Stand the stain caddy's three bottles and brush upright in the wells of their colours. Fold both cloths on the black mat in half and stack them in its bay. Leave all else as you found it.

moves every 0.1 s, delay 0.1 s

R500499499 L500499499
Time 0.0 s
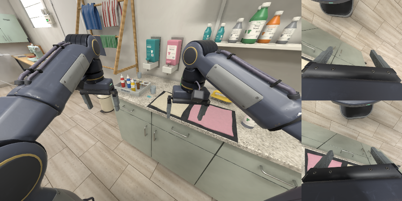C534 R532570324500600500401500511110e570539261 L450567335500600500401500511110e448535261

R500498499 L500498499
R500494499e500495500 L500494499e500495500
R500489499e500488500 L500488499e500488499
R500483499e500482500 L500482499e499482499
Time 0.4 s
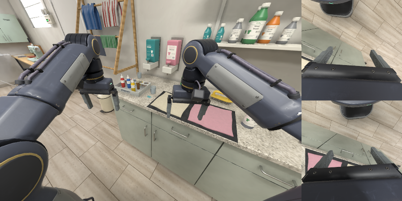C534 R532570324500600500401500511110e570539261 L450567335500600500401500511110e449536262

R500478499e500480500 L500478499e500480500
R500473499e499479501 L500474499e502479502
R500472499e499478502 L500473499e503478502
R500476499e500478501 L500476499e501478501
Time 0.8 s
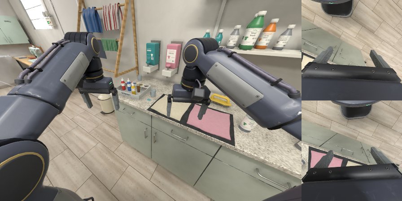C534 R532569324500600500401500511110e570540261 L450566335500600500401500511110e449536262

R500478499e500478500 L500478499e500478500
R500478499e500478500 L500478498e500478500
R500476499e500477500 L500476498e500478500
R500477499e500478500 L500476499e500478500
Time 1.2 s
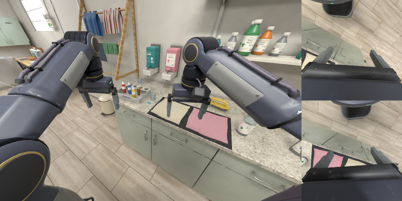C534 R532569324500600500401500511110e570540262 L450566335500600500401500511110e449536262

R500478499e500478500 L500478499e500478500
R500478499e500478500 L500478499e501478500
R500479498e500478499 L500479499e500478499
R500477498e500478500 L500477499e500478500
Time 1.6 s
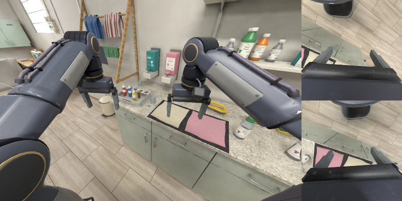C534 R532569324500600500401500511110e570540262 L450566335500600500401500511110e449536262

R500476499e500478500 L500476498e500478500
R500477499e500478501 L500477499e500478500
R500478499e500478500 L500478499e500478500
R500478499e500477500 L500478499e500477500
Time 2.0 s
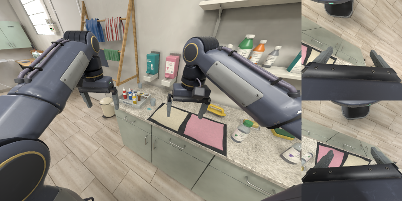C534 R532569324500600500401500511110e570540262 L450566335500600500401500511110e449536262

R500478499e500478500 L500478498e500478500
R500478498e500479500 L500478499e500479500
R500479498e501479500 L500479499e500479500
R500482499e501478498 L500482499e499478498
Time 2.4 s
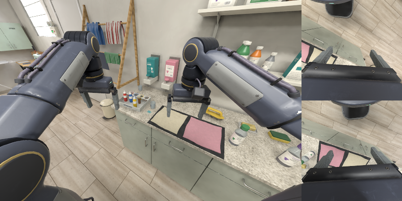C534 R532569324500600500401500511110e570540262 L450566335500600500401500511110e449536262

R500488499e501482498 L500488498e498482497
Re501490499 L500494498e499490498
hold
hold
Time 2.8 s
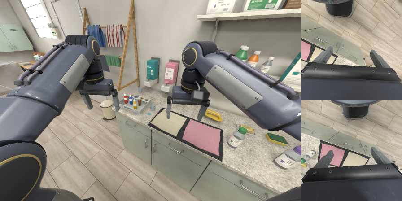C534 R532571324500600500401500511110e570539261 L450568335500600500401500511110e448535261

hold
hold
B501501499
L500499499 B506504495
B513510489
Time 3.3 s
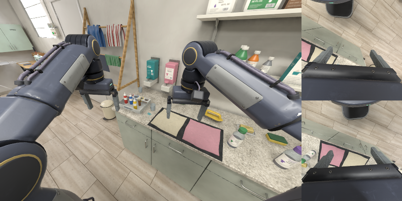C534 R532571324500600500401500511110e570539261 L450568335500600500401500511110e448535261

B522516482
B530521476
B538526470
B544531465
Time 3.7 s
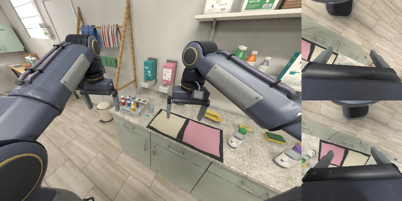C534 R532571324500600500401500511110e570539262 L450567335500600500401500511110e448535262

B550535460
B555537456
R500499500 B558539453
B560540452
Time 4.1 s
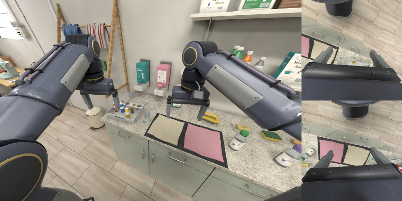C534 R532571324500600500401500511110e571539261 L450568335500600500401500511110e449535262

B560540452
B561541452
B559540453
B555538456
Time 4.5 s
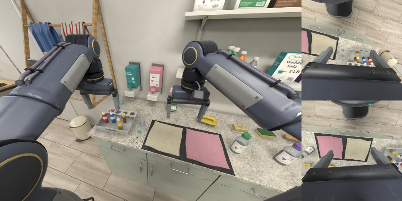C534 R532570324500600500401500511110e570539261 L450568335500600500401500511110e449535262

B550534460
B547532462
B539526469
B532522474
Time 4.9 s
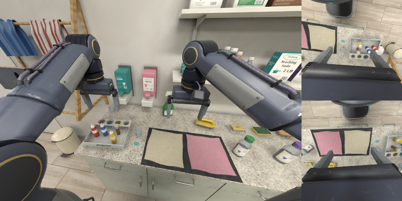C534 R532571324500600500401500511110e571539260 L450568335500600500401500511110e449535261

B524517480
B515512487
B507506494
hold
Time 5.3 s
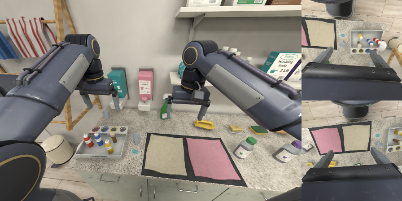C534 R532571323500600500401500511110e571539260 L450568335500600500401500511110e448535260

hold
hold
hold
hold
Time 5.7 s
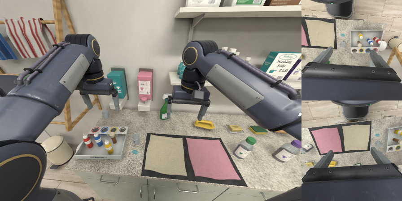C534 R532570324500600500401500511110e570539261 L450567335500600500401500511110e448535261

hold
hold
L497511504501499500495
L493524510503499500486
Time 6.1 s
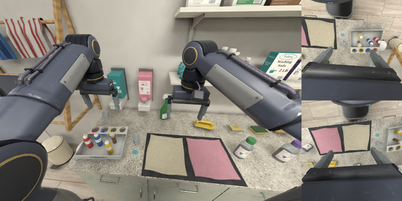C534 R532571324500600500401500511110e570539261 L450568335500600500401500511110e448535261

L489537516505498500500
L487544520506498500481
L485549523506498499500
L485550523507498499491e501500507
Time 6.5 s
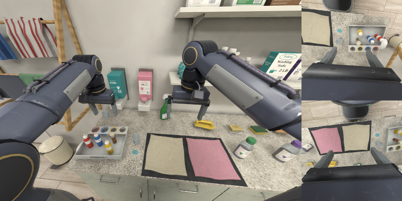C534 R532570324500600500401500511110e570539261 L445584343500600506400500509086e446535261

L485550523507497500500e505501510
L485551523507497500490e507501515
L485550524507497500500e508502520
L485550524508498500492e510503523
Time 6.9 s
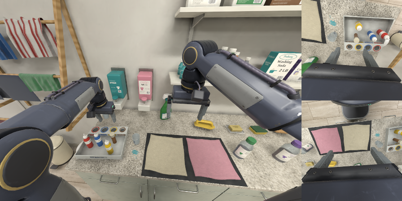C534 R532570324500600500401500511110e570539261 L439605353501599514400500505067e447536266

L486549523507498500500
L486546522507498500495
L489537518506498500500
L491527512504498500500
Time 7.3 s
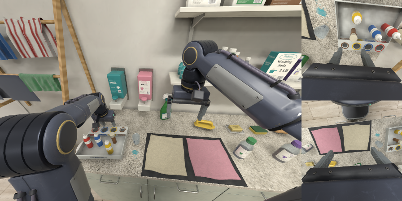C534 R532570324500600500401500511110e570539261 L434625362500597523400500502053e451537276

L496513505
hold
L500499499501500500500
L500499499
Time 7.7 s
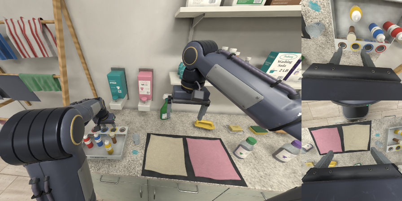C534 R532570324500600500401500511110e570539261 L432630364500597525400500501053e452539281

hold
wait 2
L500498499
hold
hold
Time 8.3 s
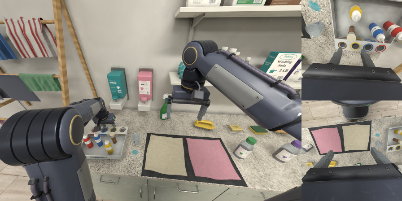C534 R532570324500600500401500511110e570539261 L432630364500597526400500501053e452539281

L501499498
hold
hold
L500509499
L501519499
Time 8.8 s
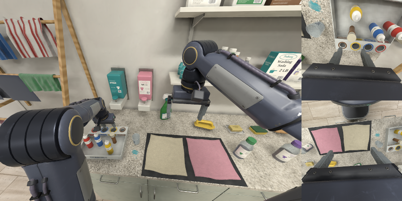C534 R532570324500600500401500511110e570539261 L432629364500597526400500501053e451539281

L502530498500501500500
L503536498
L501539497
L501537498
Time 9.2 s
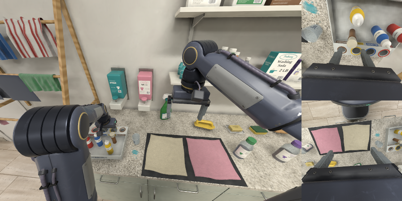C534 R532570324500600500401500511110e570539261 L433641364500597525400500501053e452541286

L500528499
L500520499e501507514
L500510499e501504507
Le501501503
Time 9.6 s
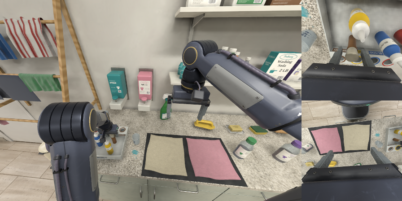C534 R532570324500600500401500511110e570539261 L433653364500597525400500501053e452544294

hold
L500499499501500500464
hold
hold
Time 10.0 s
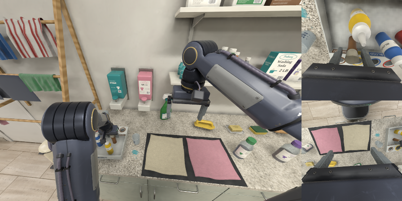C534 R532571324500600500401500511110e570539261 L433654364500597526400500501053e452544294

hold
hold
hold
hold
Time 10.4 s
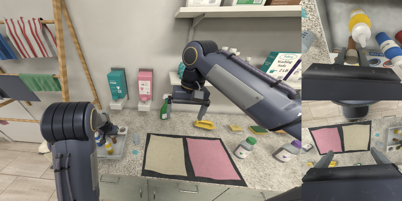C534 R532571324500600500401500511110e570539261 L433654364500596526400500501034e452544294

hold
L500488499
L501476499
L502464502
L505458507
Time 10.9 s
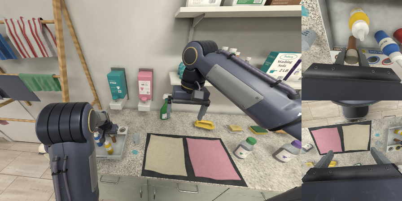C534 R532571324500600500401500511110e570539261 L433650364500596526400500501033e452543291

L511463520e512500499
L518473532e518507514
L521488538e520513526
L521496537e517516528
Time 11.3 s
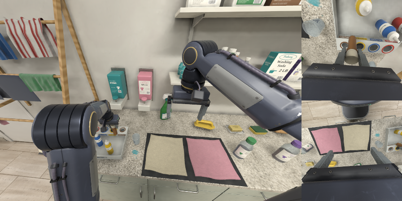C534 R532571324500600500401500511110e570539261 L437636372500597526400500501033e456542290

L516503528
L510507518
L504505508
hold
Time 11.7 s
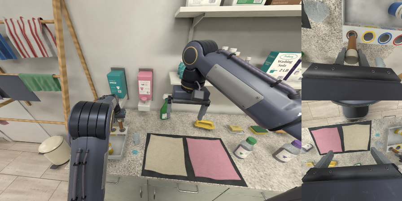C534 R532570324500600500401500511110e570539261 L444636384500597526400500501033e462547299

L500499499
hold
L500501499500500500506
L500508499
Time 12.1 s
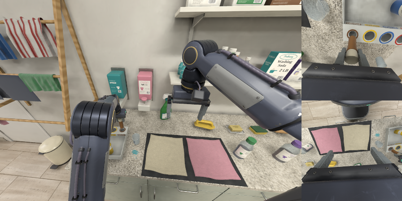C534 R532570324500600500401500511110e570539261 L444637384500596526400500501033e462548300

L500516498500500500507
L500521498
L500522499
L500522499
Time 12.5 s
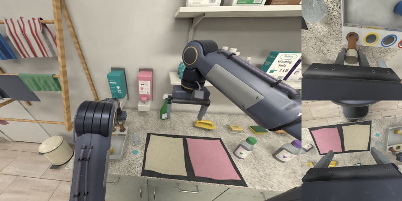C534 R532570324500600500401500511110e570539261 L444644384500597526400500501034e462549302

L500521499
L500519498
L500516498500500500520
L500509499
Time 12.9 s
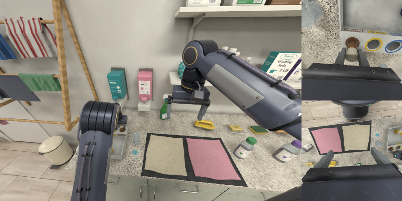C534 R532570324500600500401500511110e570539261 L444652384500596526400500501034e462552306

hold
hold
L500499499
hold
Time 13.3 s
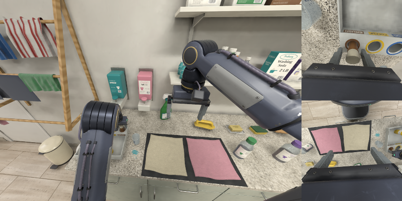C534 R532570324500600500401500511110e570539261 L444654384500597526400500501054e462553307

hold
hold
L500487499
L500474499
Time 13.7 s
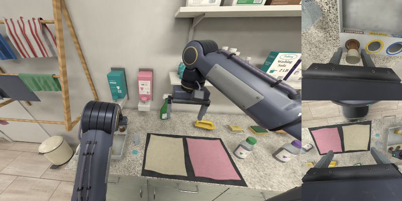C534 R532570324500600500401500511110e570539261 L444654384500597526400500501054e462553307

L500459499e502489485
L500453497e502488482
L497452489e497485476
L493459478e491482470
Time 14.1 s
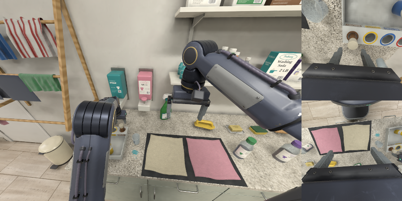C534 R532570324500600500401500511110e570539261 L444637384500597526400500502054e462548300

L488474465e486481465
L484489454e482481460
L483498448e478483457
L482500447e474486455
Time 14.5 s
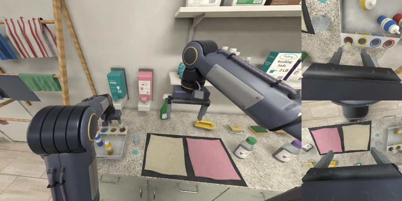C534 R532570324500600500401500511110e570539261 L439628369500596526400500501054e457541286

L483503449e472490457
L485506454e471494460
L489509463e476497470
L492509474e484500482
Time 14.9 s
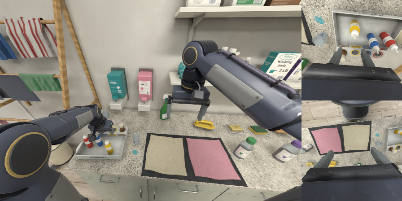C534 R532570324500600500401500511110e570539261 L432630349501596526400500502054e445536268

L496506487e493500492
L499502494e498500498
Le501500500
hold
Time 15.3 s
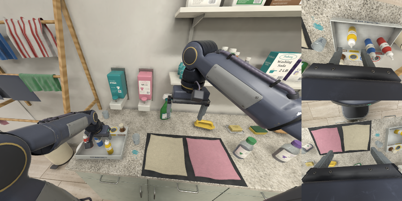C534 R532571324500600500401500511110e570539261 L431633345500597526400500502054e440536263

hold
L500511500
L500525500
L501539500
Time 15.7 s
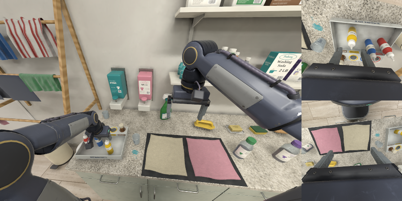C534 R532570324500600500401500511110e570539261 L431636345500597526400500502054e440536264

L502544500
L501538499
L500528498
L500514498
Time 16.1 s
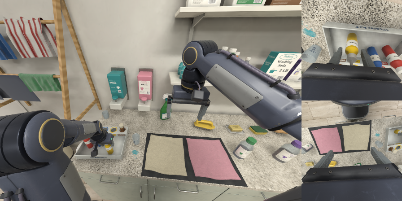C534 R532571324500600500401500511110e570539261 L431652345500597526400500501054e444538277

hold
hold
L500499499500500499467
hold
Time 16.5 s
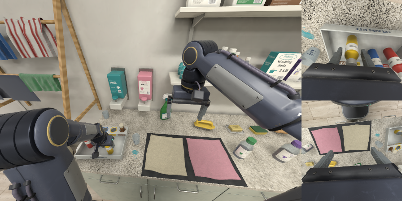C534 R532570324500600500401500511110e570539261 L431654345500597526400500502054e444539280

hold
hold
hold
hold
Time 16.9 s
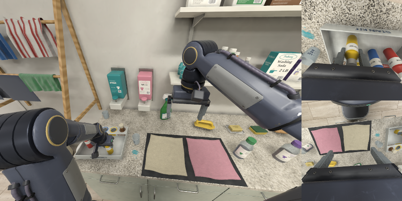C534 R532570324500600500401500511110e570539261 L431654345501597526400501501036e443539280

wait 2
L501487499
L501473501e503495481
L500460506
L498456514
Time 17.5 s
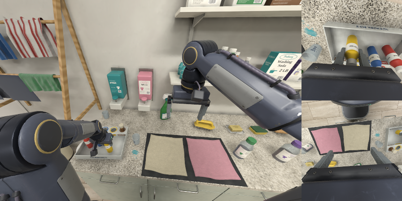C534 R532570324500600500401500511110e570539261 L431647345501597526400501502036e444538276

L495464529
L494477544
L493491551500500501500
L493497553
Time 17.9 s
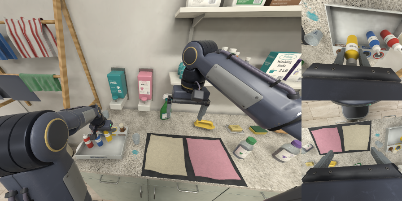C534 R532570324500600500401500511110e570539261 L429635359501597525400501501036e446538277

L494499552501500500500
L494500548
L495503538
L497506524e505515525
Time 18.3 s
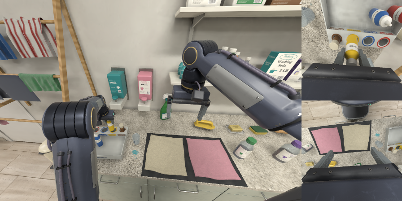C534 R532570324500600500401500511110e570539261 L427635380501597525400500501036e451545296

L499505511
hold
hold
hold
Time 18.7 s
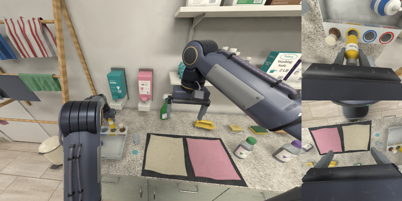C534 R532570324500600500401500511110e570539261 L426637385501597526400500501036e452549302

L500507498500500500507
L500516497
L500522497
L500522498
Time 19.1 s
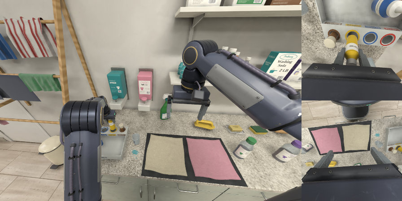C534 R532570324500600500401500511110e570539261 L426641384501597526400500501036e452550303

L500521498
L501521498
L500519498
L500516499500500500517
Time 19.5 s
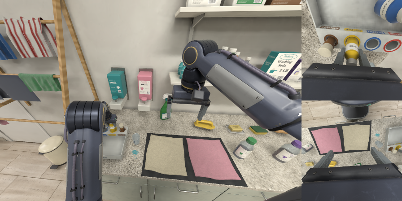C534 R532570324500600500401500511110e570539261 L426651384501597526400500501037e451552307

L500509499
hold
hold
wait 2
L500486499
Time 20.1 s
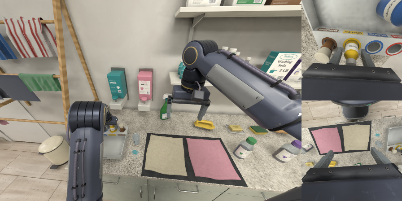C534 R532570324500600500401500511110e570539261 L426654384501597526400500501054e451554309

L500472499
L500457499
L499450498500501500500e502487481
L490451491500504500500e495486479
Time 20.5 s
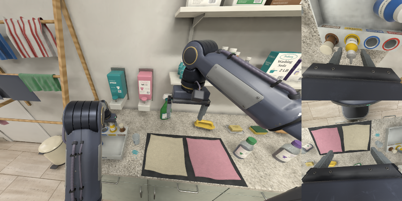C534 R532570324500600500401500511110e570539261 L426645384501597526400500501054e451550305

L479459482500508500500
L467476472500513500500
L460491467500516500500
L457499464500517500500
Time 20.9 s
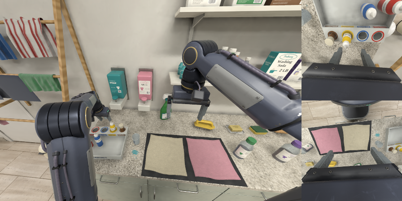C534 R532571324500600500401500511110e570539261 L418629378503597526401500512054e445545295

L457500463500517500500
L460503464500515500500
L462505467500513500500
L470508474500508500500
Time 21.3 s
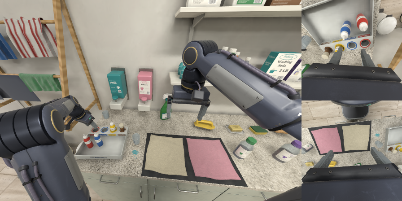C534 R532570324500600500401500511110e571539261 L401629364509596525406500535054e433543287

L480508483500504501500
L489506490
hold
hold
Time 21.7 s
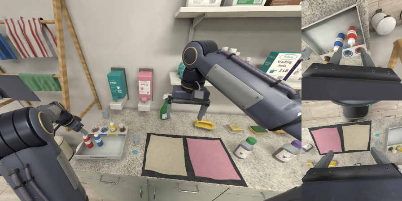C534 R532570324500600500401500511110e571539261 L391632356511597524409500542054e429544285

hold
L501511499
L502525499
L503538499e500509521
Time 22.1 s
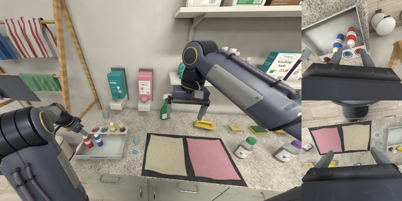C534 R532570324500600500401500511110e571539261 L391635356511597524409500542054e429544286

L503543499e499512524
L502537499
L501528498
L500514498
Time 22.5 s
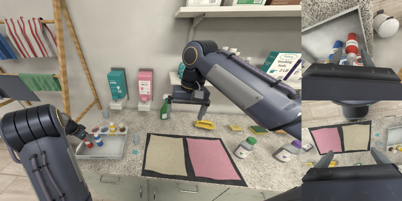C534 R532570324500600500401500511110e571539261 L392651356511597523409500542054e428548294

hold
hold
L501498499500500500467
hold
hold
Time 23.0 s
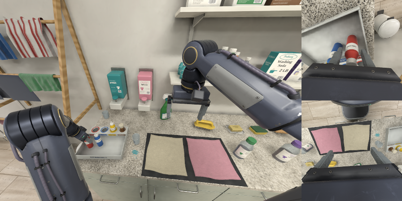C534 R532570324500600500401500511110e571539261 L392654356511597523409500542054e427549296

hold
hold
hold
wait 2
L501489499
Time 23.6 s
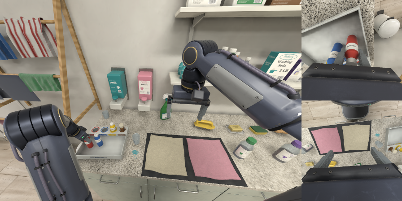C534 R532570324500600500401500511110e571539261 L392654356511597523409500542037e427549296

L501477500500499500500
L500463504500498500500
L500457509500496500500
L499463521500491500500
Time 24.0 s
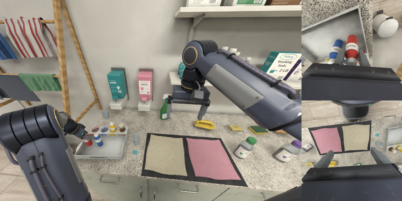C534 R532570324500600500401500511110e571539261 L392646356511597523409500541037e429547292

L499475532500487500500
L498486539500484500500e512512529
L498494540500483500500e512515532
L499499537501484500500e510517532
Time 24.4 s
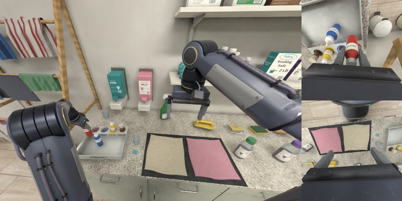C534 R532570324500600500401500511110e571539261 L391634368507597524403500525037e432548297

L498500534501485500500
L498503525501489500500
L499506517501492500500
L500505508
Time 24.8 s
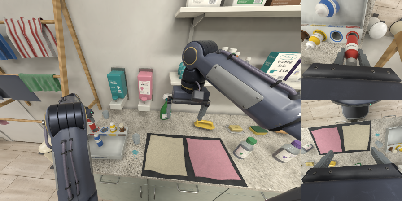C534 R532571324500600500401500511110e571539260 L390635382502597525400500505037e436555308

hold
hold
hold
hold
L500507498500500500507
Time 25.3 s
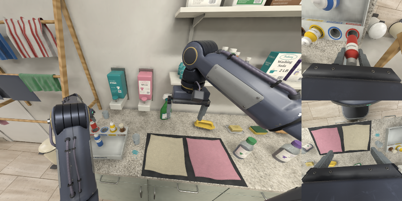C534 R532571324500600500401500511110e571539261 L390637385501597526400500501037e436557310

L500516498
L500522498
L501522498
L501521498
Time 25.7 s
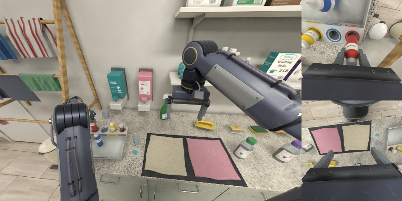C534 R532571324500600500401500511110e571539261 L390642385501597526400501501037e435558311

L501520498
L500518499
L500516499500500501517
L501509499
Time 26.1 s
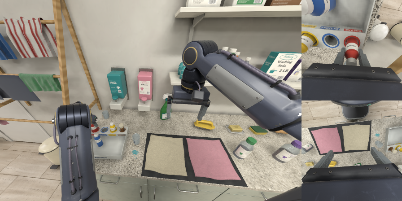C534 R532571324500600500401500511110e571539261 L390651384501597526400500501037e434561314

L501503499500500500500
hold
hold
hold
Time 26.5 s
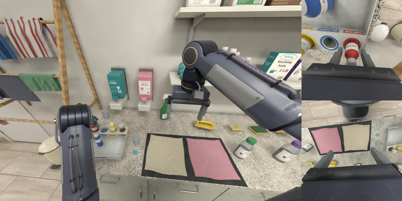C534 R532571324500600500401500511110e571539261 L390654384501597526400500501054e434562315

L501487498
L501473498
L500459499e506489490
L502452498e507488488
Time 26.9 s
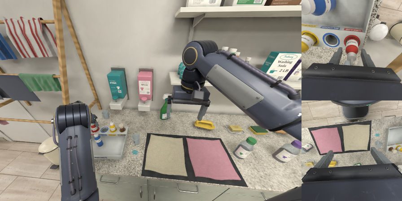C534 R532571324500600500401500511110e571539261 L390647384501597526400500501054e434560313

L507452491e508483481
L514457480e509477473
L522474468
L529489459
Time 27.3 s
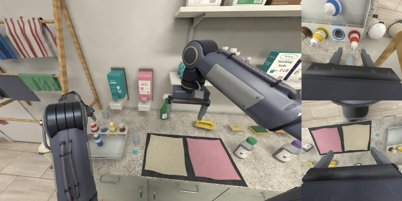C534 R532570324500600500401500511110e571539261 L394629379500597526400500501054e438552305

L531501457
L529505460
L523509468
L516509477
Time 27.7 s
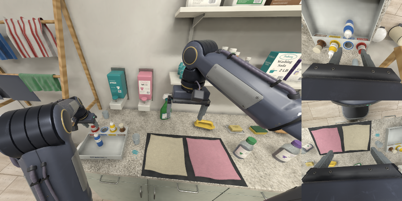C534 R532570324500600500401500511110e570539261 L405630363500596526400500501054e440542287

L508506488
L503501495
hold
hold
L500512499
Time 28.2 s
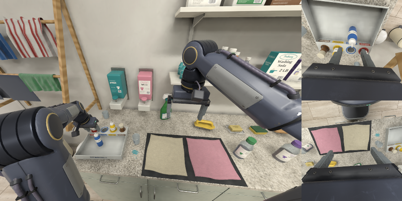C534 R532570324500600500401500511110e570539261 L408632359500597526400500501054e440540281

L500526499
L500540499
L500545500e502511529
L500540499
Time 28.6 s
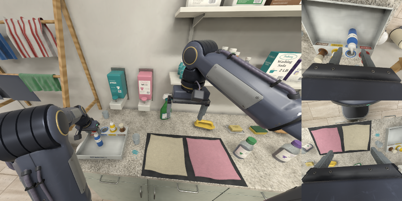C534 R532570324500600500401500511110e570539261 L408641359501597526400500501054e440541286

L500528499
L500514498
hold
hold
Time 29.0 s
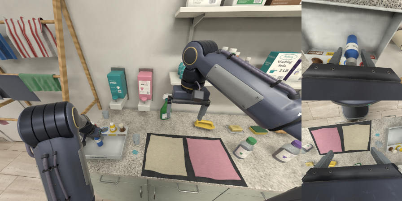C534 R532571324500600500401500511110e571539261 L408654359501597526400500501054e439545294

L501498499500500500467
hold
hold
hold
hold
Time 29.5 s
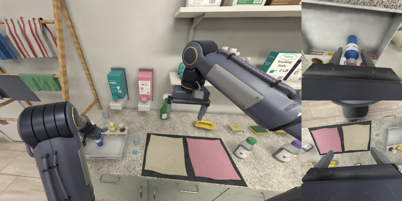C534 R532570324500600500401500511110e571539261 L408654359501597526400500501054e439545294

hold
hold
hold
L500488499
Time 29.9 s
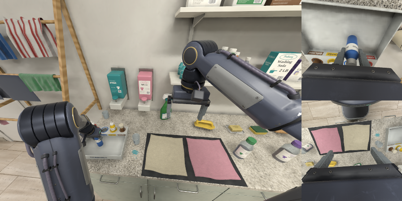C534 R532570324500600500401500511110e571539261 L408654359501597526400500501036e439545294

L500475500
L501462504
L501458511
L501463526
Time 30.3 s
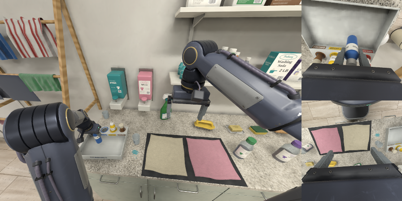C534 R532570324500600500401500511110e571539261 L408643360501597526400500501036e440543290

L500474539
L501489546e511518537
L501497545
L501503534
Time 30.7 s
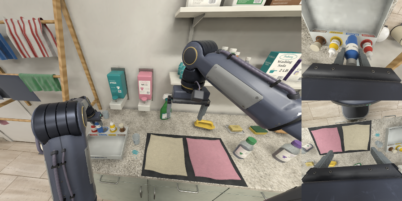C534 R532570324500600500401500511110e570539261 L408635376501597525400500501036e443546297

L500506522
L500505510
hold
hold
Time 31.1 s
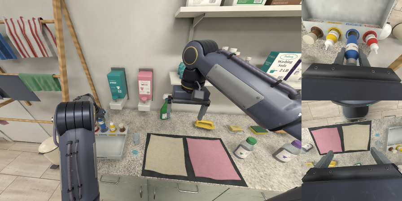C534 R532570324500600500401500511110e571539260 L408637384501597525400500501036e445552306

hold
hold
L500507498500500500507
L500516498
L500522498
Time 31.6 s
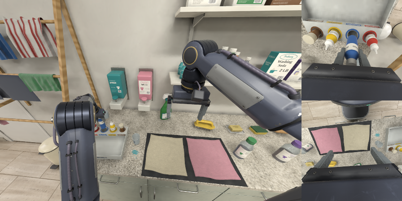C534 R532570324500600500401500511110e570539261 L408638384501597526400500501036e444552306

L500522498
L501521498
L501520498
L501519499
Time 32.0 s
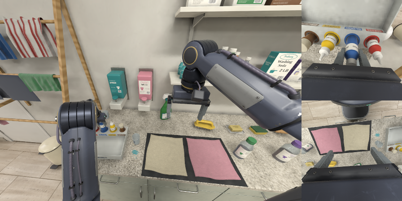C534 R532570324500600500401500511110e571539261 L408647384501597526400500501037e444554309

L500516499500500500517
L500508499
hold
L501499499
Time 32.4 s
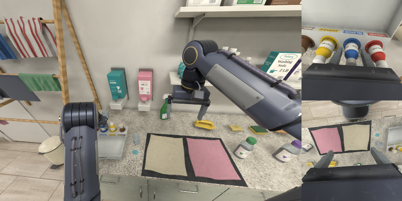C534 R532570324500600500401500511110e571539261 L408654384501597525400500501054e443557311

hold
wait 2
L500486499
L500471499e506491491
L500455499e507487486
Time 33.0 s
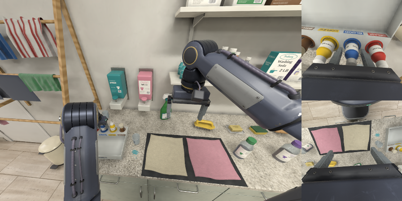C534 R532570324500600500401500511110e571539261 L408652384501597525400500502054e443556311

R501501499500501500493 L503448498500501501497
R503510501500506500500 L513452495500506501500
R505520503500511500483 L525462491499512502500
R507528504500515500500 L533480487498516502500
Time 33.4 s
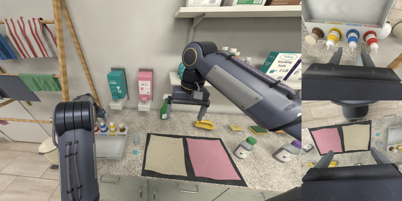C534 R533572324500600500401500514110e571539260 L410634383501597526400500505054e445550304

R508531505500517500488 L537492485497518502496
R508532506500518500500 L539499484497519502500
R508533506501519500490 L540500484498520503497
R507532505501519500500 L539501485498520503500e509493487
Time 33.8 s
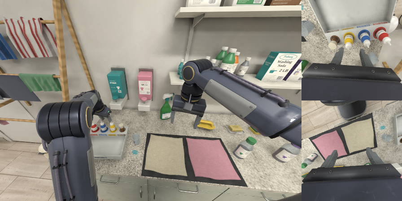C534 R535585327500600499407500537084e572539259 L424629378504598522404497529047e447545295

R508532505500518500491 L539501485497519502497e509495489
R508532506500518500500 L539500485497519502500e508495490
R507532506500518500491 L539500484498519502500e506495489
R507532505501519500500 L539500484498520502500
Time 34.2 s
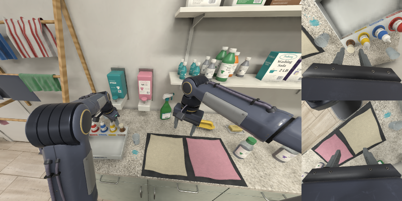C534 R538598329500600499420501560065e573539259 L440629372505598517416495554041e450542290

R507532505501518500491 L538501484498519503495
R508533506501518500500 L538501485497519503500
R507532506500518500493 L538503485497519502500
R507532506500518500500 L538506484497520502500
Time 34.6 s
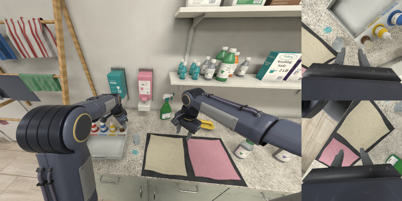C534 R541612332500600500438500579047e572539262 L456630366506599513434494575036e453540286

R507532505500518500495 L538508484498519502497
R508532505501518500500 L539510484498519502500
R507532506501518500500 L537513485498519502500e516502502
R507532506501518500500 L538516485498520502500
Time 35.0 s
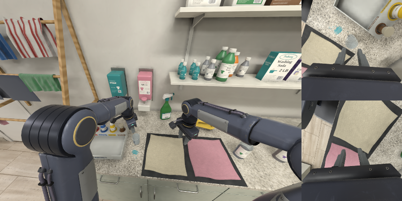C534 R544626335500600500461501592035e571540266 L472633360505600508458495590033e456540285

R507532506500518500497 L538519485498520503500
R507531506500518500500 L537523484498519503500
R507532506500518500500 L537525484498519502500
R507532505501518500500 L537527485498519502500
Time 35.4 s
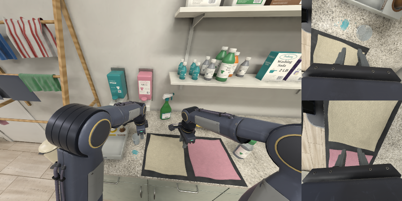C534 R547639338500600500486501599032e569542273 L487641354503600504484497599033e464542287

R506529505501517500500 L533526486498517502500
R505523504501514500500 L527521488498514501500
R503517502500510500500 L519515491499510501500
R501508501 L510507495
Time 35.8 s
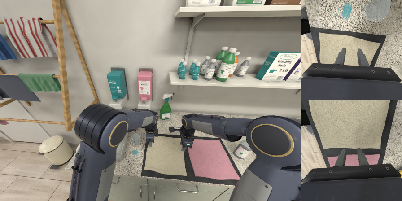C534 R550651340500600500509500600032e566544280 L501652348500600500509500600033e472546292

R500502500 L504502498500502500500
R500499499501500500500
hold
hold
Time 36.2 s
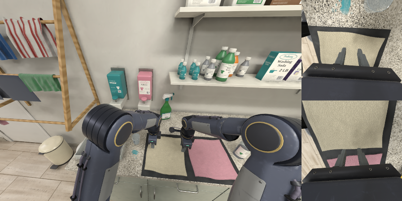C534 R551654341500600500514500599032e566545282 L504654347500600500514500599033e474547293

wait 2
R499499499 L499500499
R499498499
hold
R499499499 L499499499
hold
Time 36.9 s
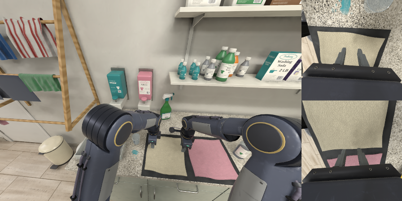C534 R550653340500600500514500599032e566545281 L503654347500600500514500599033e474547293

hold
R498510500 L498510500e506504504
R497522501 L497522501e510509510
R497531502 L496531502
R497533502 L496532501
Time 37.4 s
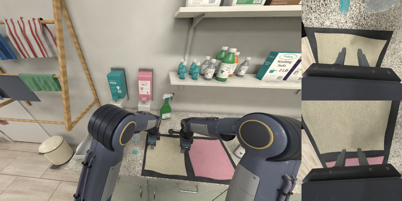C534 R550659341500600500514500599032e565546285 L503659348500600500514500599033e476548294

R498527500 L498527500
R499518499 L499517499
R500509499 L499509499
hold
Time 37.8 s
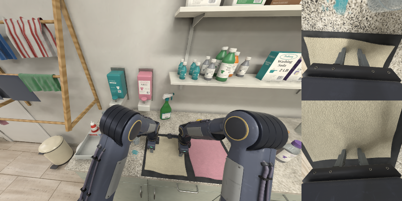C534 R549669341500600500514500599032e563551292 L502669348500600500514500599033e479553300

L500500499500500500497
hold
hold
L500501499500500500509
hold
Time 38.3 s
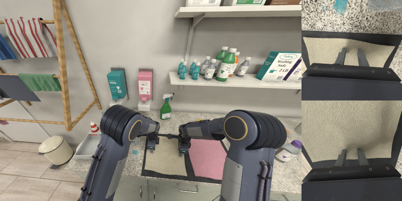C534 R549669342500600500514500599032e563551293 L502669348500600500514500599030e479553300

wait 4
R499500499500500500490 L499500499500500500490
R498501499500500500490 L498501499500500500490
R498501499500500500490 L498501499500500500490
hold
L499501499500500500490
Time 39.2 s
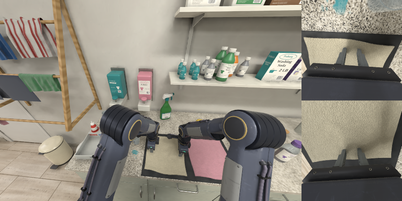C534 R549670342500600500514500599032e563551293 L502669348500600500514500599022e479553300

R499501499500500500490 L499501499500500500490
R499500499500500500490 L499501499500500500490
R499500499500500500493 L499501499500500500492
R499501500500500500493 L499501498500500500494
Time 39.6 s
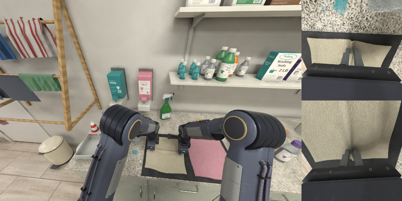C534 R549669342500600500514500599013e563551293 L502669348500600500514500599013e479553300

R499501500500500500493 L499501498500500500494
hold
L499501499
hold
R499498499 L499499499
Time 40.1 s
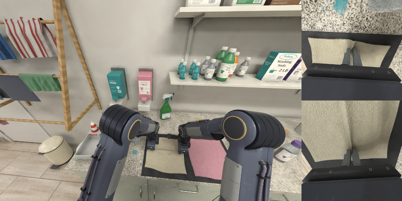C534 R549670342500600500514500599005e562551293 L502669348500600500514500599007e478553300

R498488499 L498488499
R497475499 L496475499
R496462499 L495462499
R495456499 L495456499500500501490e488485481
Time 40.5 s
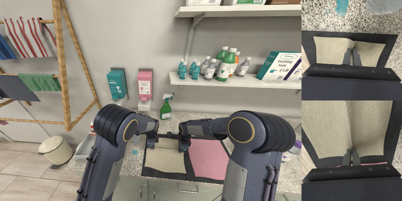C534 R548663341500600500514500599005e563549289 L501663348500600500514500599006e476551298

R495455500 L495455500e488486481
R495455500 L495455501e486488483
R492454501 L492454501e483488484
R487456501 L487456501e482490486
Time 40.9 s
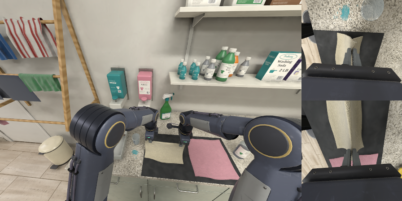C534 R546645342500600500514500599005e565544279 L499644349500600500514500599004e470544290

R477458503 L478458503e478490487
R469465504 L469465504e476493490
R469475504 L468475505e480495493
R475485503 L474485503
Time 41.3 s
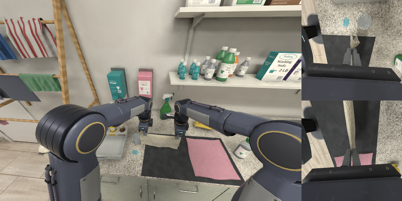C534 R537629344500600500514500599005e563541275 L490629350500600500514500599004e461540284

R486493501 L486493501500500500500
hold
R500499499 L500499499
hold
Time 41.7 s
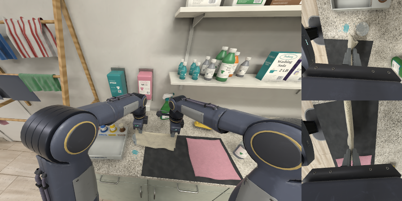C534 R532626344500600500514500599005e561542276 L485626351500600500514500599004e457540283

hold
hold
hold
hold
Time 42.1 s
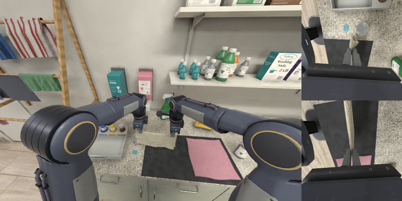C534 R532626344500600500514500599005e561542276 L485626351500600500514500599004e457540283

hold
hold
hold
hold
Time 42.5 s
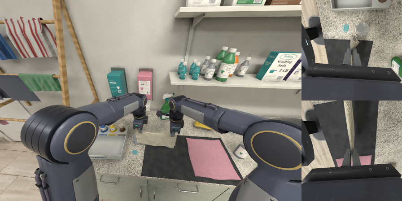C534 R532626344500600500514500599005e561542276 L485626351500600500514500599004e457540283

hold
hold
hold
hold
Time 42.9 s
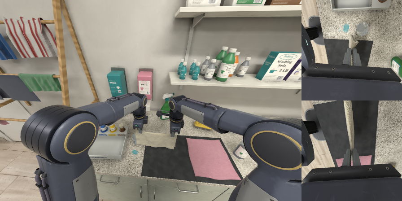C534 R532626344500600500514500599005e561542276 L485626351500600500514500599004e457540283

hold
hold
hold
hold
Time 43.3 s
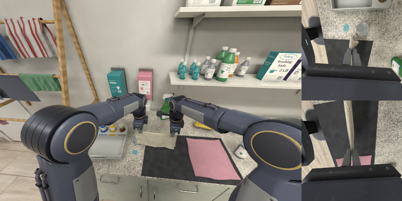C534 R532626344500600500514500599005e561542276 L485626351500600500514500599004e457540283

hold
hold
hold
hold
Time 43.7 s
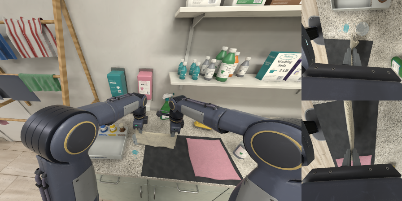C534 R532626344500600500514500599005e561542276 L485626351500600500514500599004e457540283

hold
hold
hold
hold
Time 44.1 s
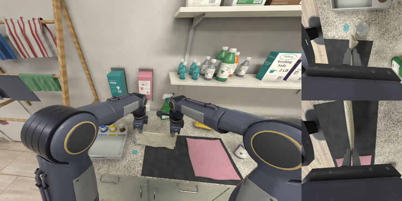C534 R532626344500600500514500599005e561542276 L485626351500600500514500599004e457540283

hold
hold
hold
hold
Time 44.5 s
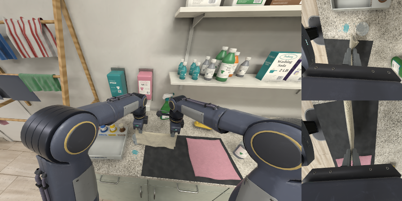C534 R532626344500600500514500599005e561542276 L485626351500600500514500599004e457540283

hold
hold
hold
hold
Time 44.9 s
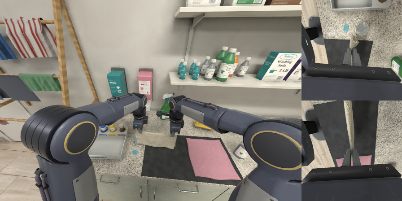C534 R532626344500600500514500599005e561542276 L485626351500600500514500599004e457540283

hold
R487498502502499500500 L486498501501499500500
R472497505503498501500 L472497503503499500500
R455495509505497501500 L455496505505498499500
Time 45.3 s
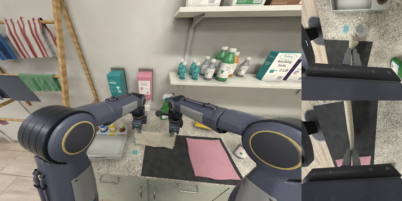C534 R528626345500600502513498599005e559542276 L481626352500600501513499599004e456539283

R447495510506497501500 L447495505506497500500
R441494512507497502500 L441494506507497500500
R442494512507497502500 L441494506507497500500
R442493512507496502500 L441493506507497500500
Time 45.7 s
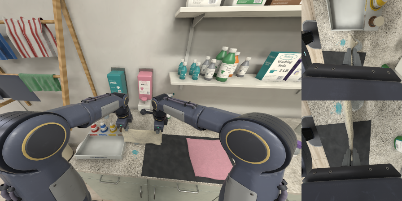C534 R507624350497599510509491599005e551543280 L460624355501600509510491599004e445538278

R443494511507496502500e472509512 L443493506507497500500e481500488
R443494512508497502500 L443494507507497500500
R443495512508497502500 L442495507507497500500
R442497513507497502500 L441497508507497500500
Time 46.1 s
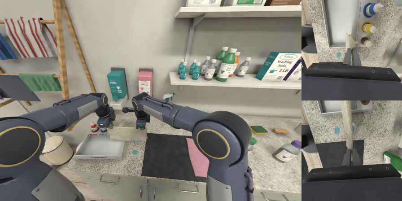C534 R483622356495598519505481598005e538547286 L436622358501598519505481598004e436538273

R443500514507497502500 L442499510507497500500
R444504515507498502500 L444503513507498500500
R446508516507499501500 L446508514507499501500
R448512517506499500500 L448513515506499501500
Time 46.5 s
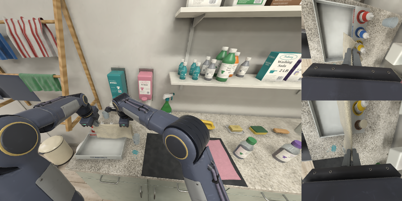C534 R460622362492596528502472596005e522555290 L412623363501596528502472596004e432539274

R452517516505500500500 L452517515505499500500
R466527510504500501500 L465525511504500500500
R483533502503500501500 L482532502e497509521
R495532490 L495532490502500501500
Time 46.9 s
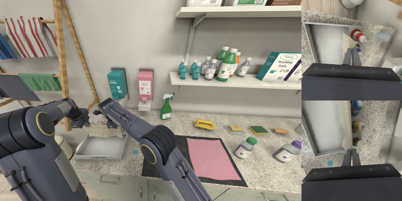C534 R443632367492594533501467594005e506570294 L395632368501594533502467594004e430543285

R500529481 L500529480
R501525475500500500500 L501525474500500500500
R501525473499500500500 L501524473499500500500
R501526473497500500500 L501525473497500500500
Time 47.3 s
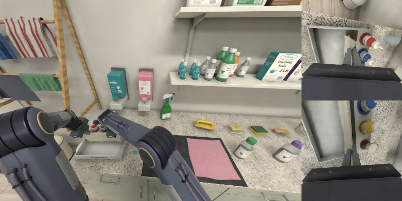C534 R441644360492594534501466594005e504568292 L394644361501594533502467594004e428544286

R501527474496500500500e500499499 L501526474496500500500
R501526475495500500500e500501501 L501526475495500500500
R501526477495500500500 L501526477495500500500
R501525479495500500500 L501525479495500500500
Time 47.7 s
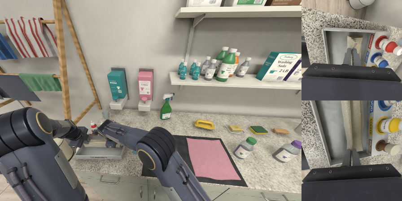C534 R441655350492596528502472596005e504567290 L394655351501596528502472596004e427545287

R501524481496500500500 L501524481496500500500
R501523483496500500500 L500522483496500501500
R501520486496500501513 L501519485496500500513
R501511492 L501511491
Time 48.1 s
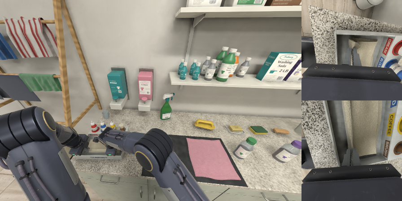C534 R441665343492597523502477597005e502569291 L394665344500598522502478597004e425547290

R501504496
hold
hold
R501499499500500500497
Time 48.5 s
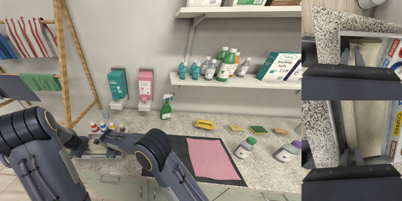C534 R441667342491597521502479598018e502570291 L394667342501598521502479598017e424548292

hold
R501499499500500500491
R501499499500500500497
hold
R501499499500500500510
hold
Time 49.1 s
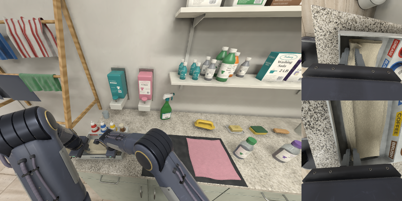C534 R441667342491597521502479598008e502570291 L394667342501598521502479598017e424548292

hold
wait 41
R502500499 L502499499
hold
hold
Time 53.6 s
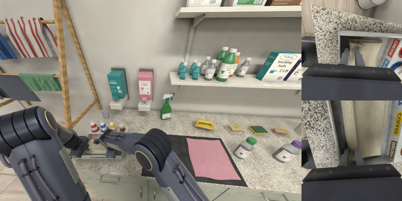C534 R441667342492597521502479598017e502570291 L394667342501598521502479598017e424548292

L501500499
hold
R501497499500500500504 L501497499500500500504
R501486499 L501486499
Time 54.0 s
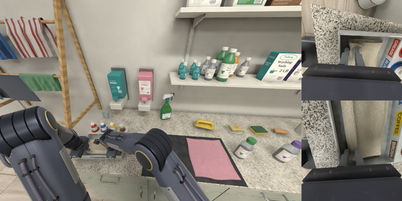C534 R442667342492597521502479598017e502570291 L394667342501598521502479598017e424548292

R501472499500500500511 L501472499500500501511e510490485
R503457499 L503457499e513485474
R508451498500500500504 L508450499500500500504
R523456498499500500500 L523456499499500500500
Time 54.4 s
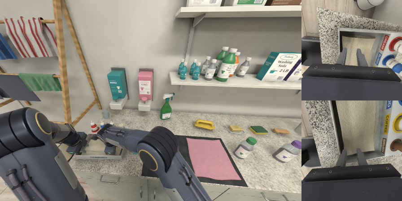C534 R442655342492597521502479598033e505565289 L395655342500598521502479598032e427544285

R540468498 L540468499
R553485499498501499500 L553485499498500500500
R557494498498501499500 L558495498498500500500
R558500498e539482499 L559500498497501500500
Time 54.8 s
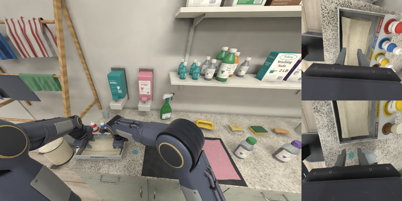C534 R459644341492598519502481598032e517554286 L411644342500598519502481598032e429540272

R558501498498500499500 L558500498
R560501497498500499500 L560500498498501500500
R560500497498501499500 L560500498498500500500e518497506
R558500497498501499500 L558500498498500499500e522497509
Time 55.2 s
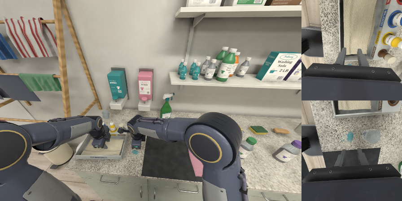C534 R482644341493598517502483599032e534547285 L435644342500599516503484599032e432538270

R559501498497501499500 L559501498498500499500
R559501498 L559501498498501500500
R559501498498501499500 L560500498498501500500
R557500497498500498500 L558500498
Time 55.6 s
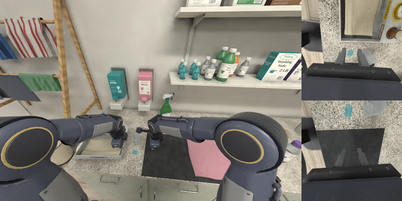C534 R506645340494599514503486599032e548543281 L458645341499599513504487599032e442537274

R559500497498500498500 L559500498498500499500
R558500498498501499500 L557500499e536503510
R559501498498501499500 L559500499498501499500e539504509
R559501498498501499500 L559501499498501500500
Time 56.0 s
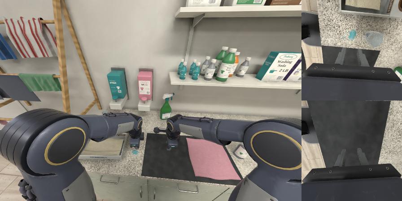C534 R530645339495599511504489599032e561542276 L482645341500599511504489599032e455538278

R558501497498501499500 L558501498498501500500
R558500498498501499500 L558501498
R558501497498500499500 L558500498498501499500
R557501498498500499500 L557501498
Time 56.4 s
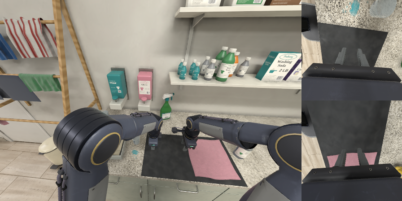C534 R553646338496600508505492600032e570542272 L506646340500600508505492600032e470541281

R558502498498501499500 L558502499498500499500e538517507
R558503498498501498500 L559504499498500500500
R557504498498501498500 L557505499498501500500
R557505498 L557506498
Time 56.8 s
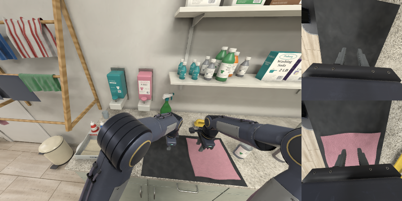C534 R577647338498600506505495600032e576543270 L530647340499600505505495600032e485548284

R556507497498500499500 L555506499499500499500
R556507497498500499500 L556507498498500499500
R556508498498501499500 L556508499
R555508498498501499500 L555509499498501499500e536538509
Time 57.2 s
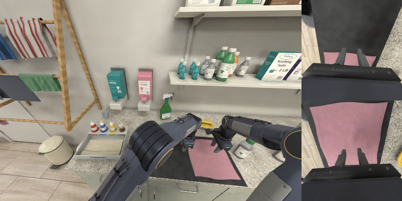C534 R601650337498600503506497600032e582546273 L553650339499600502506498600032e499558288

R552508498498501499500e519514513 L552508498
R541506498 L541507498499501500500
R528504498499500499500 L528504499
R513501499 L513501500500500499500
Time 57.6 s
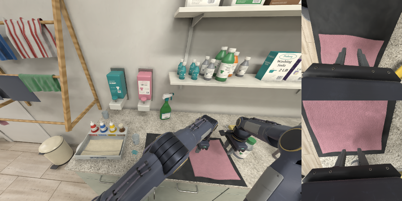C534 R620654336499600500507500600032e588551278 L572654339499600500507500600032e512574291

R504499499500500499500 L504500499
L499499499
hold
hold
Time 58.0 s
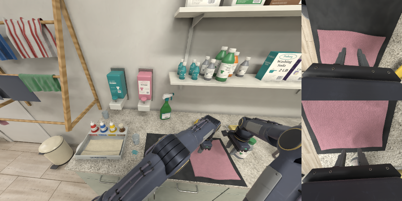C534 R623654336500600500507500600032e590552279 L575654339500600500507500600032e515578292

hold
R497499500 L498499500
R496499500 L497499500
hold
hold
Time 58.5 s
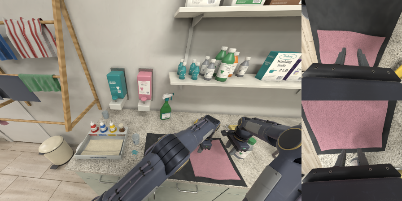C534 R622654336500600500506500600032e589552279 L575654339500600500507500600032e514577292

hold
R497510499 L496510500
R495522500 L494522500
R494531500 L493532501
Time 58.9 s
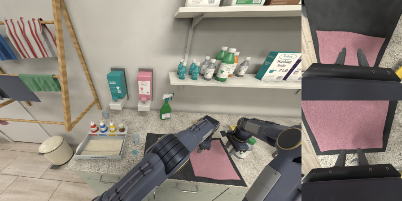C534 R621657336500600500506500600032e589553279 L574657339500600500507500600032e514577292

R495531501 L494532501
R496525500 L496526500
R498518499 L498518499
R499508499 L499509499
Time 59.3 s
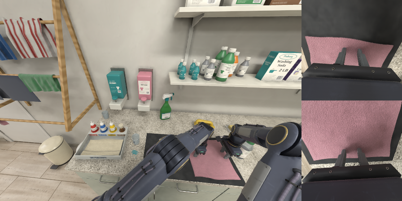C534 R620669337500600500507500600032e591557285 L572669340500600500507500600032e515581294

R499503499
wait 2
R498501499500500500490 L498501499500500500490
R498501499500500500490 L498501499500500500490
R498501499500500500490 L498501499500500500490
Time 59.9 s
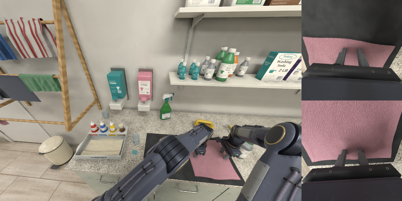C534 R620670337500600500507500600032e592558286 L573670340500600500507500600032e516581294

R498501499500500500490
R498501499500500500490 L498501499500500500490
R498501499500500500490 L498501499500500500490
R498501499500500500491 L498501499500500501490
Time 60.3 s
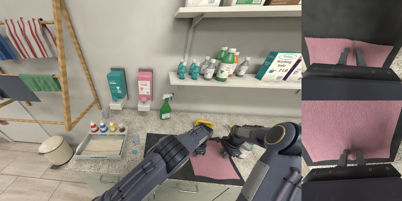C534 R620670337500600500507500600018e592558286 L572670340500600500507500600023e516581294

R498501499500500500493
R498501499500500500493 L498501499500500500493
R498501499500500500493 L498501499500500500493
R498501499500500500494 L498501499500500500493
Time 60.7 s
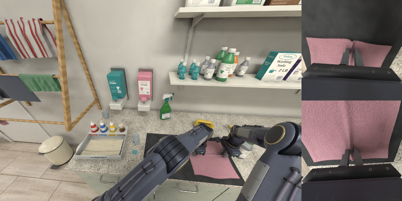C534 R620670337500600500507500600012e591558286 L572670340500600500507500600013e516581294

R499501499 L498501499500500500493
L498501499500500500494
R498499499 L498499499
R497488499500500500490 L497488499
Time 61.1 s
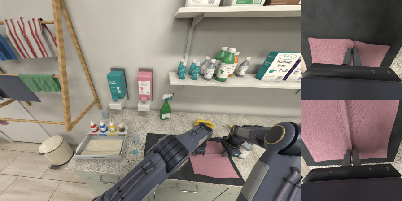C534 R620670337500600500507500600006e591558286 L572670340501600500507500600005e516581294

R496475499 L496475499
R495461500 L495461499500500500490
R495455500 L494456499
R495454500 L494454500
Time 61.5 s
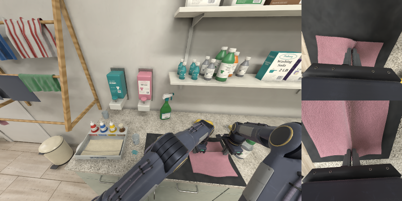C534 R619661337500600500507500600004e589554282 L571661340500600500507500600004e513576293

R495454499 L494454500
R492454500 L491455500e492487496
R487455501 L487456501e490486495
R477458502 L477458502
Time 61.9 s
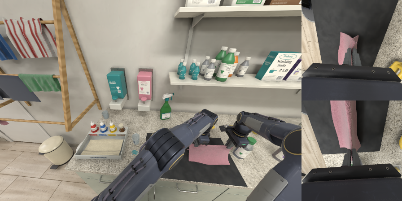C534 R617643337500600500507500600004e585548274 L569643340500600500507500600004e509569291

R468464503 L468463503
R468475503 L468475503
R474484503 L473484503
R485493501 L484493501
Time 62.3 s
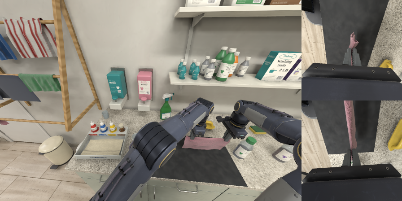C534 R606628339501600500507500600004e581544268 L559628342501600500507500600004e501560289

hold
R499499499
hold
hold
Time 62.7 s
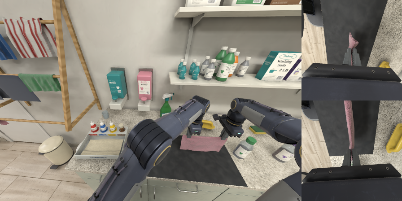C534 R602626339500600500507500600004e581544267 L555626342500600500507500600004e498558289

hold
hold
hold
hold
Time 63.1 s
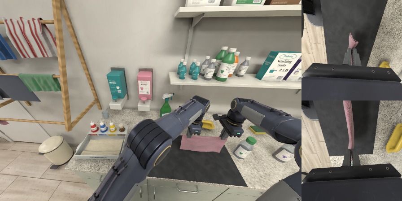C534 R602626339500600500507500600004e581544267 L555626342500600500507500600004e498558289

hold
hold
hold
hold
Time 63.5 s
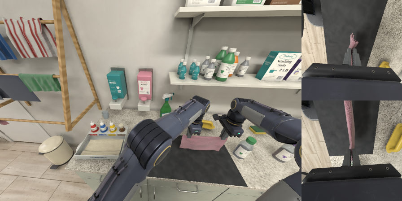C534 R602626339500600500507500600004e581544267 L555626342500600500507500600004e498558289

hold
hold
hold
hold
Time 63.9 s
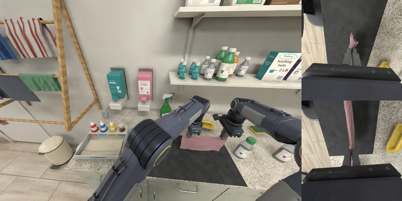C534 R602626339500600500507500600004e581544267 L555626342500600500507500600004e498558289

hold
hold
hold
hold
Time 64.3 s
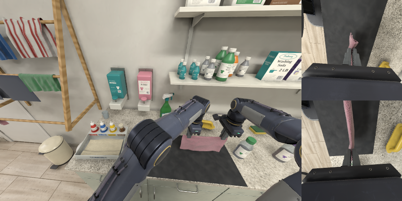C534 R602626339500600500507500600004e581544267 L555626342500600500507500600004e498558289

hold
hold
hold
R486498501 L485499500
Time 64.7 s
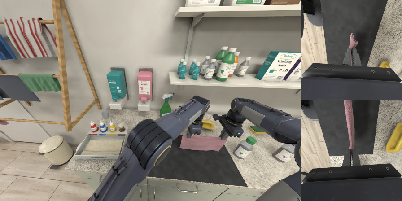C534 R602626339500600500507500600004e581544267 L555626342500600500507500600004e498558289

R471497503501500501500 L470498502501500500500
R455496505503499501500 L455496504503499500500
R447496505503499501500 L447496505503499500500
R442497506503499501500 L442496505503500500500e466477488
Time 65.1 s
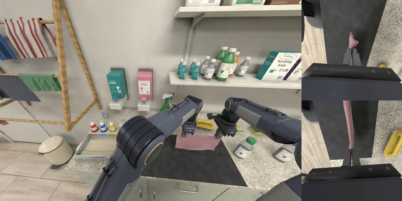C534 R593626341499600502507498600004e579543266 L545626343500600502506498600004e491552287

R441497507503499501500 L441496506503500500500
R441496507503499501500 L441496506504499501500
R440496507504499501500 L440496506504499501500
R441496507504499501500 L441496506503499500500
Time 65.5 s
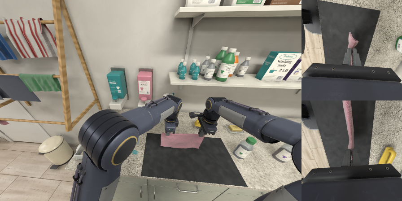C534 R569625344498600506505494600004e575541266 L522625346500600506506494600004e476543282

R441496507504499501500 L440496506503499500500
R442496507503499501500 L441496506503499500500
R441496507503499501500 L441496505504500500500e467493489
R441496507504499501500 L441496505504499501500
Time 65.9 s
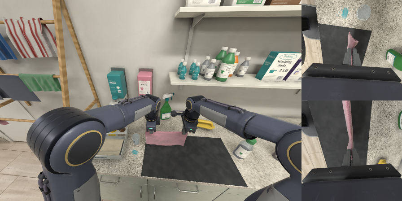C534 R545623347497599511504489599004e569541270 L498623349501599510504490599004e460539279

R442496507504499502500 L442496505504499501500
R441496507504499502500 L440496506503499501500
R441496507504499501500e476505518 L441497506503499500500
R442496507504499501500e474506517 L442497506503499500500
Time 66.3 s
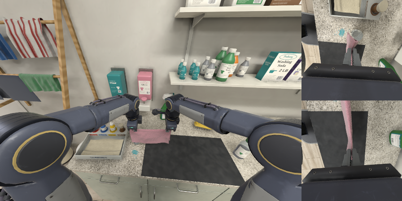C534 R521622351495599515503485599004e560541276 L474622352501599515504485599004e447537275

R442496507504499501500 L441496506504499501500
R442496507504499501500 L441495506504499501500
R443497507504499501500 L443496506504499500500
R443497507504499502500 L443496506504499500500
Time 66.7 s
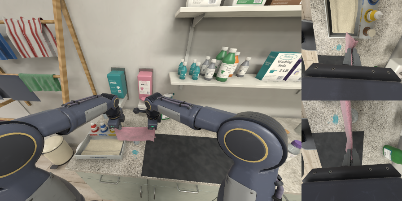C534 R498621354494598520502480598004e548544283 L450621355500598520503480598004e436538271

R442497508504499502500 L442496507504499501500
R443498509504500501500 L442498508504500501500
R444501511504500501500 L443501510504500500500
R445504514505499501500 L444505513505499500500e503503519
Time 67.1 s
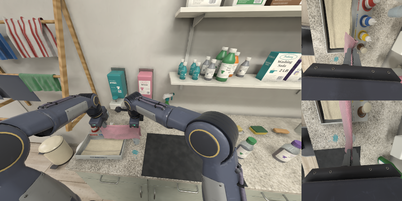C534 R474620358493597524502476597004e532550288 L426620359500597524502476597004e431539270

R446508517506499501500 L445508516506499501500
R449511518506500500500 L449510517506500501500
R452515517506500500500 L452514516505500500500
R467523511 L467523509504500500500
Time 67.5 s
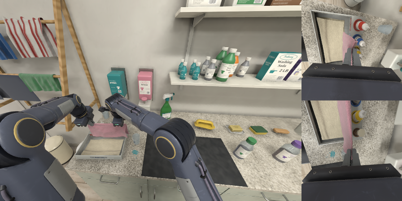C534 R451623364492595530502470595004e514562294 L403623365500595531501469595004e432541279

R482530502503500501500 L481530501
R496530490 L495529488
R501526479 L500525479
R502525474e503489492 L501525473
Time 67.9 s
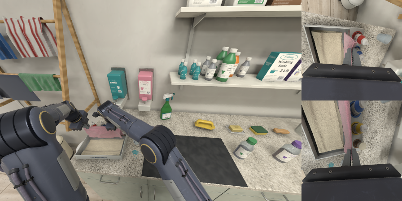C534 R441634366492594534502466594004e506570295 L394635366501594534502466594004e430544286

R501525473 L501525473
R501525475499500500500 L501525475499500500500
R501526474498500500500 L501525475
R501525475498500500500 L500525475498500501500
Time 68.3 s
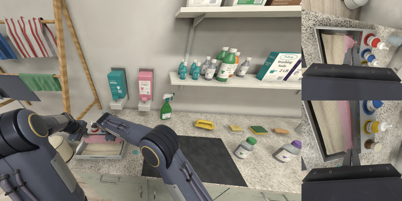C534 R441645356492594534502466594004e506566291 L394645356501594533502467594004e427543283

R501524478 L500524477e498503505
R501524480498500500500 L501524479498500500500
R501523482 L501523482
R501521483 L501521484499500500500
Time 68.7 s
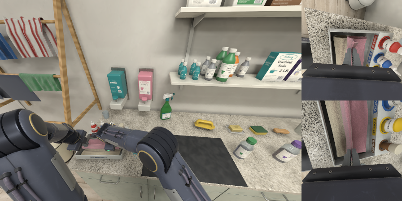C534 R441656347492595531502469595004e504565289 L394656347500595531502469595004e426544284

R501519485499500500513 L501518485498500500513
R501511490 L501510490
hold
hold
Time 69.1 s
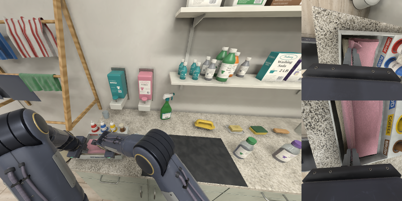C534 R441663341492595529502471596006e502566288 L394663342501596529502471596004e424546286

L501499499
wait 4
R501500499
R503500499 L503499499
hold
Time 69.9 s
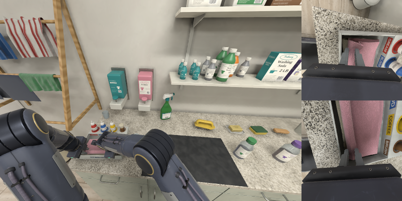C534 R441663341492595529502471596017e502566288 L393664342501596529502471596017e424546286

hold
L501499499
hold
R501498499500500500505 L501499499500500500505
R501490499 L501490499
R501477499500500500516 L501477499501500500515
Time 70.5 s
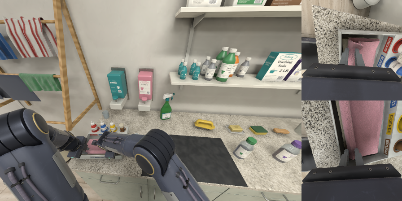C534 R442663341492595529502471596017e503566288 L394664342501596529502471596017e424546286

R503462498 L501461499501500500500
R507452497500499500514 L501451498500500500518
R519452494499500499500e526476494 L499452495499500500500
R535462490498500498515 L497462490498500500516
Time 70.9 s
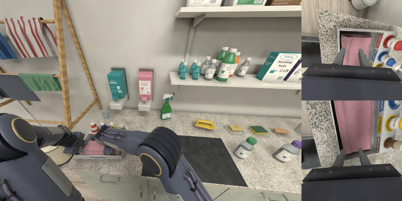C534 R443650341492595529502471596046e507560285 L394650342501596529502471596045e426541275

R547472488497501498500 L496472487497500500500
R553477486497501498515 L496477486496500500515
R555480485497501498500 L496479486496500500500
R555481485496501497515 L496480486497500500515
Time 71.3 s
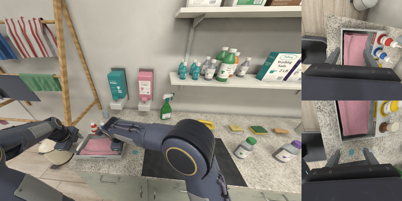C534 R459637337494596526502474597075e523549281 L392637338501597526502474597075e424540264

R555481485496500497500 L495480486497500500500
R555481486496500497514 L495480486497500500514
R553481486497501498500 L496481487497500500500
R551482486497501498506 L496482487497500500506
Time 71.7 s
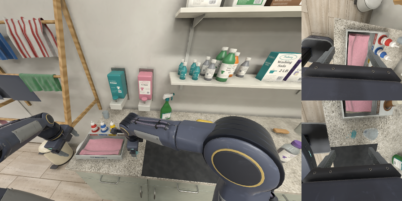C534 R481629331497598521501479598104e540541274 L390630332501598521502479598104e422540256

R543485488497501498500 L497485489497500500500
R533489491498501498500 L498488491
R519493495498500498500 L499493494
R509497497 L500496497
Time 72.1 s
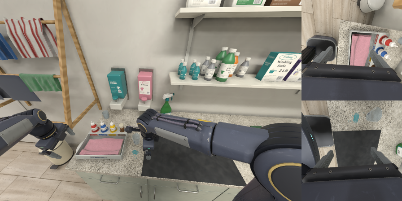C534 R498623327499598518502482598110e553538267 L388623328501598518502482598110e421541251

hold
hold
hold
hold
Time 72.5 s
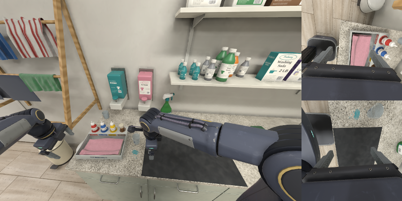C534 R501623326500599517501483599110e554538266 L388623328501598518502482598110e421541250

hold
hold
hold
hold
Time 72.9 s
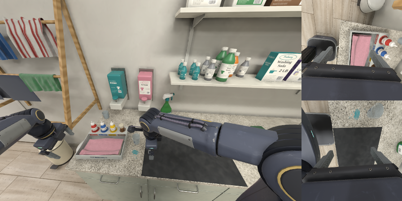C534 R500623326501599517501483599110e554538266 L388623328501598518502482598110e421541250

hold
hold
hold
hold
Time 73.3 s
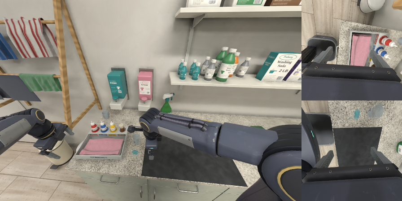C534 R500623326501599517501483599110e554538266 L388623328501598518502482598110e421541251

done
